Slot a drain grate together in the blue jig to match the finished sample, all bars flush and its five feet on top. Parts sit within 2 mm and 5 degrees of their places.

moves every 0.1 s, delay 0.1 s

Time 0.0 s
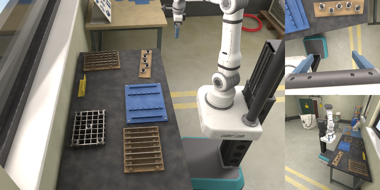C545 R552703590499600500503500600110e601619514

hold
B500500498
B500500493
B500500485
B499500474
B499500465
R501500500 B500500455
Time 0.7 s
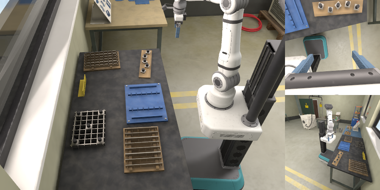C545 R554703592499600500505500600110e601619515

R501500501 B500500446
B499500437
B499500428
B499499419
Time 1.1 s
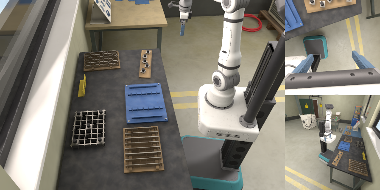C545 R564703598499600500515500599110e603619517

B499499410
B498500402
R502499499 B499498397
B500497392
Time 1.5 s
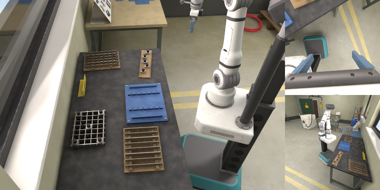C545 R583703607499600501532500595110e608619520

B498499386
R501499498500501500500 B498499380
B500496380
B500497379
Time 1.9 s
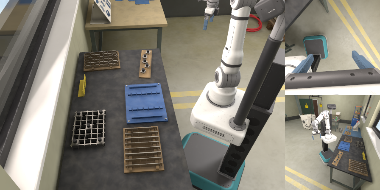C545 R610703612500600501553499585110e614619524

B496501380
B498497380
B500494385
B496500392
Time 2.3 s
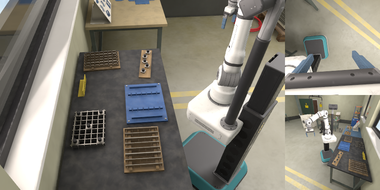C545 R644702613500600501574499567110e623619527

B496499394
B499493400
B496497402
B495498402
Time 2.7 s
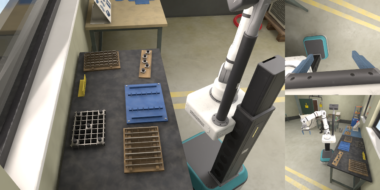C545 R673704608500600500588500547110e631619527

B498493410
B497493415
B494497422
R495494492 B496494425
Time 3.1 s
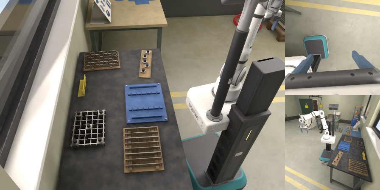C545 R696705596499600500596501526110e637620525

B497492430
B496495437
B498494442
R499499500 B499492452
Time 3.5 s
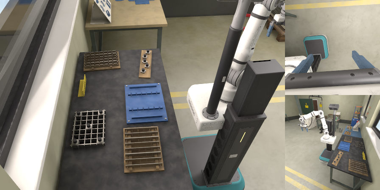C545 R709703581500600500599500511110e641620522

B498493461
R498499499500499500500 B498494469
B499493477
B501493486
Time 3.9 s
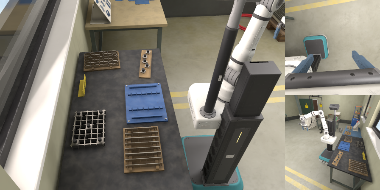C545 R716703574500600501600500503110e644619521

R499500501 B507493492
R498499500 B516493497
B526494504
B535495514
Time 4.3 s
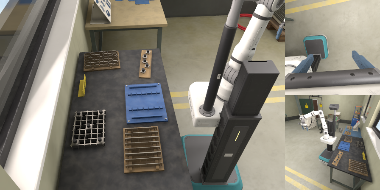C545 R719703573500600501600500499110e645619523

B542496519
B547497522
B549498525
R500500501 B550499527
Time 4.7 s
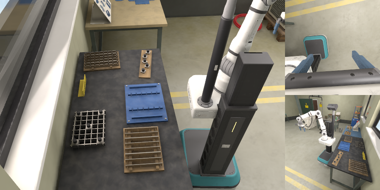C545 R720703590500600501600500499110e645619540

B549500528
B545500527
B539501525
B531501523
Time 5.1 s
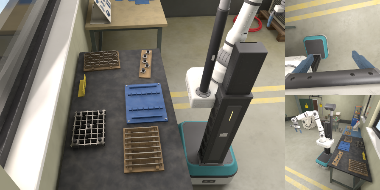C545 R719703613500600500600500501110e645620561

B522502520
B512502516
B505503513
B502503515
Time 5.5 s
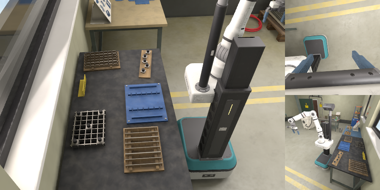C545 R717703625500600500600500504110e645620571

B502504522
R499500501 B503504531
B504504541
B505504551
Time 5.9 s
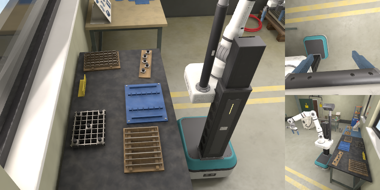C545 R714703629500600501600500508110e644619573

B507504560
B508504571
R499500501 B509504579
B509504588
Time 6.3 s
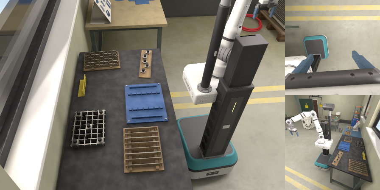C545 R702703641500600501598500519110e640619577

R500500500 B511505594
B511505600
R499500501 B511504605
B513507610
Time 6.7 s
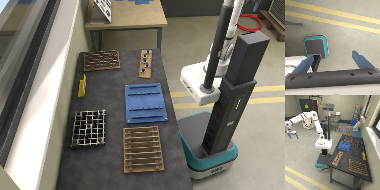C545 R681703659500600500593500538110e633619583

B516508608
R495500501500499499500 B513503601
B511504604
R503500499 B515510595
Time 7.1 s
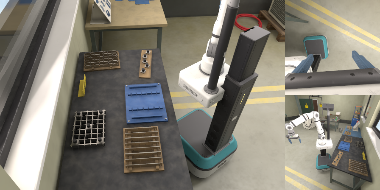C545 R648703674500600500578500562110e622619588

B513506589
B511503591
B512509585
B510509582
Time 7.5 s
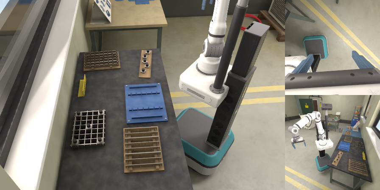C545 R616703681499600500560500580110e610619591

B508507583
R509500502 B511512572
B510512558
B507508551
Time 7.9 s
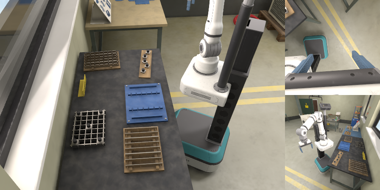C545 R583703679500600500541500591110e599619590

R509501504 B506511547
B505513539
B502511534
R504500503500501501500 B500512529
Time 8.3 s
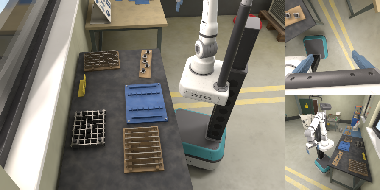C545 R564703675500600501529499596110e593619590

R501500500 B499513519
B498513513
R502500501
hold
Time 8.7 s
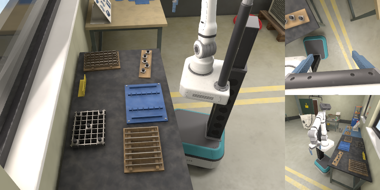C545 R559703674499600501525499597110e591619589

hold
hold
hold
R488505496500499500460 B500500500
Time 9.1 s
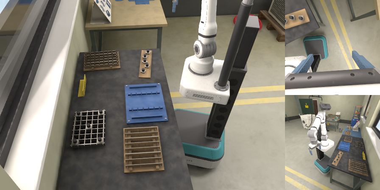C545 R559703674499600501524500597110e590619589

R474510492500499500460
R456518487500498500460
R448522483500496500460
R442524481500495500460
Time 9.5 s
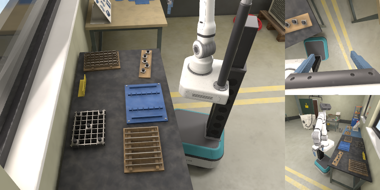C545 R548707671499600501523500597098e587620591

R437526481500495500460
R437526481500495500460
R437525480500494501460
R436525481500494501460
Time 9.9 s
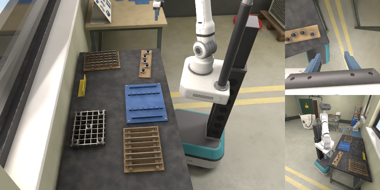C545 R523718663500600501515499599062e577623596

R436526481500494501465
R437525481500493501500
R437525480500493501500
R437525480500494500500
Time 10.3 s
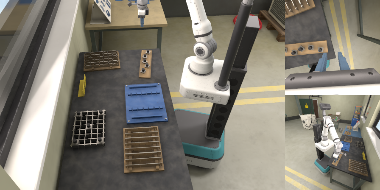C545 R497729655500600501506499600026e561629601

R436526481500494500500
R436526481500493501500
R437526481499494501500
R437525481500494501500
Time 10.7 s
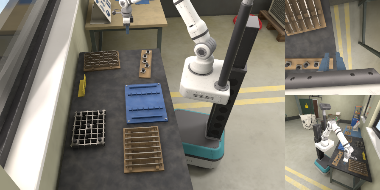C545 R470739646501600501497500600018e542641603

R436526481500495501500
R437527481500495501500
R439528482500496501500
R445527484500497501500
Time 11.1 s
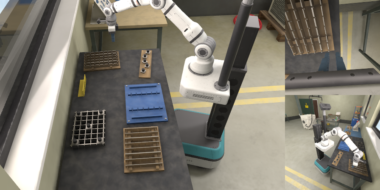C545 R444750638501600500489500599018e523659603

R454526486
R469522491500499501500
R482518496
R492509499
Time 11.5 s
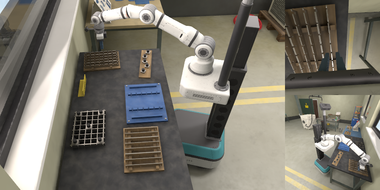C545 R424761632501600500486500599018e510680602

R498503499
hold
hold
hold
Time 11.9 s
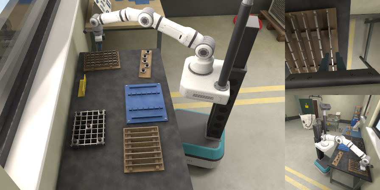C545 R423764632500600500486500599018e508684602

hold
R501508499
R502517498
R501520498
R501515499
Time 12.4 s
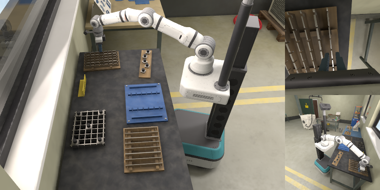C545 R423767631500600500486500599018e508685602

R500508500
hold
R500500500
R500500500500500500482
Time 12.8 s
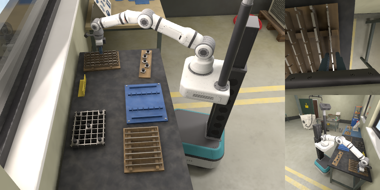C545 R423771631500600500486500599018e507686602

hold
hold
R501499500
hold
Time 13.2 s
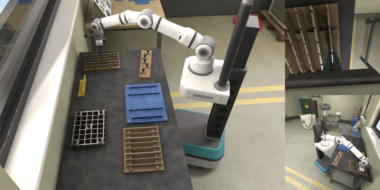C545 R423772631500600500486500599003e507687602

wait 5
R500498500
hold
hold
hold
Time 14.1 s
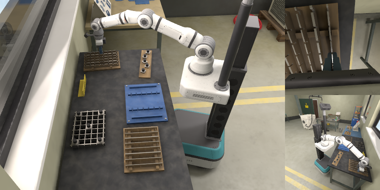C545 R423771631500600500486500599003e507686602

R501487499
R504475494500499500500
R513471477500494500500
R524478459500488500500
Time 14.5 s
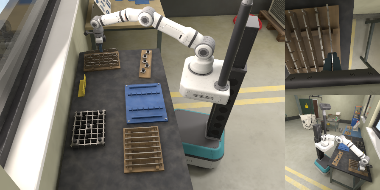C545 R424765629500600500485500599003e508683601

R531487446500483500500
R534494442500481499500
R534498441500478499500
R534499440499476499500
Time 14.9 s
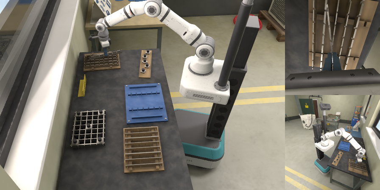C545 R436761607500600500461499592003e517661590

R535499440499475500500
R535499441500475500500
R534499441500474499500
R533499441500473499500
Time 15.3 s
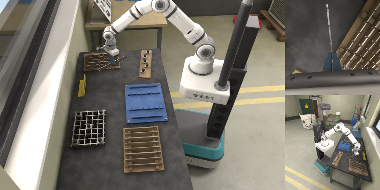C545 R451761582499600501430499572003e525648577

R533499441499473499500
R534499441499474500500
R534499441499475500500
R534499441500475499500
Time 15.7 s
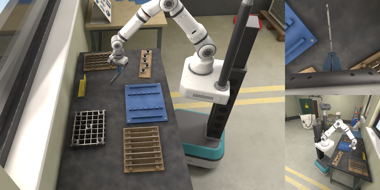C545 R465761556499600500408499539003e533641565

R534499441500476499500
R533500441499478500500
R533500441499480500500
R532500443500483500500
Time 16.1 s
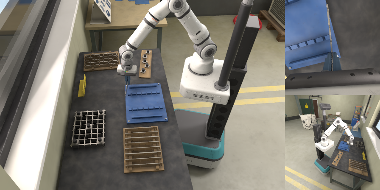C545 R479761531500600500400500506003e541636553

R529504449500488499500
R524508458499494499500
R514513473499498500500
R506515486
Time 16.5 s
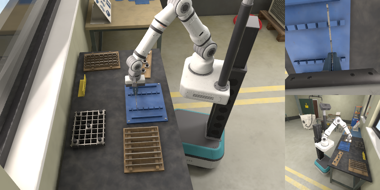C545 R490763511500600500400500491003e546636543

R502510495
hold
hold
hold
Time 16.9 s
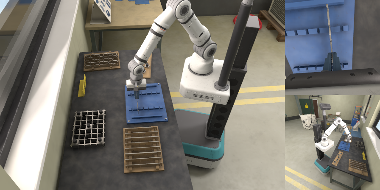C545 R492767509500600500400500491003e545638540

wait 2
R500500499
R501500496
R502499494
R501500495
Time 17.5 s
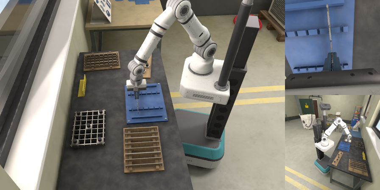C545 R492767508500600500400500491003e545638540

R500502498
R500504500
R500504500
R500504500
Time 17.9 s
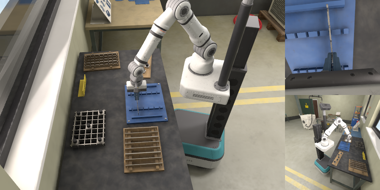C545 R492768507500600500400500491003e544639539

R500505500
R501505500
R501504500
R500504500
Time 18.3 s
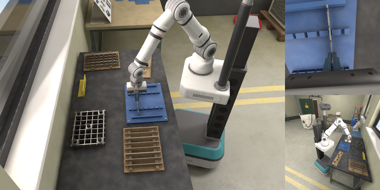C545 R492770507500600500400500491003e543640538

R500504500
R500503500
hold
hold
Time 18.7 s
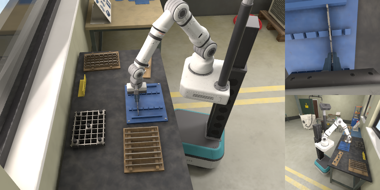C545 R492772507500600500400500491003e542641538

R500501500500500500514
hold
hold
hold
R500497501
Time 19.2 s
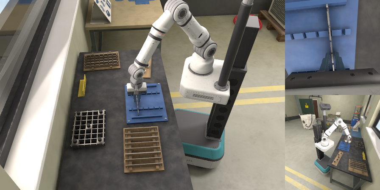C545 R492772507500600500400500491017e542641537

R500486501
R497476505500501500500
R488472521500506500500
R478476538500511500500
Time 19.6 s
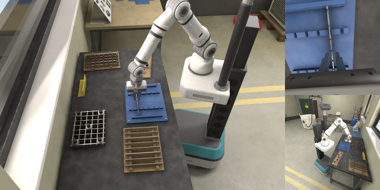C545 R491767508500600500400500492017e545638540

R470486550500516499500
R468495554500520499500
R467501556500523500500
R466501557501524501500
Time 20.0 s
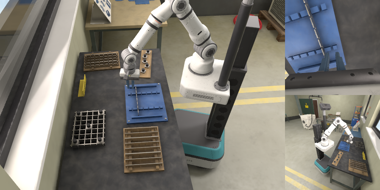C545 R480760527501600500401501514017e542636550

R467500557501525500500
R467500556501526500500
R466500556501526500500
R467500556501526500500
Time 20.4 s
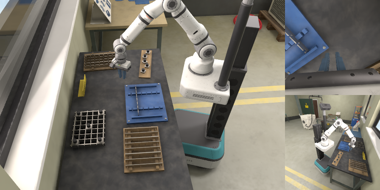C545 R466760551500600500412501548017e535640562

R466500556501527501500
R466500557501527501500
R467500557500526500500
R467500556500525500500
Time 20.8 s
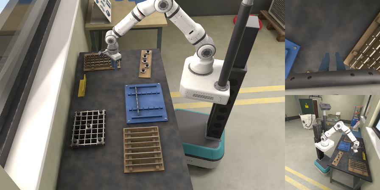C545 R452760575500600500437500578017e527646573

R466500556501524501500
R466500556501522501500
R467500556501520500500
R468501554500517500500
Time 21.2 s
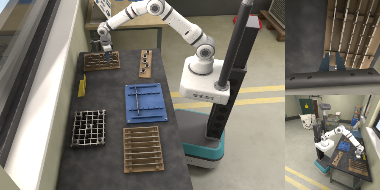C545 R438760599500600500468500595017e519657585

R472504548500511501500
R477507539501506501500
R485510525
R491511514
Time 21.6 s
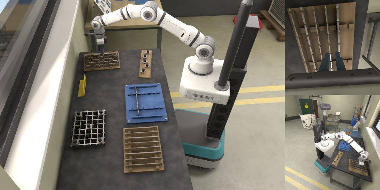C545 R426762620500600500486500599017e511673596

hold
R499502502
hold
hold
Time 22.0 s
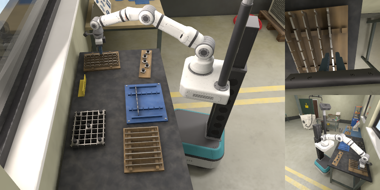C545 R424765624500600500486500599017e509678598

R500507499
R501514499
R501517499
R500513500
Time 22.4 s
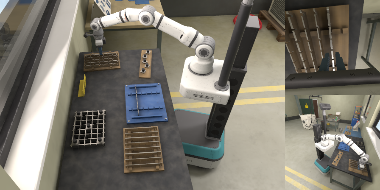C545 R424768623500600500486500599017e509679598

R500507500
hold
hold
R501500500500500500483
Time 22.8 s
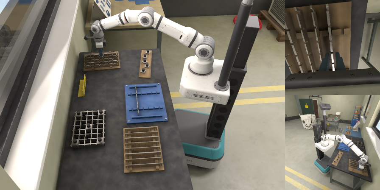C545 R424771623500600500486500599017e508681598

hold
hold
R500499500
hold
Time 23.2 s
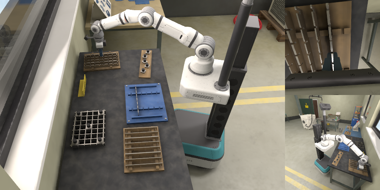C545 R424772623500600500486500599005e508681598

R499499499
hold
R500499499
hold
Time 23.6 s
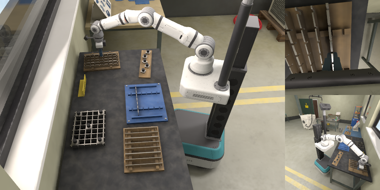C545 R424772623500600500486500599005e508681598

hold
R501487499
R503476495499499500500
R510470480499494500500
R519474463500489500500
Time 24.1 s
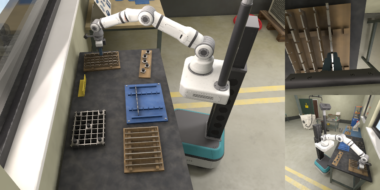C545 R424767622500600500485500599005e509678597

R526483450500484500500
R530492444500481500500
R531498443500478499500
R531499442500476499500
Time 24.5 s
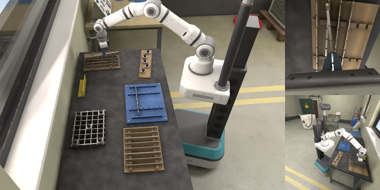C545 R434760604499600500465500594005e516661587

R530499442500475500500
R530498443499475500500
R531498443499474499500
R531499443500473499500
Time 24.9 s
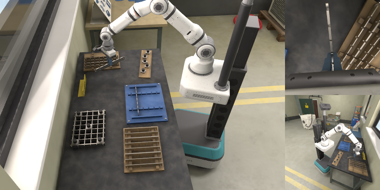C545 R446760579499600500434499575005e524649575

R530499442500473500500
R530499442499473500500
R530499443499474499500
R530499443500475499500
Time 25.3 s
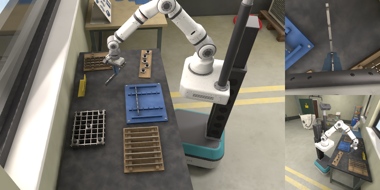C545 R459760554500600500410500543005e531643563

R530499442500477500500
R530499442499478500500
R530499443499480500500
R528501445500483500500
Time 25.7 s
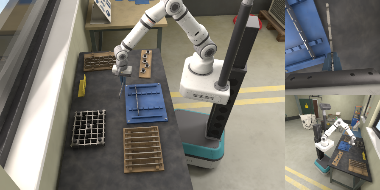C545 R472760530500600500400500510005e538639551

R525505452500489500500
R520510462499494499500
R512514477
R505515489
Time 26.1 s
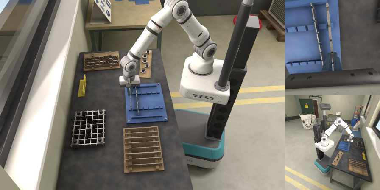C545 R483762509500600500400500492005e542639541

R502510496500500500500
hold
hold
hold
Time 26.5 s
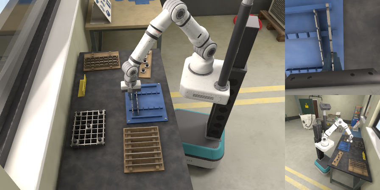C545 R484767506500600500400500491005e540641538

hold
hold
R500500501
hold
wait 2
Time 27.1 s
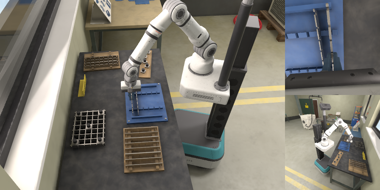C545 R484767507500600500400500491005e540642539

R500499501
R500501501
R500503501
R500504500
R500504500
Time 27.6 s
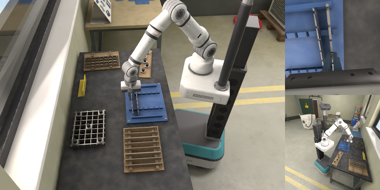C545 R484768507500600500400500491005e540642538

R500503500
R501503500
R501504500
R500504500
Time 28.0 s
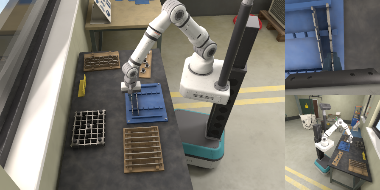C545 R484770507500600500400500491005e539643538

R500504500
R500503500
hold
hold
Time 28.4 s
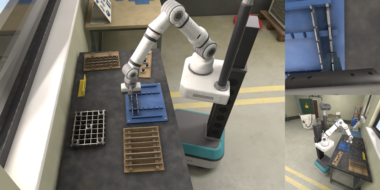C545 R484772507500600500400500491005e538644537

R500499500
hold
hold
hold
R500500500500500500512
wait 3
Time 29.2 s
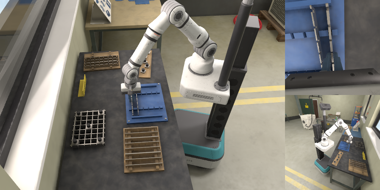C545 R484772507500600500400500491012e538644537

R500495500
R500485502
R495476510500503500500
R486474527500509500500
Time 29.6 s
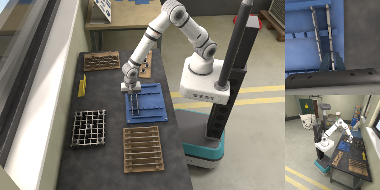C545 R484769507500600500400500491017e539642538

R476479543500515500500
R471488554500520500500
R469497558500523500500
R468500559500525500500
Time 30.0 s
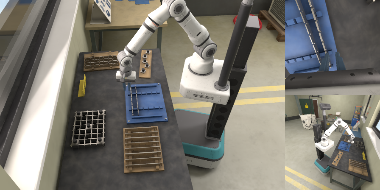C545 R475760523500600500401500511017e539639548

R467500559501527500500
R468500558501529500500
R468500558501529501500
R468500558501529501500
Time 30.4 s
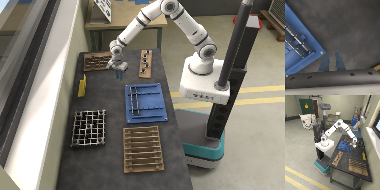C545 R462760548501600499412501548017e532642560

R468500558501529500500
R468500558501529500500
R468500558501529500500
R468500558500527501500
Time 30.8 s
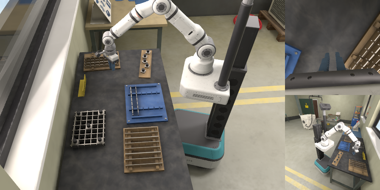C545 R448760573501600500440500580017e525649572

R468500559500525501500
R468500559501523500500
R469502555501519500500
R473505548501512501500
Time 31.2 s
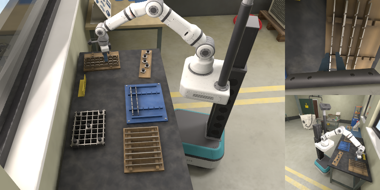C545 R435760598500600500474500596017e517660584

R479507538500506501500
R487510525
R493511513
R497506504501500500500
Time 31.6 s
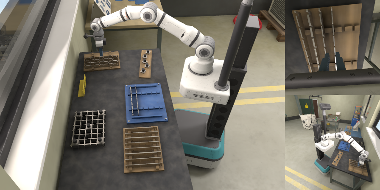C545 R426763615500600499486501599017e511673593

R499501501
hold
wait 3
R501500499
hold
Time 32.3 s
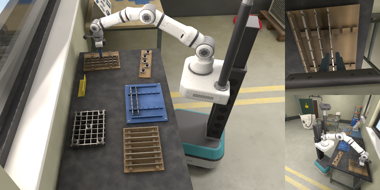C545 R425765616500600500486500599017e510675594

R500499499
hold
hold
R500507500
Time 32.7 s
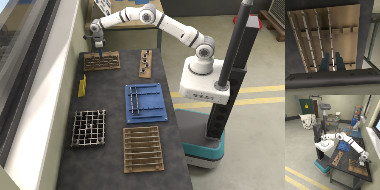C545 R425765616500600500486500599017e510674594

R500514500
R501517500
R501513500
R501507500
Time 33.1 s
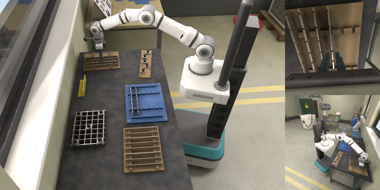C545 R425770616500600500486500599017e509677594

hold
hold
R500500500500500500483
hold
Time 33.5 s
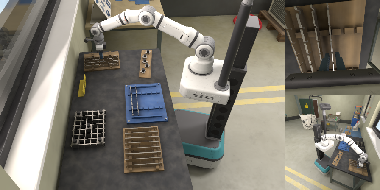C545 R425771616500600500486500599017e508677594

hold
hold
hold
R500499500
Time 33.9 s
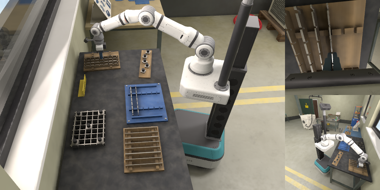C545 R425772616500600500486500599003e508678594

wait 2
R501486498
R504473494500499500500
R516470477500493500500
R530477459500486500500
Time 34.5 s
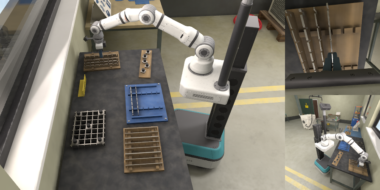C545 R426766615500600500485500599003e510674593

R538487447500481500500
R541494443499478500500
R541499442499475499500
R541499442500474499500
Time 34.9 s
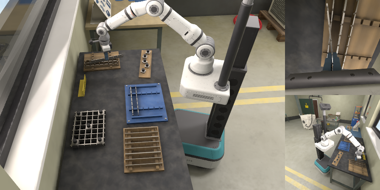C545 R440761595499600500461500592003e520655582

R542499442500472499500
R542499442499471500500
R541499443499471500500
R541499443500471499500
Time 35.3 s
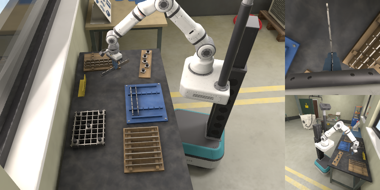C545 R457761570500600500428500569003e530643570

R540499442500471499500
R540500442499471500500
R541500442499473500500
R541499442500475499500
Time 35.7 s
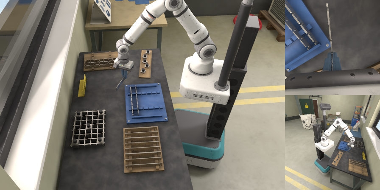C545 R474761545500600500406499533003e539637559

R540499442500477499500
R539500444499479499500
R535505450499485500500
R529510458499491500500
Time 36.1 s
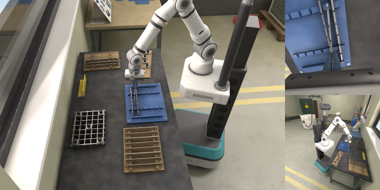C545 R491761521500600501400500499003e548633548

R518515472
R508516486
R502511496
R500504499500500500500
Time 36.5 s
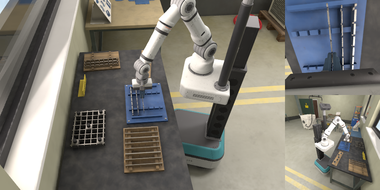C545 R500766509500600500400500491003e549635540

hold
hold
hold
R500499500
R500500500
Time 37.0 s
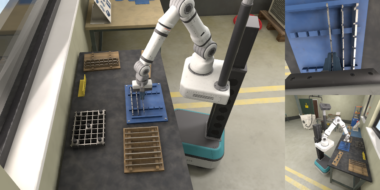C545 R500767508500600500400500491003e549636540

R500501500
R500503500
R501504500
R501504500
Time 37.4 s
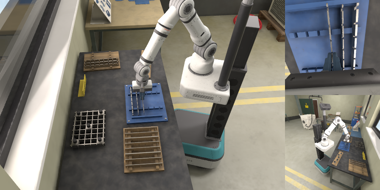C545 R500768508500600500400500491003e548636539

R500504500
R500504500
R500504500
R500504500
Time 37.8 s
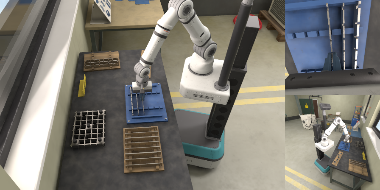C545 R500770508500600500400500491003e547637539

R500504500
R500503500
hold
hold
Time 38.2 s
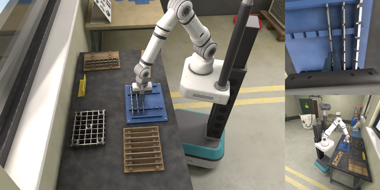C545 R500772508500600500400500491003e546638538

R500501500499500500514
hold
hold
hold
hold
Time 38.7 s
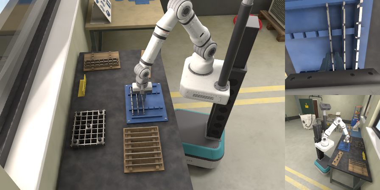C545 R500772508500600500400500491017e546638538

hold
R500493501
R499481501
R492473511500504500500
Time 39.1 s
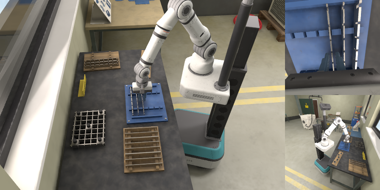C545 R500770509500600500400500491017e546637538

R480473527500510500500
R469480542500516500500
R463490550501520500500
R460498553501524500500
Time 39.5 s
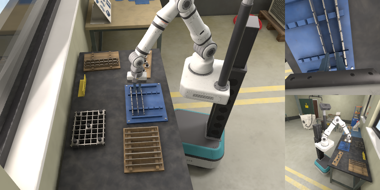C545 R490760521500600499400500508017e549633547

R459501554500526500500
R459501554500528500500
R460500554501529500500
R460500553501529500500
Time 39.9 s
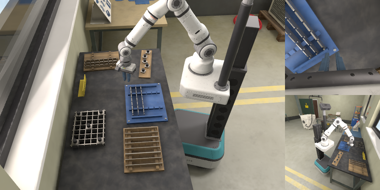C545 R473760544500600499411501545017e540636557

R460500553501530500500
R460500553501530501500
R460501553501529501500
R460501554501528500500
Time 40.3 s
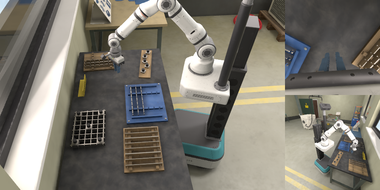C545 R457760567500600500438500578017e531643568

R459500554501527500500
R459500554501525501500
R460500553500522501500
R463502550500517500500
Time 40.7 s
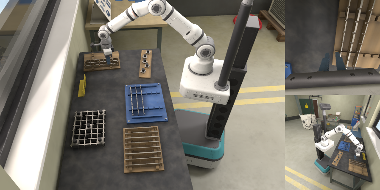C545 R440760590500600500472500596017e521653579

R467505543500511500500
R475508532501506501500
R485511520
R493510510
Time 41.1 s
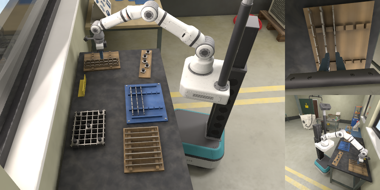C545 R427763606500600500486500599017e512668588

hold
R500501500
hold
hold
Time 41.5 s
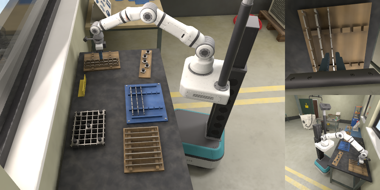C545 R426765608500600500486500599017e511671590

R499507500
R499514500
R500517500
R500513499
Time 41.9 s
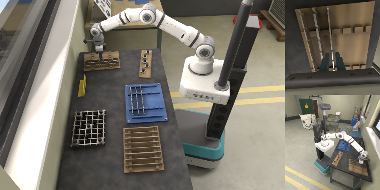C545 R426769608500600500486500599017e510673590

R501507499
R500502500
hold
R500499500500500500483
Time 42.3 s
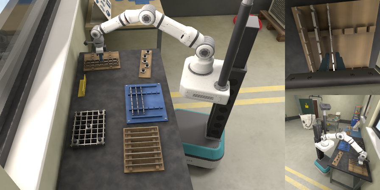C545 R426771608500600500486500599017e509674590

hold
R500500500
hold
hold
hold
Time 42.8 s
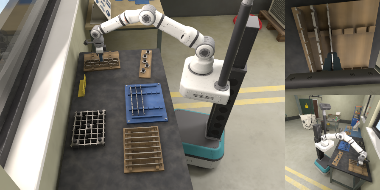C545 R426772608500600500486500599003e509674590

hold
hold
R501487499
R504474495500499500500
R517469480500493500500
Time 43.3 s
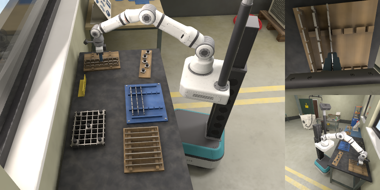C545 R426768608500600500486500599003e509673590

R531475463500486500500
R541485451500481500500
R545494447500478499500
R545499447499475499500
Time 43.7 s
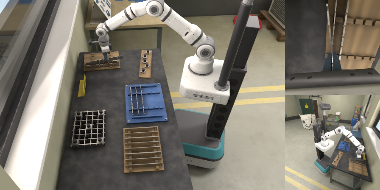C545 R440760591499600501465499594003e518657582

R545499447499473499500
R545499446500472499500
R546499446500471500500
R545499446499471500500
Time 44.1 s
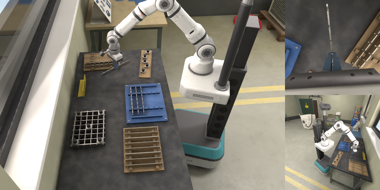C545 R458760569500600501432499573003e529644571

R545499447499471499500
R545499447500471499500
R545500446500471499500
R545499446499473500500
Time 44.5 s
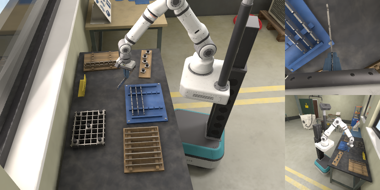C545 R477760546500600501408499538003e540636560

R544499446499475500500
R544499447500477499500
R543501448500479499500
R538505453499485499500
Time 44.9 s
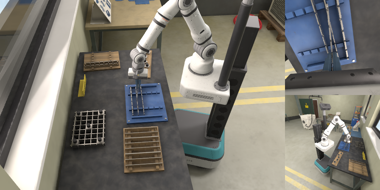C545 R496760523500600501400500503003e550631550

R531509461499491500500
R520514475
R510516487
R503511496
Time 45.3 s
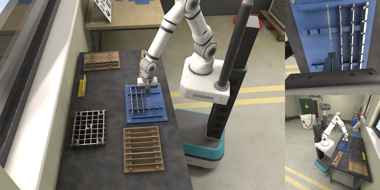C545 R508765509500600500400500491003e555631542

R500504499
hold
hold
R499500500
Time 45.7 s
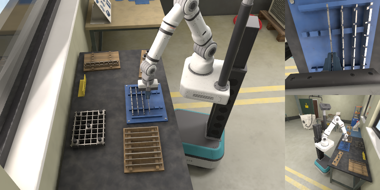C545 R508767509500600500400500491003e553633540

R500502500
R500503500
R500504500
R500504500
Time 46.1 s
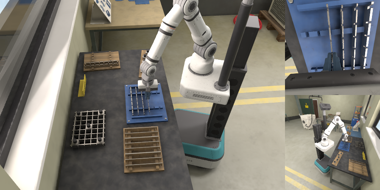C545 R508768509500600500400500492003e553633540

R500504500
R500505500
R500505500
R500505500
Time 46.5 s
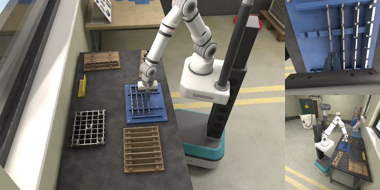C545 R508770509500600500400500491003e551634539

R500504500
R500503500
hold
hold
R500501500500500500514
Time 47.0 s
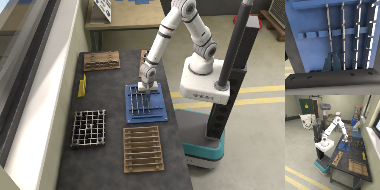C545 R508772509500600500400500492003e550635538

hold
hold
hold
hold
hold
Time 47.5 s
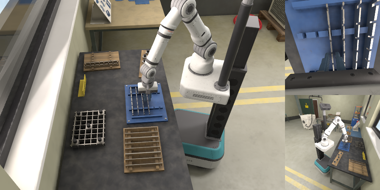C545 R508772509500600500400500492017e550635538

R500493501
R499481501
R491473510500503500500
R478473525500509500500
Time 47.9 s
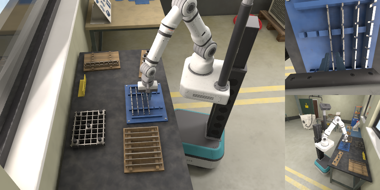C545 R508769509500600500400500492017e552634539

R466481539500516499500
R459491546500521500500
R456498549500524500500
R455500550500526500500
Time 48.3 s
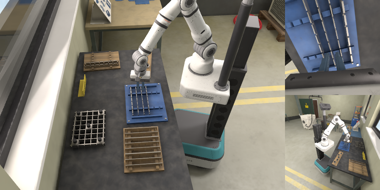C545 R495760523500600500401500512017e551631549

R456501550501528500500
R456501549501529500500
R457501548501529501500
R457500548501529501500
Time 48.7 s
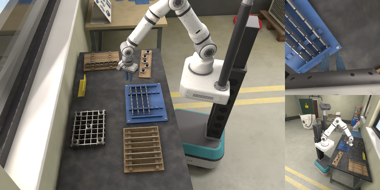C545 R476760544501600499413501550017e541636559

R457500548501529500500
R456500548501529500500
R455501549501529501500
R455500550501527501500
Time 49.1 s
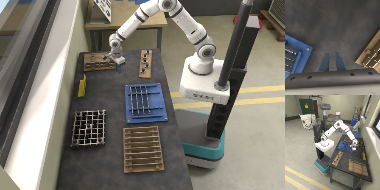C545 R458760565501600500441501581017e530643568

R456500550500525501500
R456501549500523500500
R459502545500518500500
R464505539501511501500
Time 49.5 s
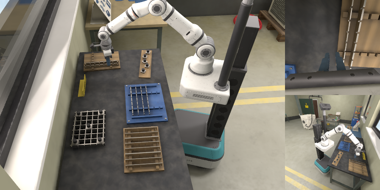C545 R440760586501600499475501597017e520655578

R473508530501505501500
R484511519
R492510509
R497505503
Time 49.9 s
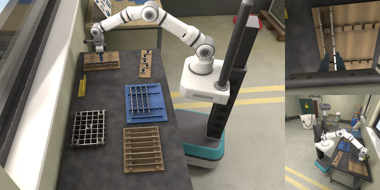C545 R428764599501600500486500599017e512667585

hold
hold
R500507499500501500500
R500514499
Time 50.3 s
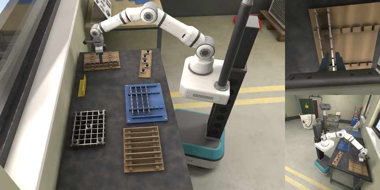C545 R427765600500600500486500599017e511669586

R500516499
R500512500
R501507500
hold
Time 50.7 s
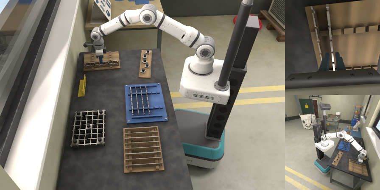C545 R427771600500600500487500599017e510671586

R500500500
R500500500500500500483
R500500500
hold
hold
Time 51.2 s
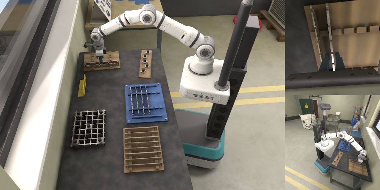C545 R427772600500600500487500599011e509672586

hold
hold
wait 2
R501487499
R504476496500499500500
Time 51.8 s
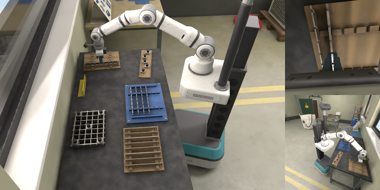C545 R427771600500600500486500599005e509672586

R517470485500494500500
R531474472500489500500
R542482461500484500500
R547492457500481500500
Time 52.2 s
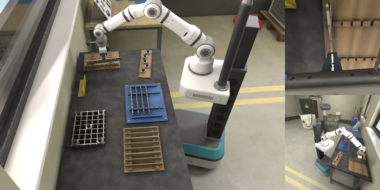C545 R436761592500600500476500597005e516660582

R549498456500478499500
R549499456499476499500
R549499456499475499500
R548499456500475500500
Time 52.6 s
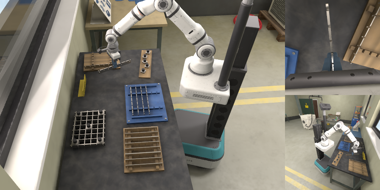C545 R456760573500600500445500584005e528645573

R548499456500474500500
R549499455500473499500
R549499456499473499500
R548499456499473499500
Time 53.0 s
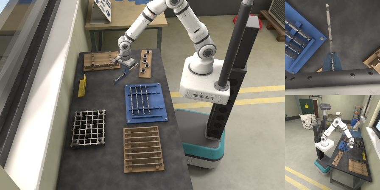C545 R476760554500600501418499557005e540636564

R548499456500474499500
R548499456500475500500
R548499456499476500500
R547499456499477499500
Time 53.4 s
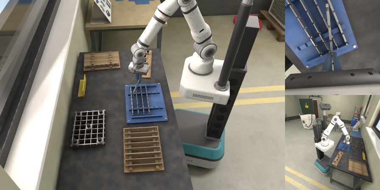C545 R497760536499600500403499523005e551630556

R547499456500480499500
R546501457500483499500
R540505462499488500500
R532510470499493500500
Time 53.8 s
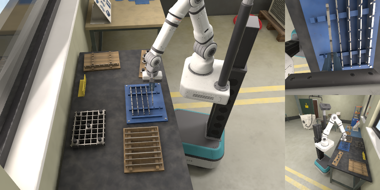C545 R516761518500600501400500495005e561627548

R519514481
R509515490
R502510496
hold
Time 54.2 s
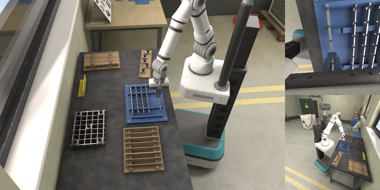C545 R524767510500600500400500491005e562628542

hold
hold
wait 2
R500500500
R500501500
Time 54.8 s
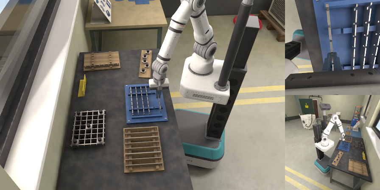C545 R524767510500600500400500491005e561629541

R500503500
R500504500
R500504500
R500504500
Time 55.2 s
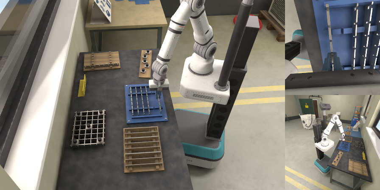C545 R524768510500600500400500491005e560629540

R500504500
R500505500
R500505500
R500505500
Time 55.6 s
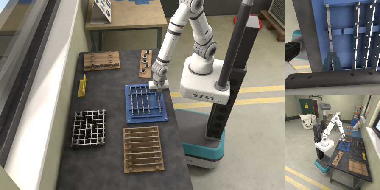C545 R524770510500600500400500491005e559630539

R500503500
hold
hold
R500499500
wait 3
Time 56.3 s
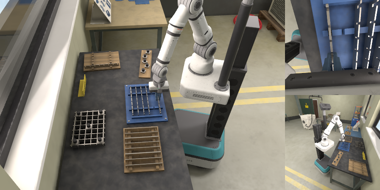C545 R524772510500600500400500491005e558631538

R500500500500500500512
hold
hold
hold
hold
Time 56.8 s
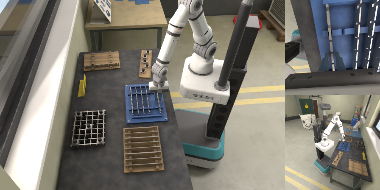C545 R524772510500600500400500491017e558631538

hold
R500495500
R499484501
R492476507500502500500
R477474520500508500500
R462479532500515500500
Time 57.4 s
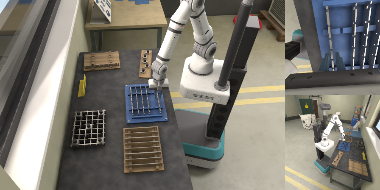C545 R522766511500600500400500492017e561628542

R453489540500520500500
R449497543500524500500
R448500544501526500500
R447501545501528500500
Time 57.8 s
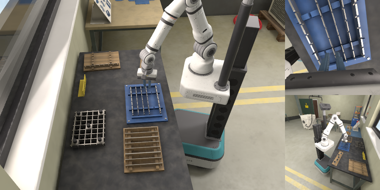C545 R504760527500600499402500519017e556628551

R448501545501529500500
R448501544501530500500
R448500544501530501500
R448501544501530501500
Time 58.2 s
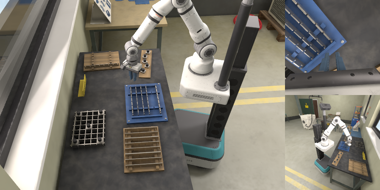C545 R483760546501600500418501557017e544633559

R447501544501529501500
R447501544501528500500
R447501544500527500500
R448501545500526501500
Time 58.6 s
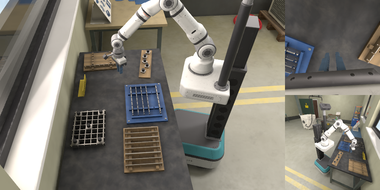C545 R461760564501600500448500586017e532642568

R448501544501524501500
R450501542501519501500
R456504537501512501500
R466507529500507500500
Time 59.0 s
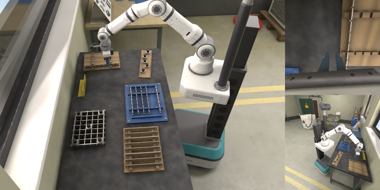C545 R439761583500600500480500598017e519655577

R478511518
R488512510
R495507503
hold
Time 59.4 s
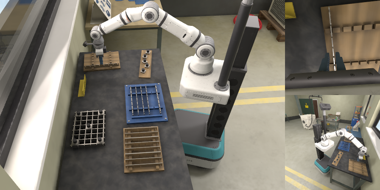C545 R429765592501600499486501599017e512666582

hold
hold
R501507500
R501513500
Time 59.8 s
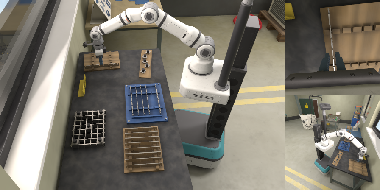C545 R428765592500600500486500599017e512667582

R501516500
R500513500
R500507500
hold
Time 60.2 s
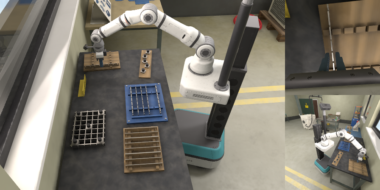C545 R428771592501600500486500599017e510669582

hold
R500500500500500501483
R500500500
hold
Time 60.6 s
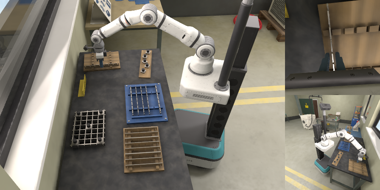C545 R428772592500600500486500599012e510669582

hold
hold
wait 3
R501487499
R504476496500499500500
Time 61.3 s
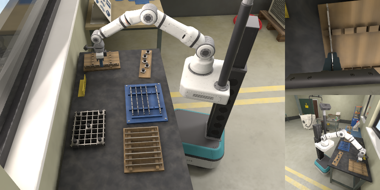C545 R428771592500600500486500599003e510669582

R518470483500493500500
R533475470500487499500
R543484460500481499500
R548494456500478500500
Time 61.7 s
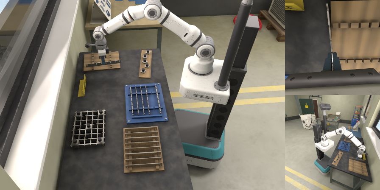C545 R435761586500600500477500597003e517658578

R549499455500475500500
R549499454500473499500
R549499455500472499500
R549499456500471499500
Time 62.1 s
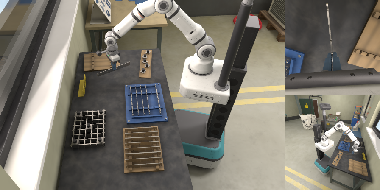C545 R455760567499600500444499583003e529644569

R548499456499471499500
R547499456499471499500
R547499455500471499500
R548499455500471500500
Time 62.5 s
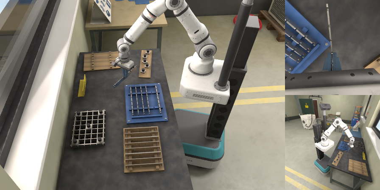C545 R475760548500600500415500553003e540636560

R548499454499472500500
R549499455499474499500
R548500455500477499500
R547501456500480500500
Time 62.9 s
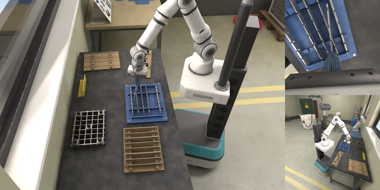C545 R496760529500600500401500514003e552630552

R541505461499485500500
R533510468499491499500
R520515480
R509516490
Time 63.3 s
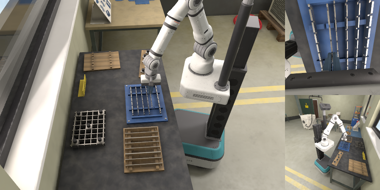C545 R513762512500600500400500492003e559629544

R503510497
R501503499
hold
hold
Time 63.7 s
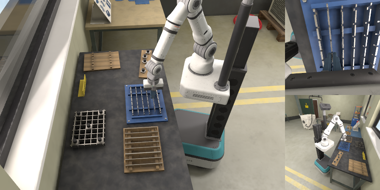C545 R516767510500600500400500491003e557631541

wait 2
R500500500
R500502501
R500503501
R500504501
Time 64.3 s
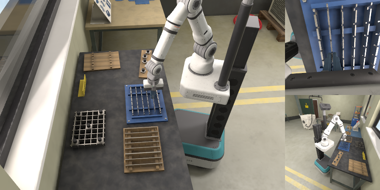C545 R516767510500600500400500491003e557631541

R500504500
R500505500
R500505500
R500505500
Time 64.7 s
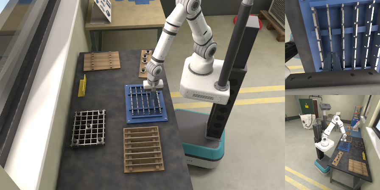C545 R516769510500600500400500492003e556632540

R500506500
R500505500
R500503500
hold
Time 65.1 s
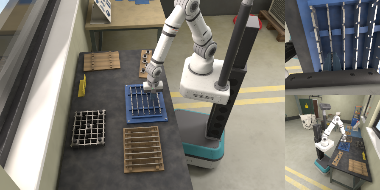C545 R516772510500600499400500491003e554633539

hold
R500500500500500500500
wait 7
R500500500500500500514
hold
hold
hold
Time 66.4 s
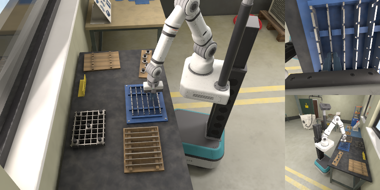C545 R516772510500600499400500491009e554633539

hold
hold
R500497500
R500488500
R500479496501502500500
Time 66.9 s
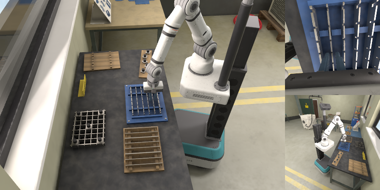C545 R516771510500600499400500491017e554633539

R498476484501511500500
R495479473500520500500
R493488468500526500500
R493495469500528500500
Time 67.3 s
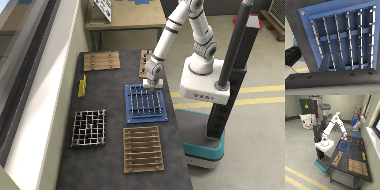C545 R515762504500600500400500506017e559630540

R494499470500528500500
R495500472500528500500
R496500474500528500500
R495500474500528501500
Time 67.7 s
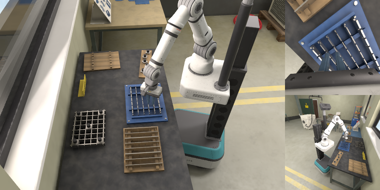C545 R512761491500600500411500546017e558633534

R495500474500527501500
R495500473500527500500
R495500473500528500500
R494500473500528500500
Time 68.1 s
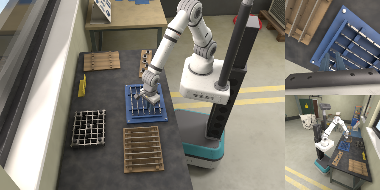C545 R510761480500600500436500577017e556637528

R494500471499528500500
R494501469499528501500
R494502466500526501500
R494503466500522500500
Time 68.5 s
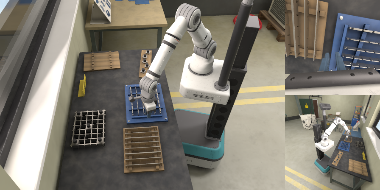C545 R508761468500600500472500596017e554642521

R494505473500513500500
R496507483
R499504492
hold
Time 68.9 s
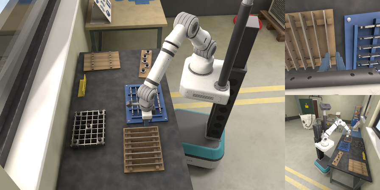C545 R505763456500600501493499600017e552648514

hold
R500500500
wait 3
R500500501
hold
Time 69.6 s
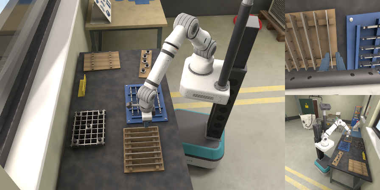C545 R505764456500600500493500600017e552649514

hold
R500501499
R501507497
R502514494
R502516495
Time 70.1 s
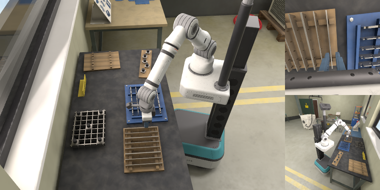C545 R505765455500600500493500600017e551649513

R501514498
R500508500
hold
hold
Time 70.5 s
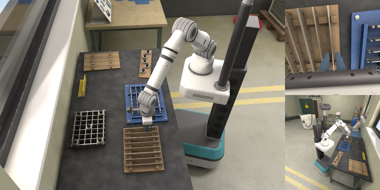C545 R506770454500600500493500600017e550652510

R500499501500501500483
hold
R500500500
hold
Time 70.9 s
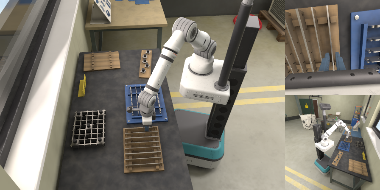C545 R506770454500600500493500600012e550652511

hold
hold
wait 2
R501489500
R501477503
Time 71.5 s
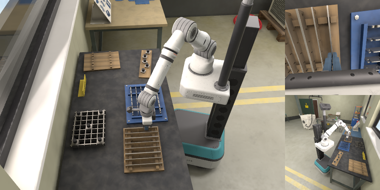C545 R506770454500600500493500600002e550652511

R501471520
R501474539
R502484554500499500500
R503494561
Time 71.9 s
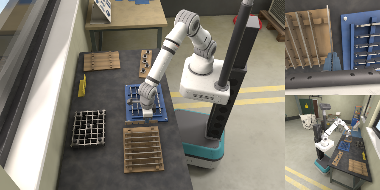C545 R506761462500600500493500600002e553644518

R503499564
R503499564
R503499564
R503500564500499500500
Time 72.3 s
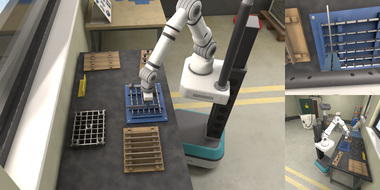C545 R507759488500600500492500600002e556634533

R503500564
R503500562
R503501554
R502503544
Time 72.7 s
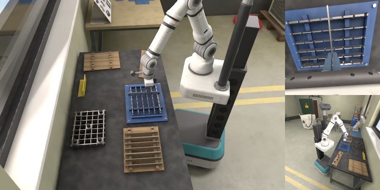C545 R509759515500600499492501600002e559628546

R501507530
R500509517
R500506507
R500502502
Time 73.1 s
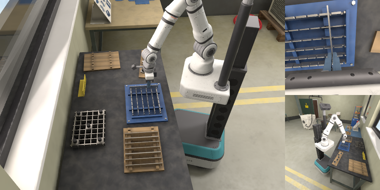C545 R509762529500600500492500600002e558627552

hold
hold
hold
R500501500
R499502501500499500500
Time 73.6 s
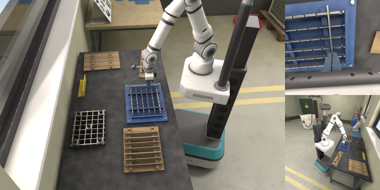C545 R509763529500600500492500600002e558627552

R499503501
R499504500
R500505500
R500505500
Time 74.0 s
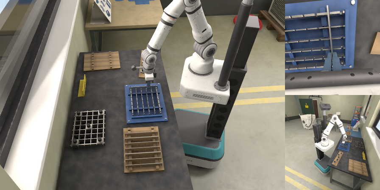C545 R509764530500600500491500600002e556628551

R500504500
R500504500
R500505500
R500505500
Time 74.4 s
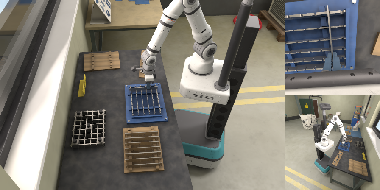C545 R509766529500600500491500600002e555629551

R500504500
R500504500
R500505500
R500505500
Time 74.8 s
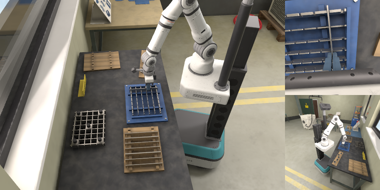C545 R509768529500600500491500600002e553630550

R500505500
R500504500
R500502500
hold
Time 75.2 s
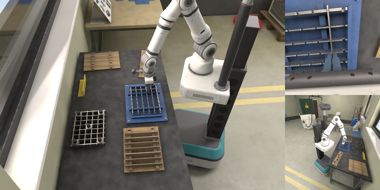C545 R509771529500600500491500600002e551631549

hold
R500501500500500500515
hold
hold
hold
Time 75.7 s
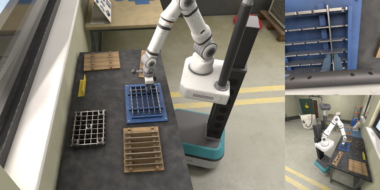C545 R509771529500600500491500600012e551631549

hold
hold
R500494500
R500485500
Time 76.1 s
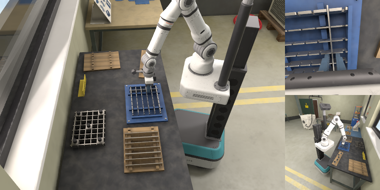C545 R509771529500600500491500600017e551631549

R500472500
R500461500
R500457500
R500460500
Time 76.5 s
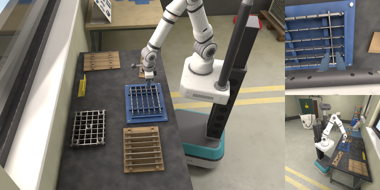C545 R509758529500600500491500600017e559626553

R500468500
R500477500
R500486500
hold
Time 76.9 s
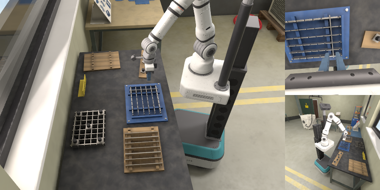C545 R509745529500600500491500600017e570622558

hold
hold
B500500505
B502500518
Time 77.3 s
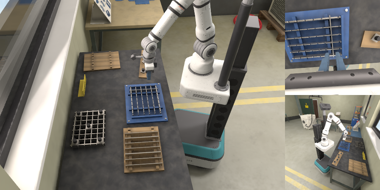C545 R509745529500600500491500600017e571622558

B503500538
R500500499 B505500560
B506501575
B507502581
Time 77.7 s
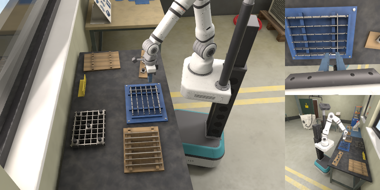C545 R512744522500600500483500599017e570622556

R500501499 B506502580
B506502570
R500500500 B504503550
hold
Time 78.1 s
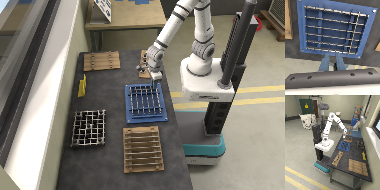C545 R517745508500600500469500595017e570622550

R501499502
hold
R498500500
hold
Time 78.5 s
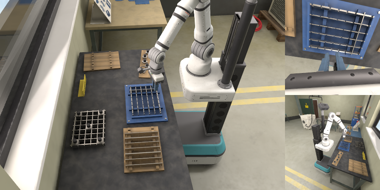C545 R518745506500600500466500594017e571622549

hold
hold
hold
hold
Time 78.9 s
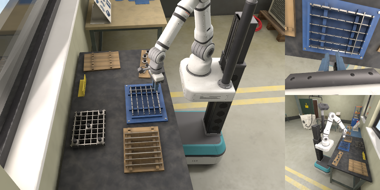C545 R518745506500600500466500594017e571622549

R498503488500501500500 B500500500
R495506473500503500500
R491510455500505500500
R489512443500507500500
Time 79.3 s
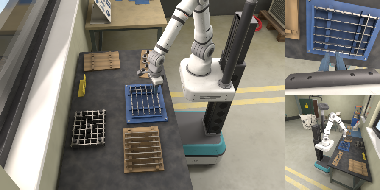C545 R517746498500600500469500595017e568623546

R488514436500509500500
R487515434500511500500
R487516434500511500500
R487517435499510501500
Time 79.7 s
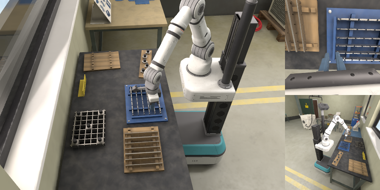C545 R512752472500600501482499598017e559632528

R489518442499508501500
R491518453499506500500
R493516468
R495514481
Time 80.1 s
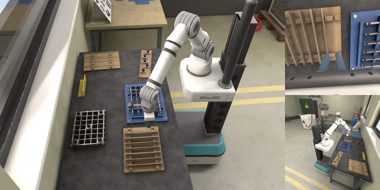C545 R508760449500600501492499600017e552645512

R498508491
R500503497
hold
hold
R499508501
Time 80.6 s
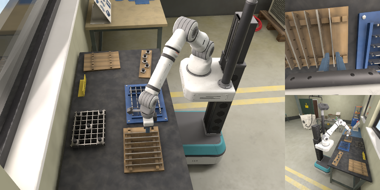C545 R507763446500600500492500600017e551650508

R499516502500501500500
R499519502
R500515500
R500508500
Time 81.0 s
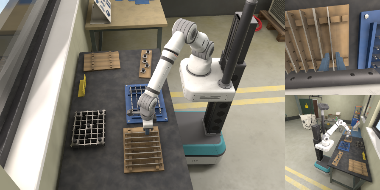C545 R507768446500600500493500600017e549652506

R500503500
hold
R500500501500500500483
hold
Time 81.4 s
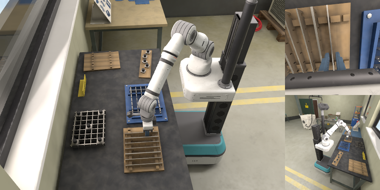C545 R507770446500600500493500600017e549653505

hold
hold
hold
hold
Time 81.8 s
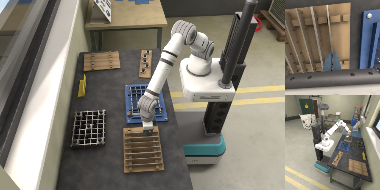C545 R507771447500600500493500600002e549653505

R500488500
R501477503
R501471520
R502474539
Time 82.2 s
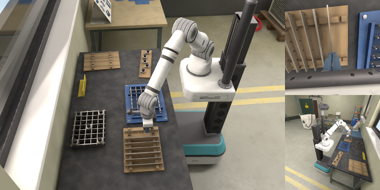C545 R507765448500600500493500600002e550651507

R502483553500499500500
R503493561
R503499563
R503500564
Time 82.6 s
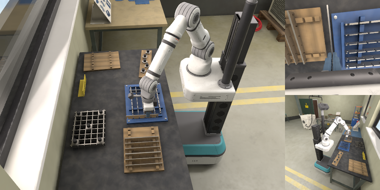C545 R508759470500600500492500600002e553639521

R503500564
R503499564
R503499563500499500500
R503500561
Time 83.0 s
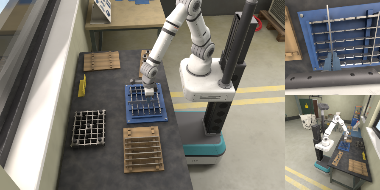C545 R509759497500600500492500600002e556631535

R502501554
R502503544
R501507530
R500509517
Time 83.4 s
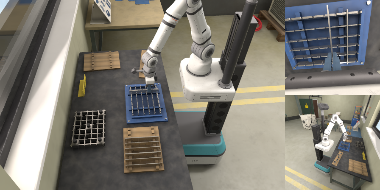C545 R510760518500600499492501600002e558626546

R500506507
hold
hold
hold
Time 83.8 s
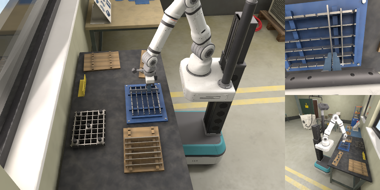C545 R510762521500600500491500600002e556627547

hold
R500501500
R500503500
R500504500
R500505500
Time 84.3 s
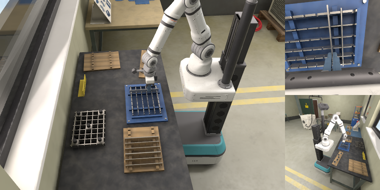C545 R510763521500600500491500600002e556627547

R500505500
R500505500
R500505500
R500504500
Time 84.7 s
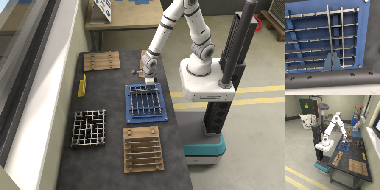C545 R510765521500600500491500600002e554628546

R500504500
R500505500
R500505500
R500505500
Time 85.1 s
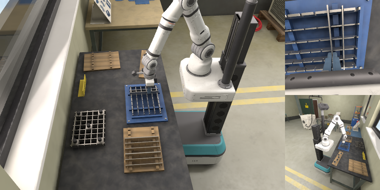C545 R510768521500600500491500600002e552629545

R500505500
R500505500
R500505500
R500504500
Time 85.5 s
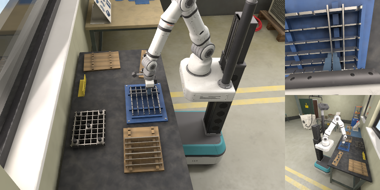C545 R510770521500600500491500600002e551630544

R500502500
hold
hold
R500501500500500500515
hold
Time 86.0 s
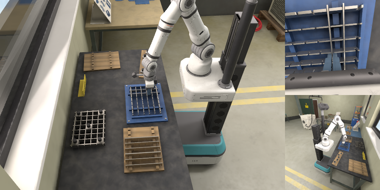C545 R510771521500600500491500600002e550631544

hold
hold
R500493499
R500481498
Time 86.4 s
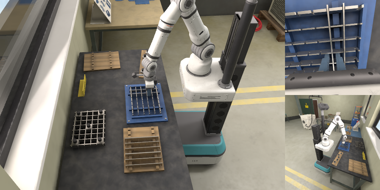C545 R510771521500600500491500600017e550631544

R500474485
R499476464
R498484445
R497493436
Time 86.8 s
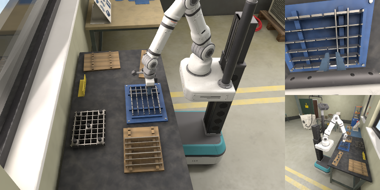C545 R510762514500600500491500600017e556628544

R498498434
R498501432500501500500
R498501432
R497501432
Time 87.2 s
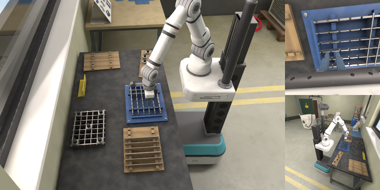C545 R509760487500600500492500600017e555633530

R497500432
R497501432
R498502437499501500500
R498505445
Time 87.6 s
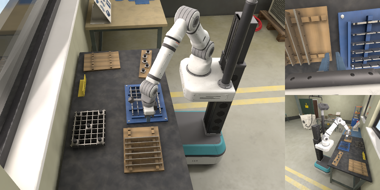C545 R508760458500600501492499600017e552643515

R498508459
R499512474
R499511487
hold
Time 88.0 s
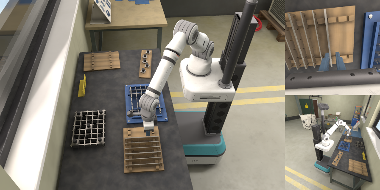C545 R507763440500600500493500600017e551653504

hold
hold
hold
R500506500
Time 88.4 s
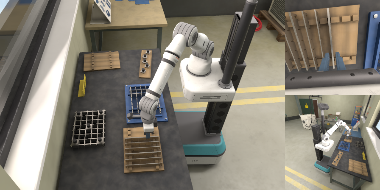C545 R507765439500600500493500600017e550654503

R500512500
R500514500
R500512500
hold
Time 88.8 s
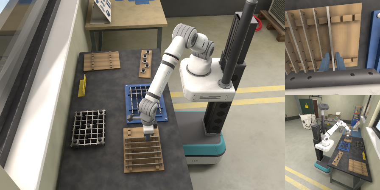C545 R507769439500600500493500600017e549656502

hold
hold
R500500501500500500483
hold
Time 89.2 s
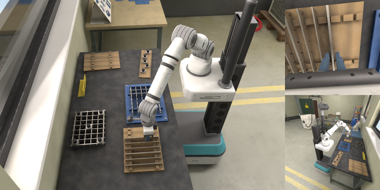C545 R507770439500600500493500600017e549657502

R500500500
hold
hold
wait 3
R501487500
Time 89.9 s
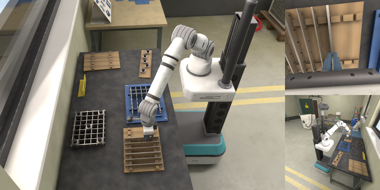C545 R507770439500600500493500600004e549657502

R501475505
R500469524
R500474546
R500484561
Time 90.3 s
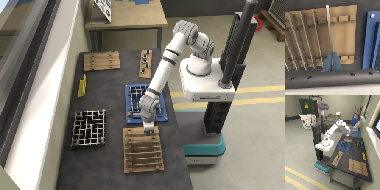C545 R507763443500600500493500600004e551651506

R501494568501499500500
R501499570
R501499570
R501499570
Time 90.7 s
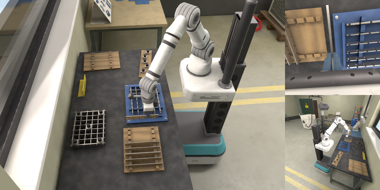C545 R508759470500600500492500600004e553638522

R501499569
R501500569500499500500
R501500570
R501499570
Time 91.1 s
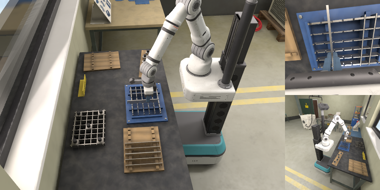C545 R508759499500600499492501600004e556630538

R501499568
R500501560
R500504551
R500508535
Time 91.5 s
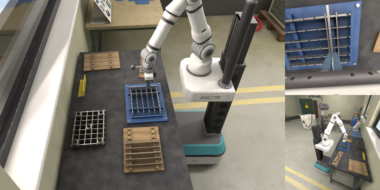C545 R509759527500600499492501600004e558625551

R500511520
R499508508
hold
hold
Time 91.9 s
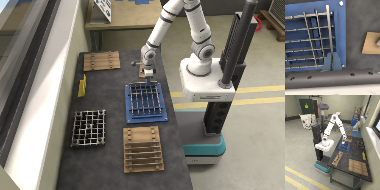C545 R509763537500600500491500600004e556626554

hold
R500500500
R500501500
R501502501
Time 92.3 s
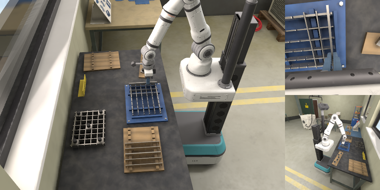C545 R508763537500600500491500600004e556626554

R500504500
R500505500
R500505500
R500505500
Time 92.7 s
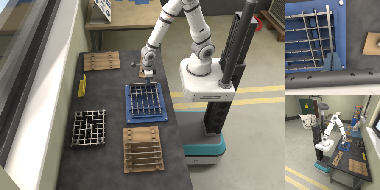C545 R509765537500600500491500600004e554626554

R500505500
R500505500
R500505500500499500500
R500505500
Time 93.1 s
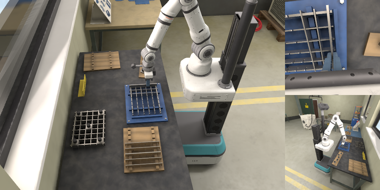C545 R509767537500600500491500600004e552627553

R500505500
R500505500
R500505500
R501505500
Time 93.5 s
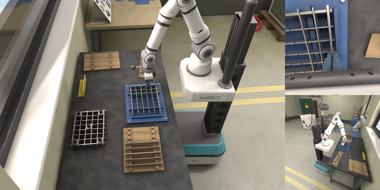C545 R508769537500600500491500600004e550629552

hold
hold
R500501500500500500513
hold
hold
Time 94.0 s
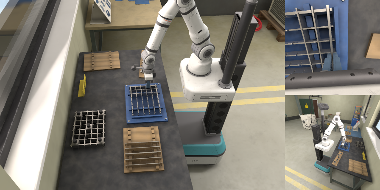C545 R509770537500600500491500600004e549629552

hold
R500498500
R500488499
R500478494
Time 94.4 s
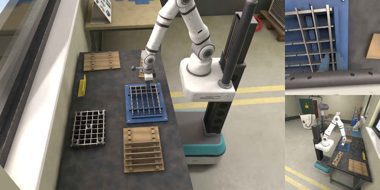C545 R509771537500600500491500600017e549629552

R500475477
R500479457
R499488442
R500496437500501500500
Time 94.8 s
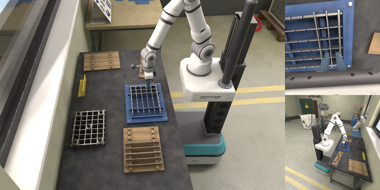C545 R508761528500600500491500600017e556626551

R500500435
R499500434
R499500434
R499501434
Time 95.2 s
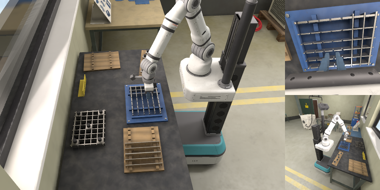C545 R508760501500600501492499600017e555630538

R500501434
R500501434500501500500
R499500434
R499501434
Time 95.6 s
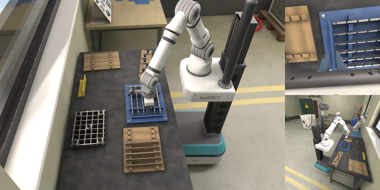C545 R508760473500600501492499600017e553637523

R499501435
R499501437
R499504444
R500507454
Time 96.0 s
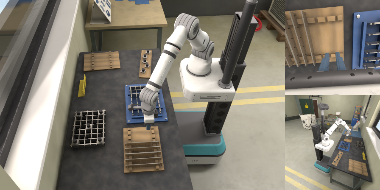C545 R508760446500600501492499600017e552649508

R500510469499501500500
R499511483
R499508493
hold
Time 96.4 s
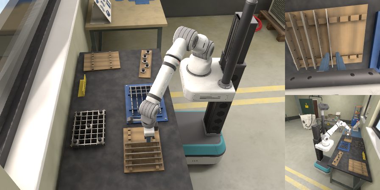C545 R508764432500600501493499600017e550658499

hold
hold
hold
hold
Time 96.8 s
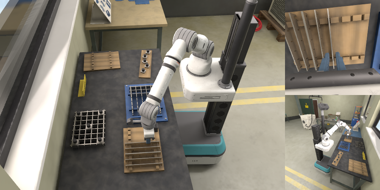C545 R508765431500600500493500600017e550659499

R501506500
R501512500500499500500
R501514500
R500511500
R500506500
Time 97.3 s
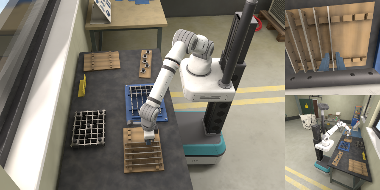C545 R508769431500600500492500600017e550661498

R500502500
hold
R500500500500500500483
hold
hold
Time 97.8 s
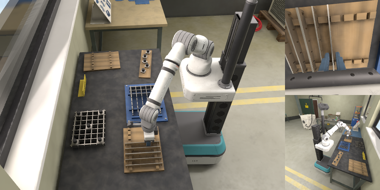C545 R508771431500600500492500600017e549662497

hold
hold
hold
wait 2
R500487501
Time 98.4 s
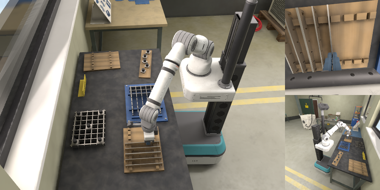C545 R508771431500600500492500600002e549662497

R500474505
R501470523
R502475545
R502485561
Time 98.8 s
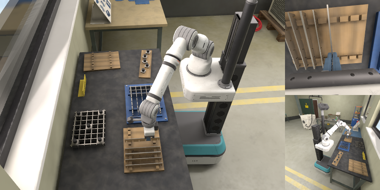C545 R508763435500600500492500600002e551655502

R502494567
R502499568
R502499569501499500500
R503499569
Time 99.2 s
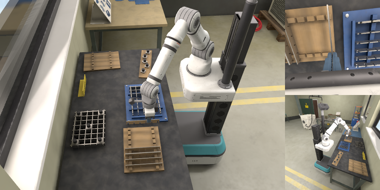C545 R509759461500600500492500600002e553641518

R503500569
R502500568
R502500567500500500500
R502501560
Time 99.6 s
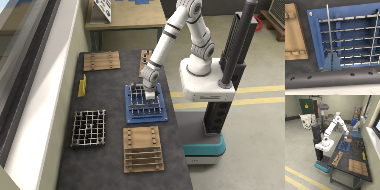C545 R510759490500600500492500600002e556631533

R502504550
R501508534501499500500
R500511520
R500508508
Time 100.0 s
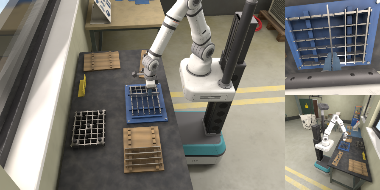C545 R511761511500600499491501600002e557628543

hold
hold
hold
R500501500
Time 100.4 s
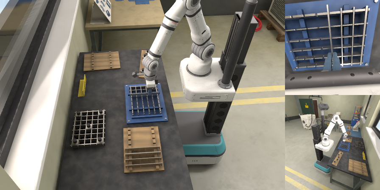C545 R511763514500600500491500600002e556628543

R500503500500501500500
R501504500
R500505500
R500505500
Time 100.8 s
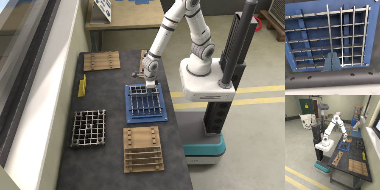C545 R511764513500600500492500600002e555629543

R500505500
R500505500
R500506500
R500505500
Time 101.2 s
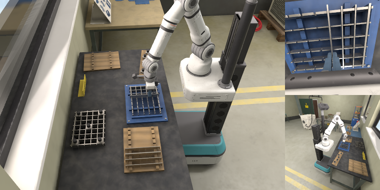C545 R511766513500600500492500600002e553630542

R500505500
R500505500
R500506500
R500506500
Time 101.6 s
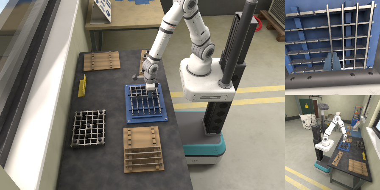C545 R511769513500600500491500600002e552631540

R500505500
hold
hold
R500501500500500500515
hold
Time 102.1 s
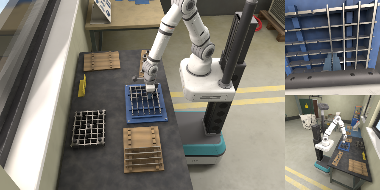C545 R511771513500600500491500600002e550632539

hold
hold
hold
hold
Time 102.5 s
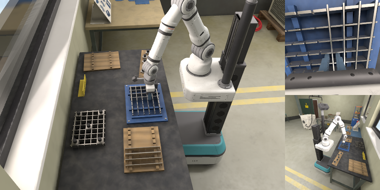C545 R511771513500600500491500600017e550632539

R500498500
R500488499
R500478495
R500475478
R499478458
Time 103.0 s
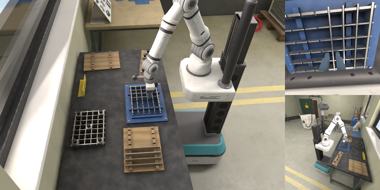C545 R511766513500600500491500600017e553630541

R498487443
R498496438
R498500437
R498501436
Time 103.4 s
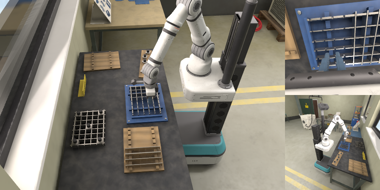C545 R510760491500600500491500600017e556632533

R498500435
R498500435499501500500
R498500435
R499501436
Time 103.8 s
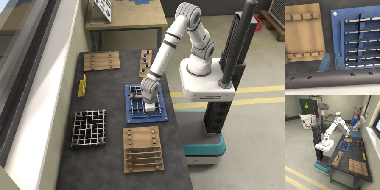C545 R509760464500600500492500600017e553640519

R499501436
R498501438
R498503446
R498507456
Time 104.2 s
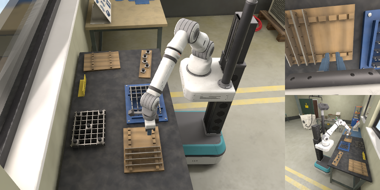C545 R509760437500600500492500600017e552653504

R499510470
R499512483500500501500
R500508493
hold
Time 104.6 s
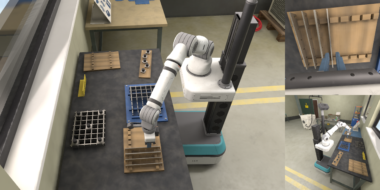C545 R508764424500600501492499600017e550664495

hold
hold
hold
R500506501
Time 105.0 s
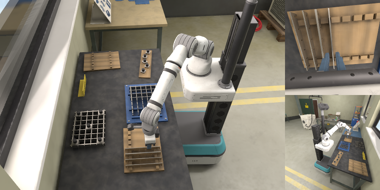C545 R509765423500600500492500600017e551664495

R500511501
R500514501
R499511500
R500506500
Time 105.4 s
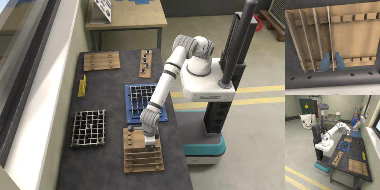C545 R508769423500600500492500600017e550666494

hold
hold
R500500500500501500483
hold
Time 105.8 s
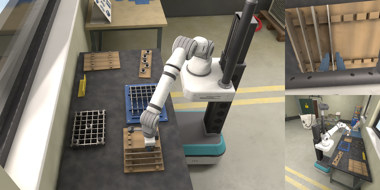C545 R508770423500600500492500600017e550667493

hold
hold
hold
hold
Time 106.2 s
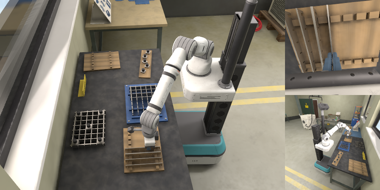C545 R508771423500600500493500600003e550667493

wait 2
R500487501
R500475505
R501470524
R502475545
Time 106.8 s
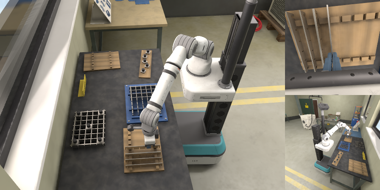C545 R508766424500600500493500600002e550664495

R502485560500499500500
R502494566
R502499568
R503499568
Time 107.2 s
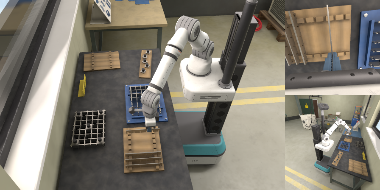C545 R509759446500600500492500600002e553647509

R503499569
R503500569
R503500568500499499500
R503500566
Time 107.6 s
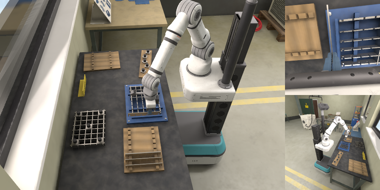C545 R510759475500600500492500600002e555635525

R502501559
R502504550
R501508534
R500510519
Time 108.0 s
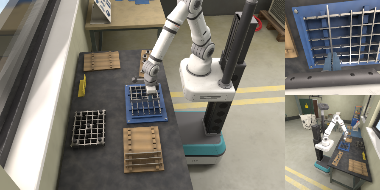C545 R512760500500600499491501600002e557629538

R500507507
R500503502
hold
hold
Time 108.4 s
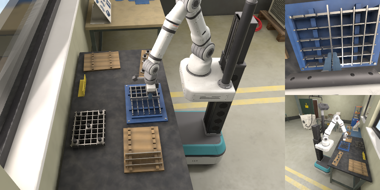C545 R512763505500600500491500600002e556629539

hold
R500501500
R501502500
R501504500
R500505500
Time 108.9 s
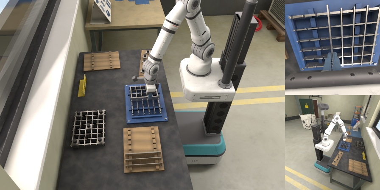C545 R512763505500600500491500600002e555630539

R500505500
R500505500
R500505500
R500506500
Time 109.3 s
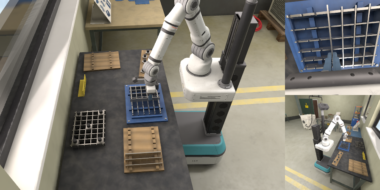C545 R512766505500600500491500600002e554631538

R500505500
R500505500
R500505500
R500506500
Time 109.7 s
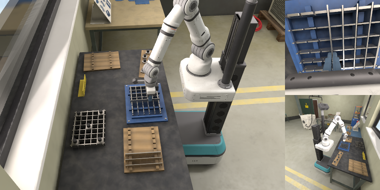C545 R512768505500600500491500600002e552632537

R500505500
R500505500
hold
hold
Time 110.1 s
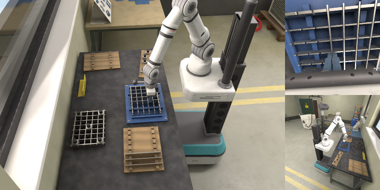C545 R512771505500600500491500600002e551633535

hold
R500500500500500500500
hold
hold
hold
R500500500500500500515
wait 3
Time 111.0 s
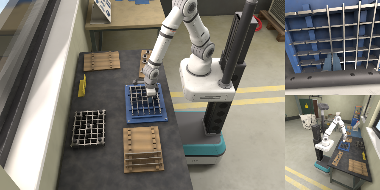C545 R512771505500600500491500600008e551633535

hold
hold
R500496500
R500486499
R500477491
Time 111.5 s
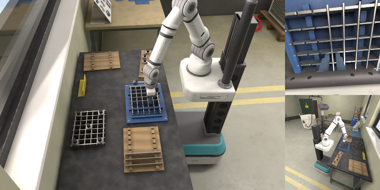C545 R512770505500600500491500600017e551633536

R500475472
R499481453
R498491442
R498498438
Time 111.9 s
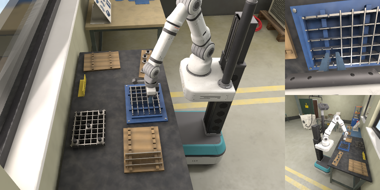C545 R511761494500600500491500600017e556631534

R498500436500501500500
R498500435
R498500436
R498501436
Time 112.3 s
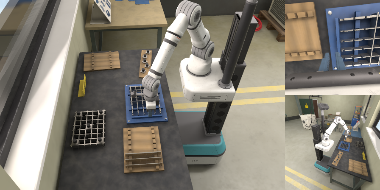C545 R511760468500600501492499600017e554639520

R498501436
R498501436
R498500437
R498501441
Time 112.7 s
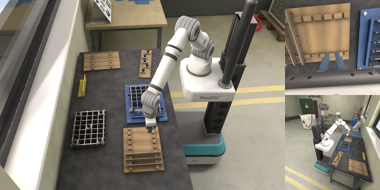C545 R510760441500600501492499600017e552651506

R499504449499501500500
R499508460
R499511474
R499511486
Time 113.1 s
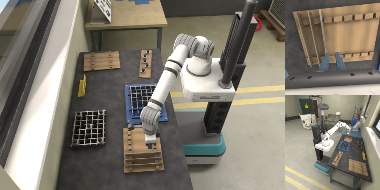C545 R509762419500600500493500600017e551666493

R499506495
hold
hold
hold
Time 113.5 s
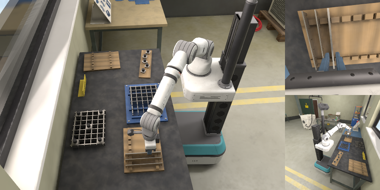C545 R509765416500600500493500600017e550670491

R500506500
R500512500
R500514500
R500511500
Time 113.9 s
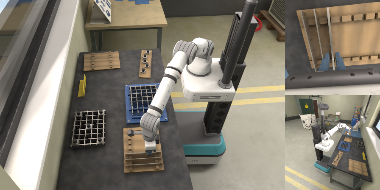C545 R509767416500600500493500600017e550671490

hold
R500502500
R500500500500500500483
hold
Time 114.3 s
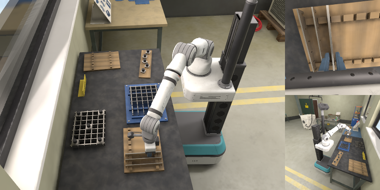C545 R509770415500600500493500600017e550673490

hold
hold
hold
hold
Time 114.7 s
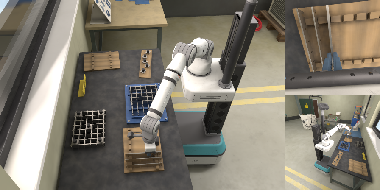C545 R509770415500600500493500600005e550673490

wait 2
R500488501
R501476504
R502470522
R503475544
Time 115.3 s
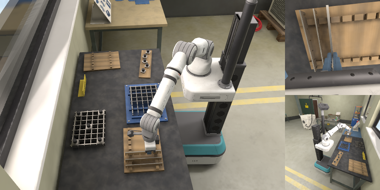C545 R509766416500600500493500600004e550670491

R503483559500499500500
R505493565
R505499567
R505499567
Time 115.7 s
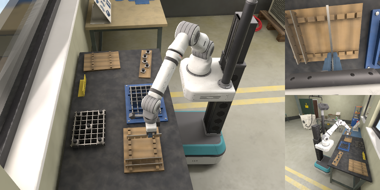C545 R510759438500600499492501600004e553651505

R505499567
R505500565501499500500
R504501558
R503503548
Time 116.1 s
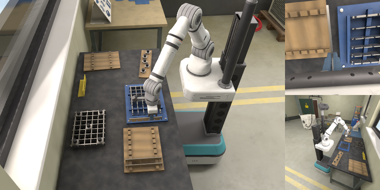C545 R513759466500600499492501600004e555638520

R502507533
R501510519
R500507508
hold
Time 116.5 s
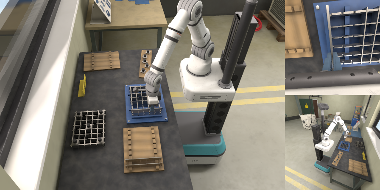C545 R514762481500600500491500600004e556634527

hold
hold
hold
R501501500
R502502499
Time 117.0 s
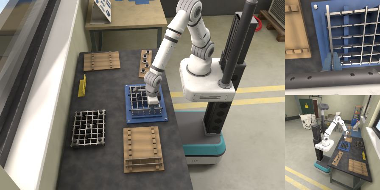C545 R513763481500600500491500600004e555634527

R501504499
R500504500
R500505501
R500505500
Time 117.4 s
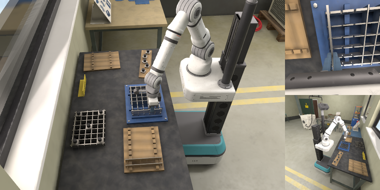C545 R514764481500600500491500600004e555635526

R500505500
R500505500
R500505500
R500505500
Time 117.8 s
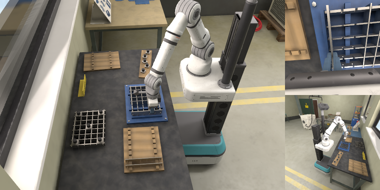C545 R514767481500600500491500600004e554636525

R500505500
R500505500
R500505500
R500505500
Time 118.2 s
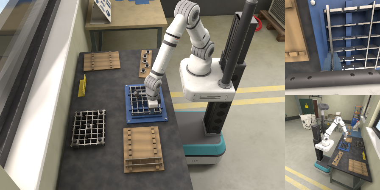C545 R514769481500600500491500600004e553637524

R501503500
hold
R500501500
R500501500
R500499500
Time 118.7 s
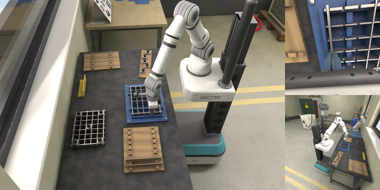C545 R514771481500600500491500600004e552638523

hold
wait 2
R500500500500500500513
hold
hold
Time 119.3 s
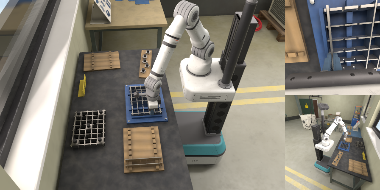C545 R514771481500600500491500600004e552638523

hold
R500499500
R500492500
R500482498
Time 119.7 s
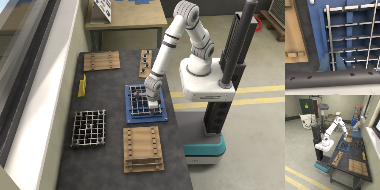C545 R514770481500600500491500600017e552638523

R499476483
R498477464
R497485448
R497494441500501500500
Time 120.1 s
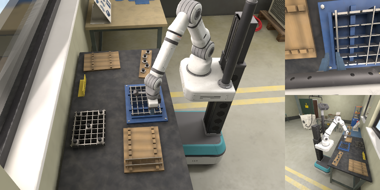C545 R513762474500600500491500600017e555636523

R497499438
R496501437
R496501437
R496501438
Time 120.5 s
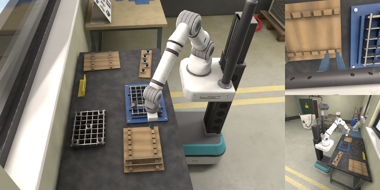C545 R512760448500600501492499600017e554646510

R497500439
R497501440
R497503446
R497506455
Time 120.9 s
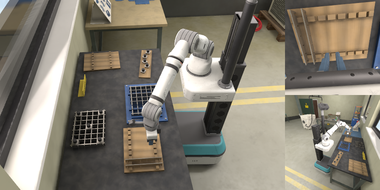C545 R511760423500600501492499600017e552662495

R497509469499501501500
R499512482
R499509492
hold
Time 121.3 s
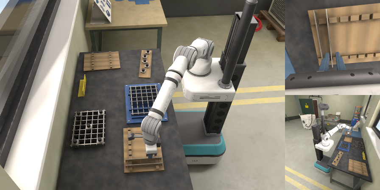C545 R510764408500600500493500600017e551677487

hold
hold
R501506500
R501512500
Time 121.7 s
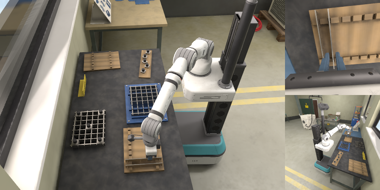C545 R509765408500600500493500600017e551678486

R501514500
R500511500
hold
hold
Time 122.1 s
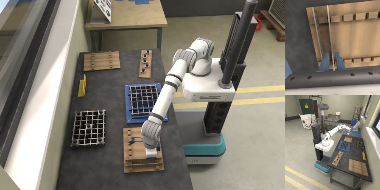C545 R510770408500600500493500600017e550680486

hold
R500500501500499500483
hold
R500500500
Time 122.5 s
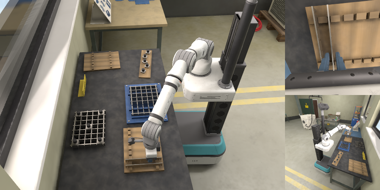C545 R510770408500600500492500600017e550680486

hold
hold
hold
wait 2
R500488500
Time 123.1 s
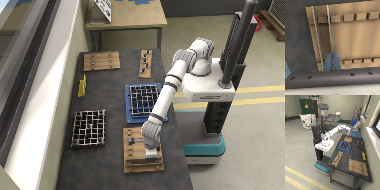C545 R510770408500600500492500600002e550680486

R500477504
R501471521
R501475540
R501484555
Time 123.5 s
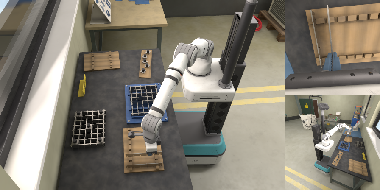C545 R510762413500600500492500600002e551673489

R502493562
R503498564
R503499565
R502499565
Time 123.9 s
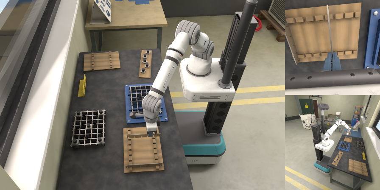C545 R511759439500600499492501600002e553652504

R502499565
R502499564
R502500564
R502500564501499499500
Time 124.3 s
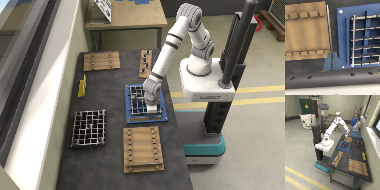C545 R512759466500600499492501600002e555639519

R502500562
R502501554
R502504544
R501507530
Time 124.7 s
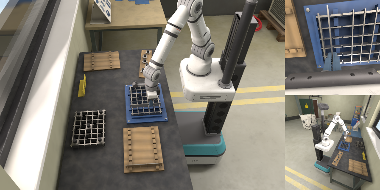C545 R512760491500600500491500600002e557631532

R500509517
R500507507
hold
hold
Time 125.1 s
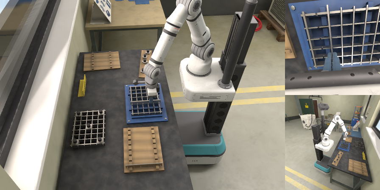C545 R513763497500600500491500600002e556631535

hold
R499500500
R499502500
R500503500
R500504500
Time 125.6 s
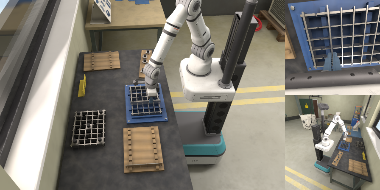C545 R512764497500600500491500600002e555631535

R500505500
R500505500
R500505500
R500505500
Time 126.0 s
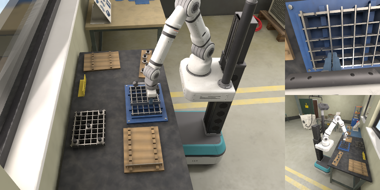C545 R512766497500600500491500600002e554632534

R500505500
R500505500
R501505500
R500506500
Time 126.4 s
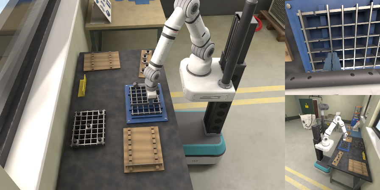C545 R513768497500600500491500600002e553633533

R500505500
R500504500
R500504500
hold
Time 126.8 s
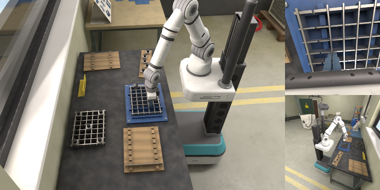C545 R513770497500600500491500600002e552634531

hold
hold
R500500500500500500500
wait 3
R500500500500500500515
hold
hold
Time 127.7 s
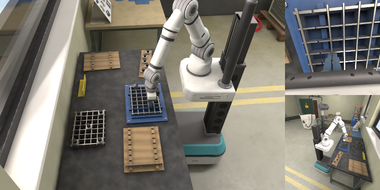C545 R512770497500600500491500600002e551634531

hold
hold
hold
R500499500
R500490499
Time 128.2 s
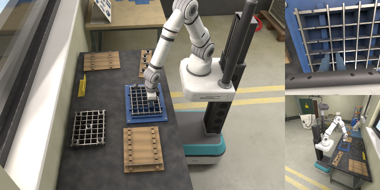C545 R512771497500600500491500600017e551634531

R500479496
R500475479
R499478457
R499488440
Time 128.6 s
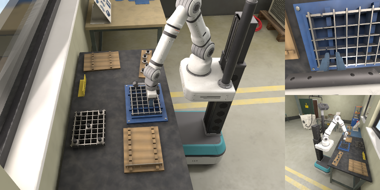C545 R512762491500600500491500600017e555632533

R499496434500501500500
R499500433
R498500432
R498500432
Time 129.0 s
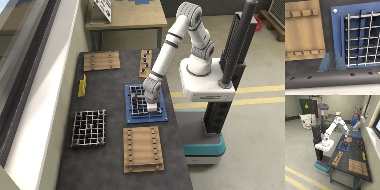C545 R512760464500600501492499600017e555638520

R498500432
R499501432
R498501432
R498501432
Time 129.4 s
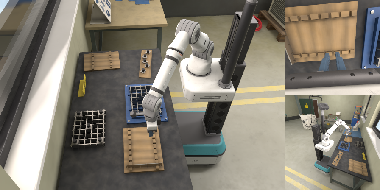C545 R511760435500600501492499600017e553651505

R498501433
R499503439
R498506448
R499509463
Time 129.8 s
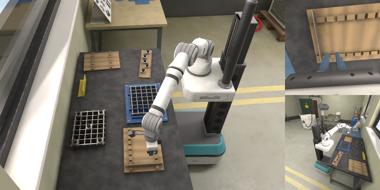C545 R511761408500600501492499600017e552672489

R499512478499501500500
R499509490
hold
hold
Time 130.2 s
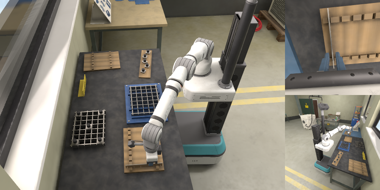C545 R510765400500600500493500600017e551688482

hold
R500506500
R500513500
R500515500
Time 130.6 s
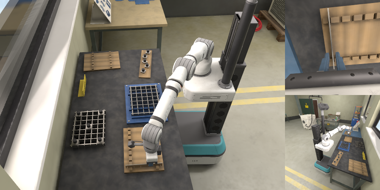C545 R510766400500600500493500600017e551689482

R500511500
hold
R501502501
hold
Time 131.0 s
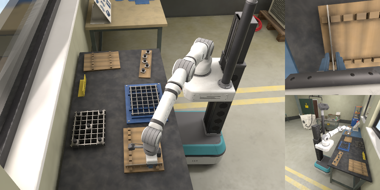C545 R510770400500600500493500600017e550691481

R500500500500499500483
hold
hold
hold
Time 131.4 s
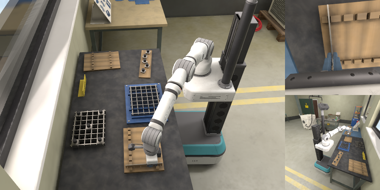C545 R510770400500600500492500600003e550691481

hold
hold
R500488500
R500477503
R500471520
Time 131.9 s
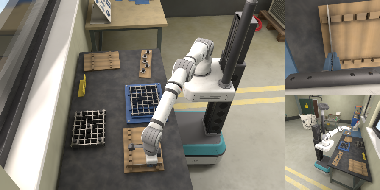C545 R510769400500600500492500600002e550690482

R501474540
R502482555
R503492562
R503499565
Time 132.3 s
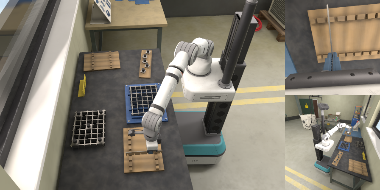C545 R511759414500600499492501600002e552668491

R502500566
R502499565
R502499565
R502500564
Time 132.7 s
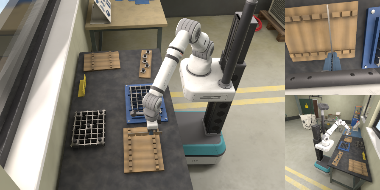C545 R512759441500600499492501600002e554649507

R502500564
R502500564
R502500562
R502501554
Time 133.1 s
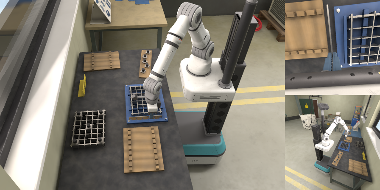C545 R512759468500600499492501600002e556637522

R502503544501499500500
R501507530
R500509517
R500507507
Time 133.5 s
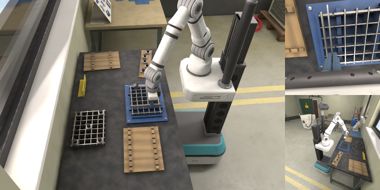C545 R513761488500600500491500600002e557632531

R500503502
hold
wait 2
R500501500
R500502500
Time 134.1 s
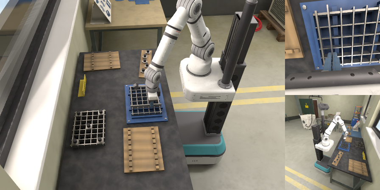C545 R513763489500600500491500600002e556632531

R500504500
R500505500
R500505500
R500505500
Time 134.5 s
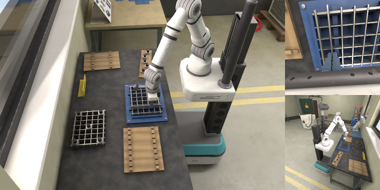C545 R513764489500600500491500600002e555633530

R500505500
R500506500
R500506500
R500505500
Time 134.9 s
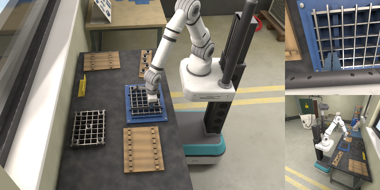C545 R513767489500600500491500600002e554634529

R500505500
R500505500
R500505500
R500505500
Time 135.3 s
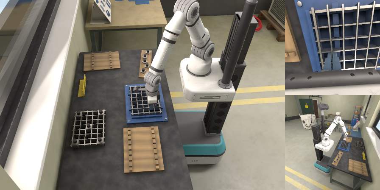C545 R513769489500600500491500600002e552636528

hold
R500501500
hold
hold
R500500500
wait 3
R500500500500500500515
hold
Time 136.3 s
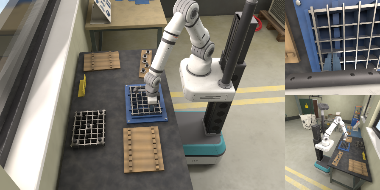C545 R513771489500600500491500600002e552636527

hold
hold
R500495500500500500517
R500485501
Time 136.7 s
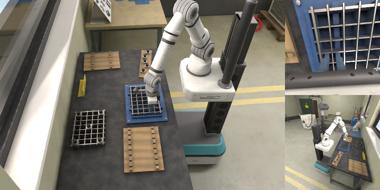C545 R513771489500600500491500600017e552636527

R499476509500501500500
R497472527500504500500
R494476545500507500500
R492486557500509500500
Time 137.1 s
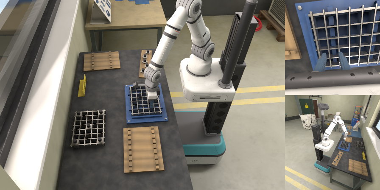C545 R513762494500600500494500600034e556631534

R491496562500510500500
R491500564500511500500
R491500565501512500500
R491500566501512500500
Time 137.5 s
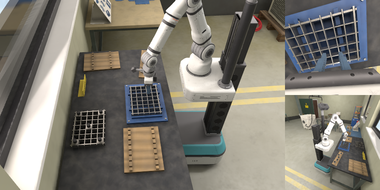C545 R509759519500600499508501600034e558626548

R491500565501512500500
R491500565501512500500
R491500565501512500500
R490501565501511500500
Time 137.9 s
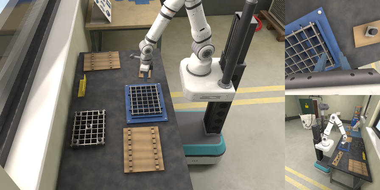C545 R505759547500600499525501597034e558624560

R491503561501509500500
R492506553501506500500
R494509541501504500500
R496513526
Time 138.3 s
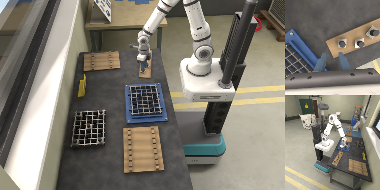C545 R502760572500600499538501593034e555625570

R497513513
R499507505
hold
hold
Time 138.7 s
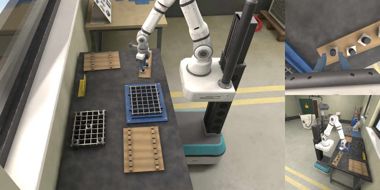C545 R501764579501600500539500592034e551627573

hold
R500509500500503500500
R500516500500505500500
R500518500500504500500
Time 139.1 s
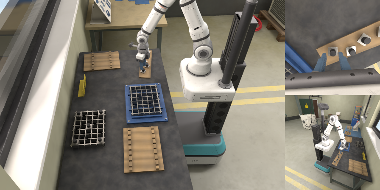C545 R501765580500600500541500591034e550628573

R500514500
R501508500
R501503500
hold
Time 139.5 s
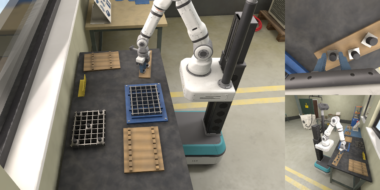C545 R501771580500600500544500590034e544630574

R500500500500500500466
hold
hold
hold
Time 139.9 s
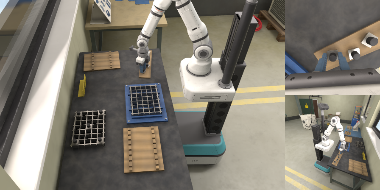C545 R501771580500600500544500590026e544631574

hold
hold
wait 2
R500487500
R500475496
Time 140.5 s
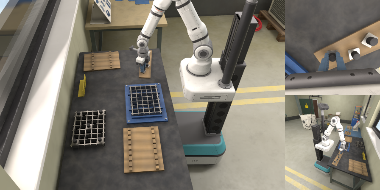C545 R501771580500600500544500590019e544631574

R498470477500497500500
R495474457500494500500
R493484442500491500500
R493494435500489500500
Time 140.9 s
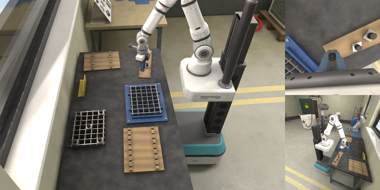C545 R500761570500600500540500592019e553626569

R493500432499487500500
R492501431499487500500
R492500432499487500500
R492500432499486500500
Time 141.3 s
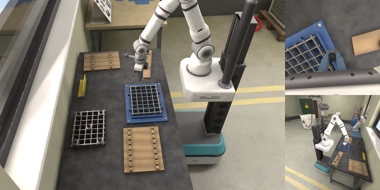C545 R497759543500600501524499597019e552627557

R492500431499486500500
R492500431499487500500
R492500432499488500500
R492501433499489500500
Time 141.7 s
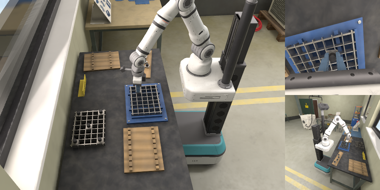C545 R493759514500600501505499600019e548631543

R493502440500492500500
R494504449500495500500
R496507465499497500500
R498509480
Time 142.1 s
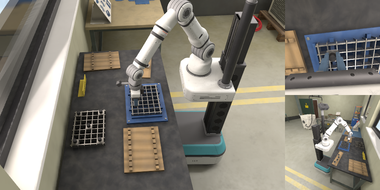C545 R491760489500600501492499600019e545638530

R499507492
R499502497
hold
hold
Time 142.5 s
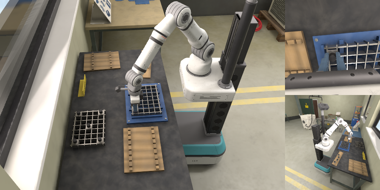C545 R490763483500600500491500600019e543641527

hold
R500501501
R500503501
R500504501
R501504500
R501504500
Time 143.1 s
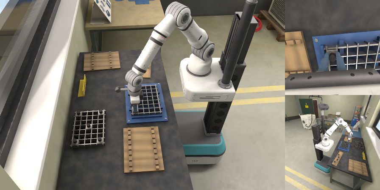C545 R490764483500600500491500600019e543642527

R500504500
R500504500
R500504500
R500504500
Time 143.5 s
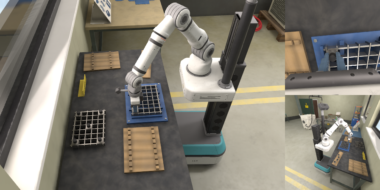C545 R490766483500600500491500600019e542642526

R500503500
R500502500
hold
hold
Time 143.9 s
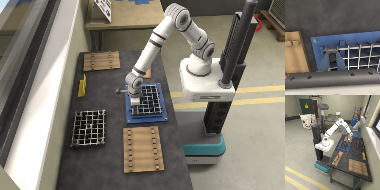C545 R490767483500600500491500600019e541643526

R500500500
hold
hold
hold
R500500500500500500515
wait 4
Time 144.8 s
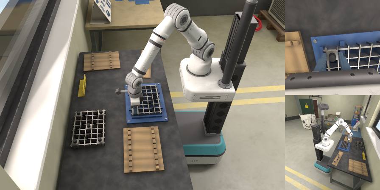C545 R490767483500600500491500600034e541643526

hold
R500495501
R501485503
R503478513500501500500
R506481535500503500500
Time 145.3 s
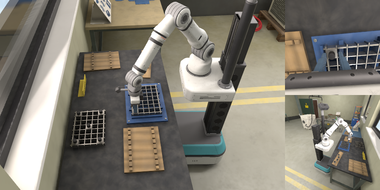C545 R490763484500600500491500600034e543642527

R509488555500504500500
R510495564500505500500
R511498566500506500500
R511500567501507500500
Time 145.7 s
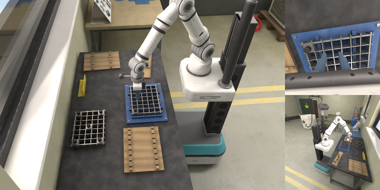C545 R494759507500600499498501600034e548633539

R511500567501507500500
R511500567501508499500
R511500567501508499500
R511500567501508500500
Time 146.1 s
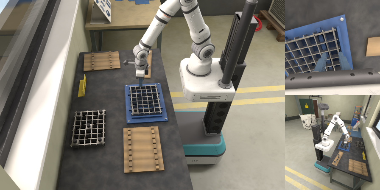C545 R498759535500600500509500600034e552627553

R511500567500507500500
R511500567500507500500
R510500567501507500500
R511500566501506500500
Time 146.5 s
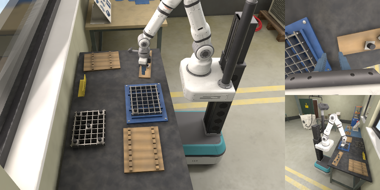C545 R503759563500600499519501598034e557624565

R510502563501505500500
R508506556
R506511543501502500500
R504515527
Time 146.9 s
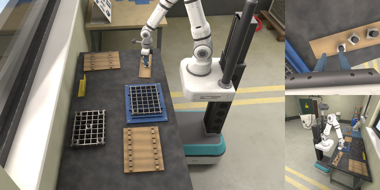C545 R507760588500600499525501597034e558624576

R501514513
R500508505
R500502501501500500500
hold
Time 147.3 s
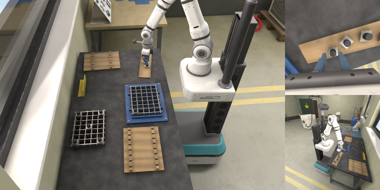C545 R508765594500600500526501597034e554626580

hold
R499507501
R499514501
R500516501
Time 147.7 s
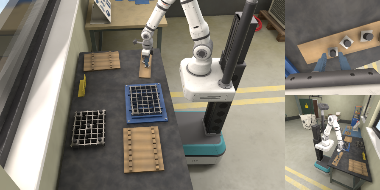C545 R508767594500600500526500597034e553627580

R500512500
R500507500
hold
hold
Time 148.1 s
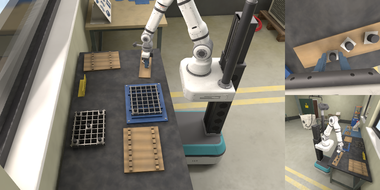C545 R508771594500600500526500597034e548629582

R501499500500500500466
hold
hold
hold
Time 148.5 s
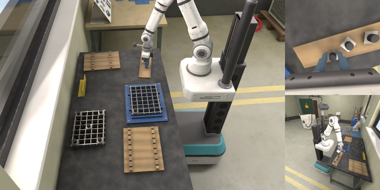C545 R508771594500600500526500597027e548629582

hold
hold
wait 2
R500488500
R500476496
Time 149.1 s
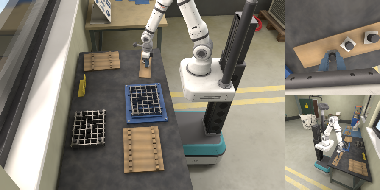C545 R508771594500600500526500597019e548629582

R503470479500499500500
R506474459500497500500
R507484443500495500500
R508494436500494500500
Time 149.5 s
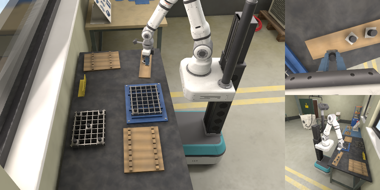C545 R509761585500600500524500597019e559624575

R509499434499493500500
R509500433499493500500
R509500433499492500500
R509500433499492499500
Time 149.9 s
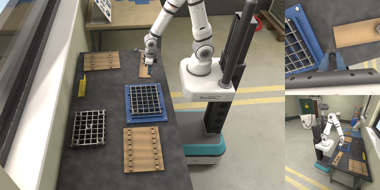C545 R512759558500600501515499599019e563622564

R509500433499492499500
R508500433499492500500
R509501433499492500500
R508501433499493500500
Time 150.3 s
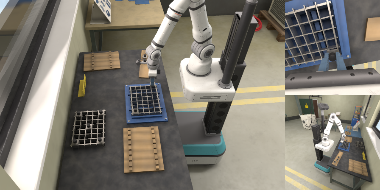C545 R516759530500600501503499600019e563623553

R508501433499494500500
R508500435499494500500
R508502441499495499500
R506505451
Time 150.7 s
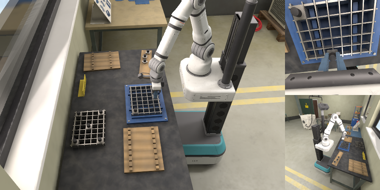C545 R519759502499600501494499600019e562627540

R504508466499499500500
R502510481
R501507492
hold
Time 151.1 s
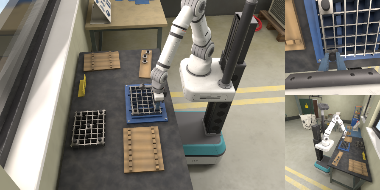C545 R521762487500600500491500600019e560631530

hold
hold
R500501500
R500502500
R500503500
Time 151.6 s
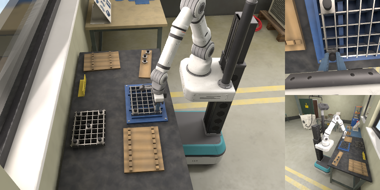C545 R521763486500600500491500600019e560631530

R500504501
R500505501
R501505500
R500505500
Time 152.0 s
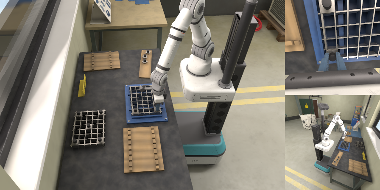C545 R521765486500600500491500600019e559632529

R500505500
R500503500
R500501500
hold
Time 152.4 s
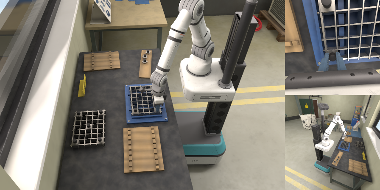C545 R522767486500600500491500600019e558633528

hold
R500500500
hold
hold
hold
R500500500500500500515
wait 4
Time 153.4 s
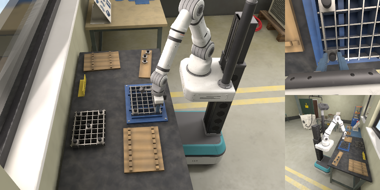C545 R521767486500600500491500600031e558633528

hold
R500496501
R500486502
R498479512500499500500
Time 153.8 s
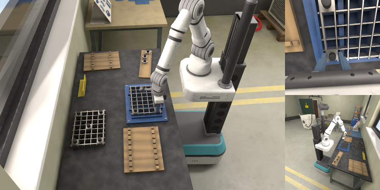C545 R521766486500600500491500600034e558633528

R495482533500497500500
R492489552500496500500
R491495562500494500500
R491498564500493500500
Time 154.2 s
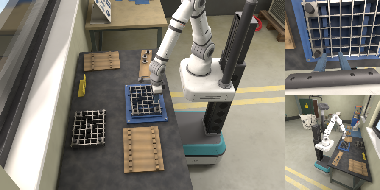C545 R519759502500600499487500599034e562627538

R491500565501492500500
R490500565501491500500
R490500565501491500500
R490500565501491500500
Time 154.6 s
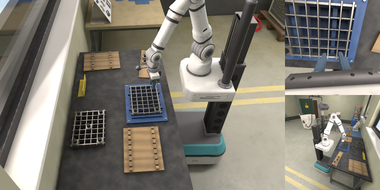C545 R515759529500600499475501597034e563624551

R491500566501491500500
R490500565501490500500
R490500565501490500500
R490500565501491500500
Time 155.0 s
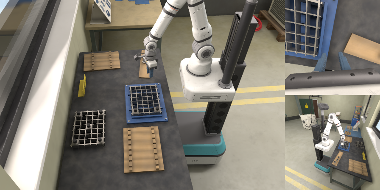C545 R511759557500600499462501592034e562623563

R490500566501492500500
R490500566501492500500
R489501565501493500500
R490502561501494500500
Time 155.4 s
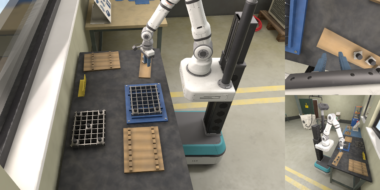C545 R507759584500600499451501587034e560623573

R491506553501496500500
R493510542
R495514526501499500500
R498514513
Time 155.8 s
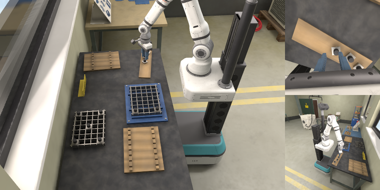C545 R504762604500600499447501585034e555627583

hold
hold
hold
R499500500
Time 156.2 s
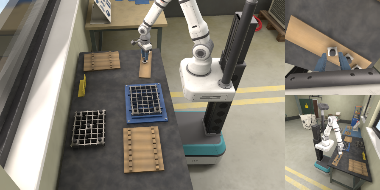C545 R504765606500600500447500585034e551628586

R499503500
R500510500
R500515500500499500500
R500515500
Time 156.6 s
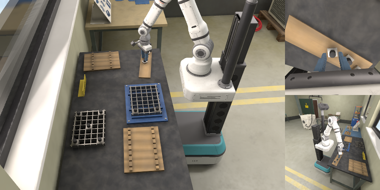C545 R504767606500600500447500585034e550629587

R500511500
R501506500
hold
hold
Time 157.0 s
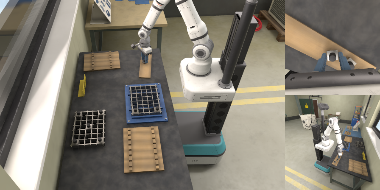C545 R504771606500600500446500584034e546632588

R500500500500500500466
hold
hold
hold
hold
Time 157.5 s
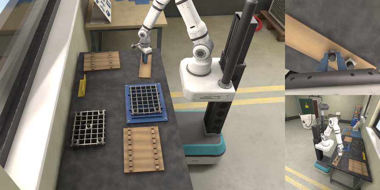C545 R504771606500600500446500584020e546632588

hold
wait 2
R500486499
R500474495
R500470477500503500500
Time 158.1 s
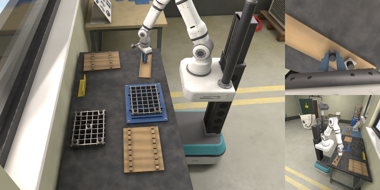C545 R504770606500600500446500584019e548631588

R500476456500506500500
R500486440500508500500
R501495433500509500500
R501499431499511500500
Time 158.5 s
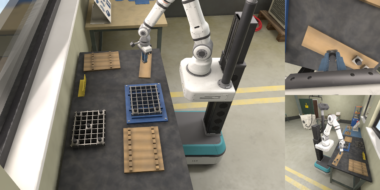C545 R504760590500600501452499588019e556625577

R500500431499512500500
R500500431499512500500
R500500431499512500500
R500500431499512500500
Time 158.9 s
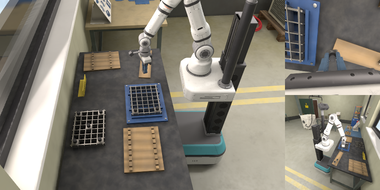C545 R504759561500600501467499594019e557624565

R500500431499512500500
R501501431499511500500
R500501432499510500500
R500502438499507500500
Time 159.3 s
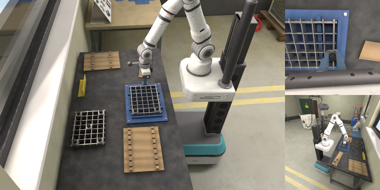C545 R504759532500600501484499599019e555626553

R500504448499505500500
R500508465
R499511480
R500508491
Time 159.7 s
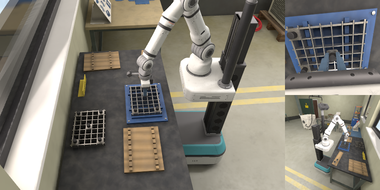C545 R504761511500600500491500600019e553630542

R500503497
hold
hold
hold
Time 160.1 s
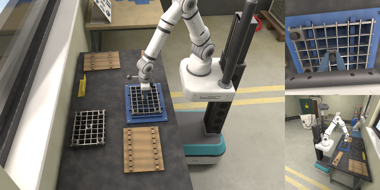C545 R504763508500600500491500600019e551631540

R500501501
R499502502
R499504501
R500504500
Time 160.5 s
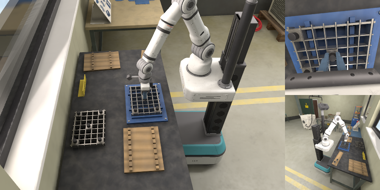C545 R503764509500600500491500600019e551631540

R501504500
R500504500
R500504500
R500504500
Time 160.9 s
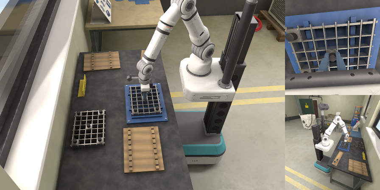C545 R503766509500600500491500600019e550632539

hold
hold
R500500500500500500515
hold
hold
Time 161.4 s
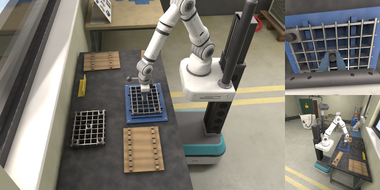C545 R503767509500600500491500600019e549633539

hold
R500498500
R500488502
R500478508
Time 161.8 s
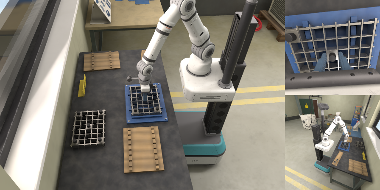C545 R503767509500600500491500600034e549633539

R500479529500502500500
R501486551500504500500
R500494564500506500500
R501498567501506500500
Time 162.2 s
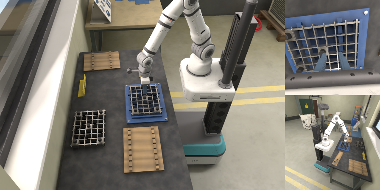C545 R503759520500600499494501600034e555627548

R501500568501507500500
R500500568501508500500
R500500569501508500500
R501500569501508500500
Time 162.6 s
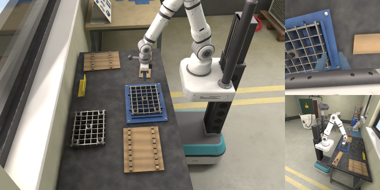C545 R504759549500600499504501600034e557625560

R500500569501508500500
R500500569501508500500
R500500568501508500500
R500500568501507500500
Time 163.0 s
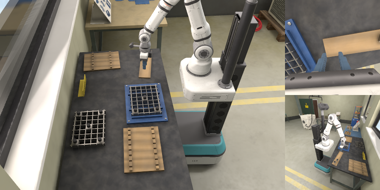C545 R504759578500600499516501599034e558624572

R500500569501506500500
R500501567501506499500
R500505560501505500500
R499510550
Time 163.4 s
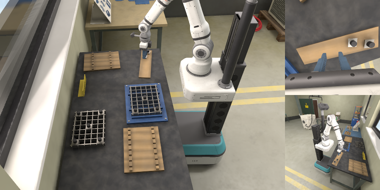C545 R504759606500600499526501597034e556626584

R499514533501501500500
R500516517
R500511506
hold
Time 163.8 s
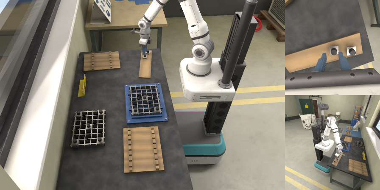C545 R504764621500600499528501596034e552630593

hold
hold
R500507501
R501514501
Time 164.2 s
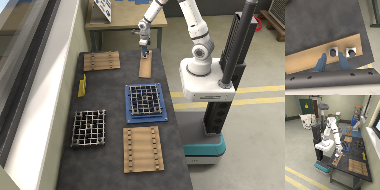C545 R504765621500600500528500596034e551630593

R501516501
R500512500
R500507500
hold
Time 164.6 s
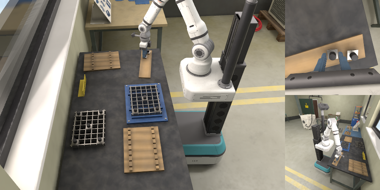C545 R504770622500600500528500596034e547633596

hold
R501500500500500500466
R500500500
hold
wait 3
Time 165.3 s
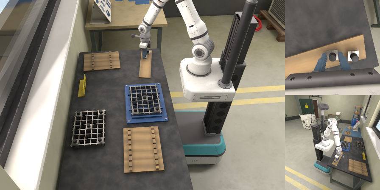C545 R504771622500600500528500596034e547634596

hold
hold
hold
hold
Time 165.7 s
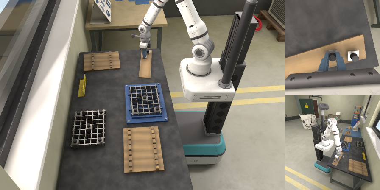C545 R504771622500600500528500596019e547634596

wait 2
R500488500
R500476496
R496470480500498500500
R492473460500496500500
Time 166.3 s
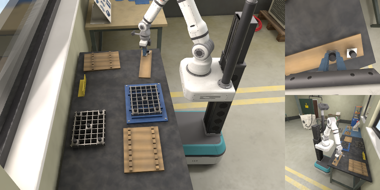C545 R504765620500600500528500596019e550631594

R489483445500494500500
R488493439500493500500
R487499436499491500500
R486500435499490500500
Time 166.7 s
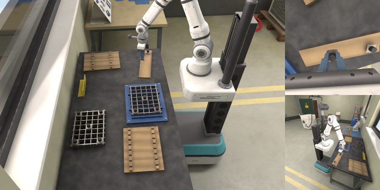C545 R499759597500600501519499598019e554627582

R487501435499491500500
R487501435499491500500
R486500435499490500500
R486500435499490500500
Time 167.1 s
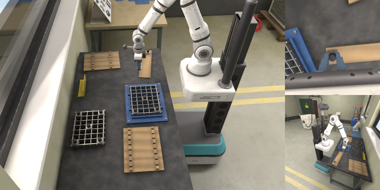C545 R493759570500600501505499600019e551627570

R487500435499492500500
R487501437500493500500
R488502444500495500500
R490505453499496500500
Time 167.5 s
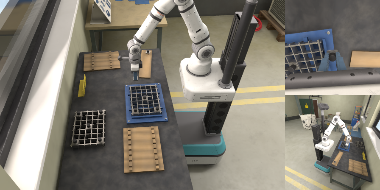C545 R488759543500600501494499600019e547629558

R493508468
R496511482
R498507493
R499503498
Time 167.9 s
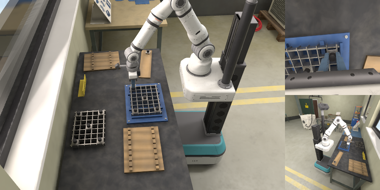C545 R486763531501600500491500600019e543633551

hold
hold
hold
R500501500
R500502500
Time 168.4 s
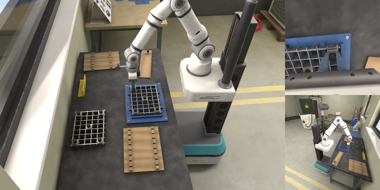C545 R485763531500600500491500600019e542633551

R500503501
R500504501
R500505500
R500505500
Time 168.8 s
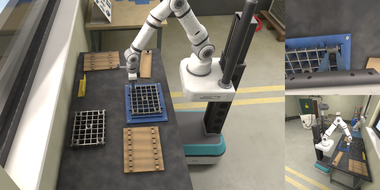C545 R485765531500600500491500600019e541634550

R500504500
R500504500
hold
hold
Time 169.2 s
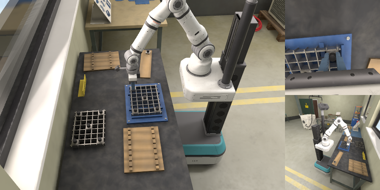C545 R485767531500600500491500600019e540635550

R500501500500501500515
hold
hold
hold
hold
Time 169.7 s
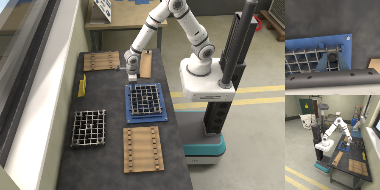C545 R485767531500600500492500600033e540635550

hold
R501498500
R501488502
R502478507
R506478526500501500500
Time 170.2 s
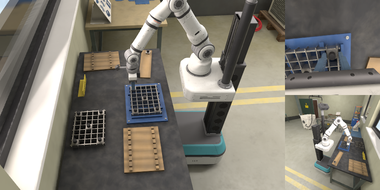C545 R485764532500600500492500600034e541634550

R511486546500503500500
R513493559500505500500
R515497563500506500500
R515500564501507500500
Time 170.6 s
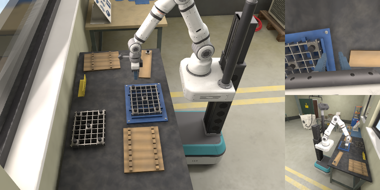C545 R490758551500600499497501600034e548629559

R515500564501508500500
R515500564501508500500
R515500564500508500500
R515500564501507500500
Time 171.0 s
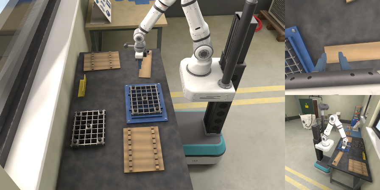C545 R496758578500600499508501600034e553626571

R515500565501507500500
R515500565501507500500
R515500565501507499500
R515500564501507499500
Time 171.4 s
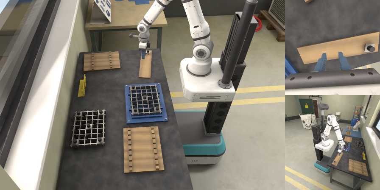C545 R503758605499600499519501598034e556626582

R514502562501506500500
R512506555501504500500
R510510545501502500500
R506514529
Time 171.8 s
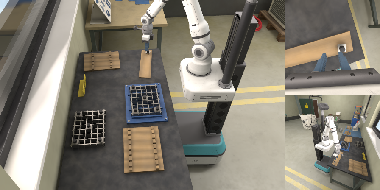C545 R509760629500600499526501597034e556628594

R503515516
R501510506
hold
hold
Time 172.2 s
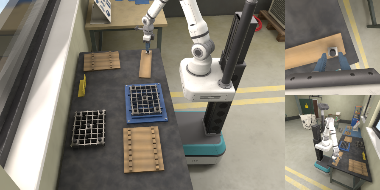C545 R510765636500600500526500597034e554631600

hold
R499507501
R499514501500501500500
R500516500
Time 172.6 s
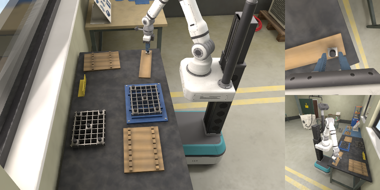C545 R510767636500600500526500596034e553632601

R500513500
R501507499
hold
R500500500
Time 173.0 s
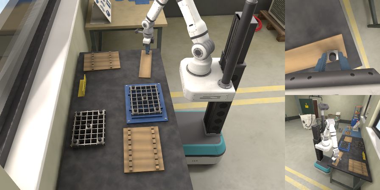C545 R510771636500600500527500596034e550635603

R500500500500500500466
hold
hold
R500499500
hold
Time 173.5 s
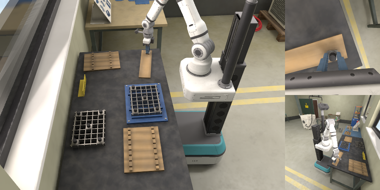C545 R510771636500600500527500596020e550635603

hold
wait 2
R500488500
R500477497
R502471481500498500500
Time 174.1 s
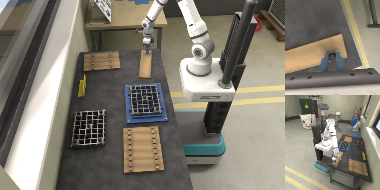C545 R510770636500600500527500596019e551634603

R503473463500497500500
R504482448500495500500
R505493440500494500500
R505499436499493500500
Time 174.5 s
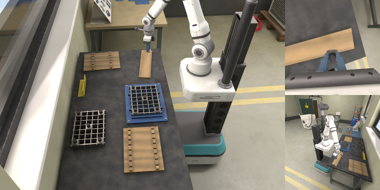C545 R511759622500600501523499597019e559627591

R505500435499493499500
R505500436499492500500
R505500436499492500500
R505500436499492500500
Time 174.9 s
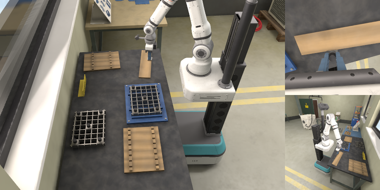C545 R513759595500600501513499599019e562623578

R505500436499492500500
R505500436499492500500
R504500436499492500500
R504500436499493500500
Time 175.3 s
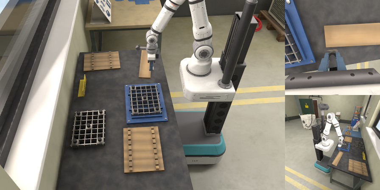C545 R515759568500600501501499600019e565622568

R504501438499495500500
R504503445499496499500
R503505455
R502508470499499500500
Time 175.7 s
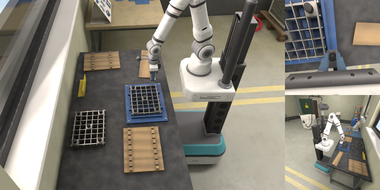C545 R516759543500600501493499600019e564622558

R501510483
R500507493
hold
R500500500
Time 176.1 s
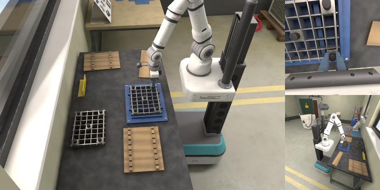C545 R517763534500600500492500600019e561624553

hold
hold
R500501500
R501503500
R501504500
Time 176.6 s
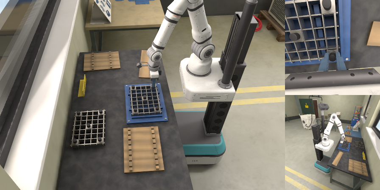C545 R517763534500600500492500600019e560624553

R500504500
R500504500
R500505500
R500505500
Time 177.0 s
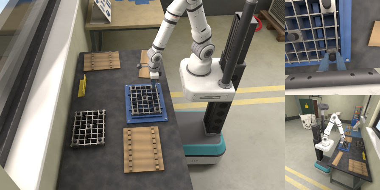C545 R517765534500600500492500600019e559625552

R500504500
R500502500
hold
hold
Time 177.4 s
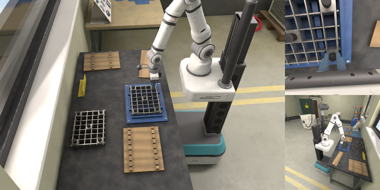C545 R517767534500600500492500600019e557626552

R500501500500500500515
hold
hold
hold
hold
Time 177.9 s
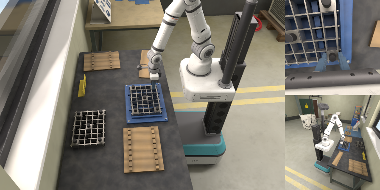C545 R517767534500600500492500600034e557626552

hold
R500492500
R500480500
R498464497500500500540
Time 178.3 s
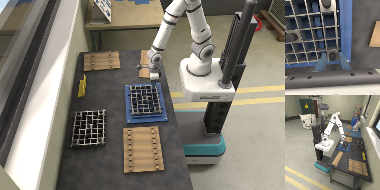C545 R517765534500600500492500600034e558625552

R494450491500500500540
R489443483500500500540
R486442477500500500540
R484446476500500499535
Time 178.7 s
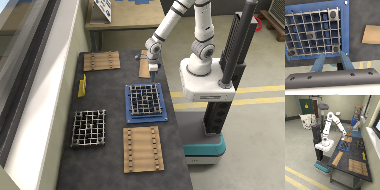C545 R514744529499600500492500600050e572620558

R485451477
R488461481500499500500
R491472486
R494483492
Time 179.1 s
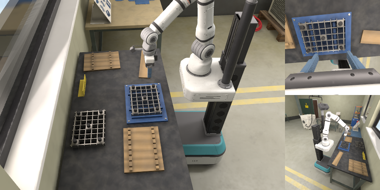C545 R508725520500600500491500600080e579619560

hold
R500499499
hold
hold
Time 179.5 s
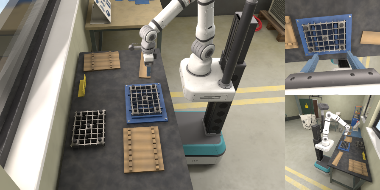C545 R507722519500600500491500600080e579619560

hold
hold
hold
hold
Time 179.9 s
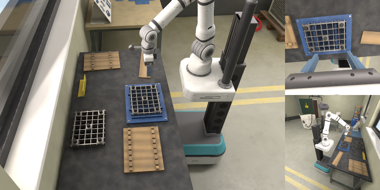C545 R507722519500600500491500600080e579619560

hold
hold
hold
hold
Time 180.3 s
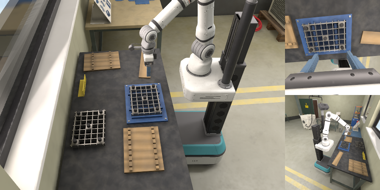C545 R507722519500600500491500600080e579619560

done
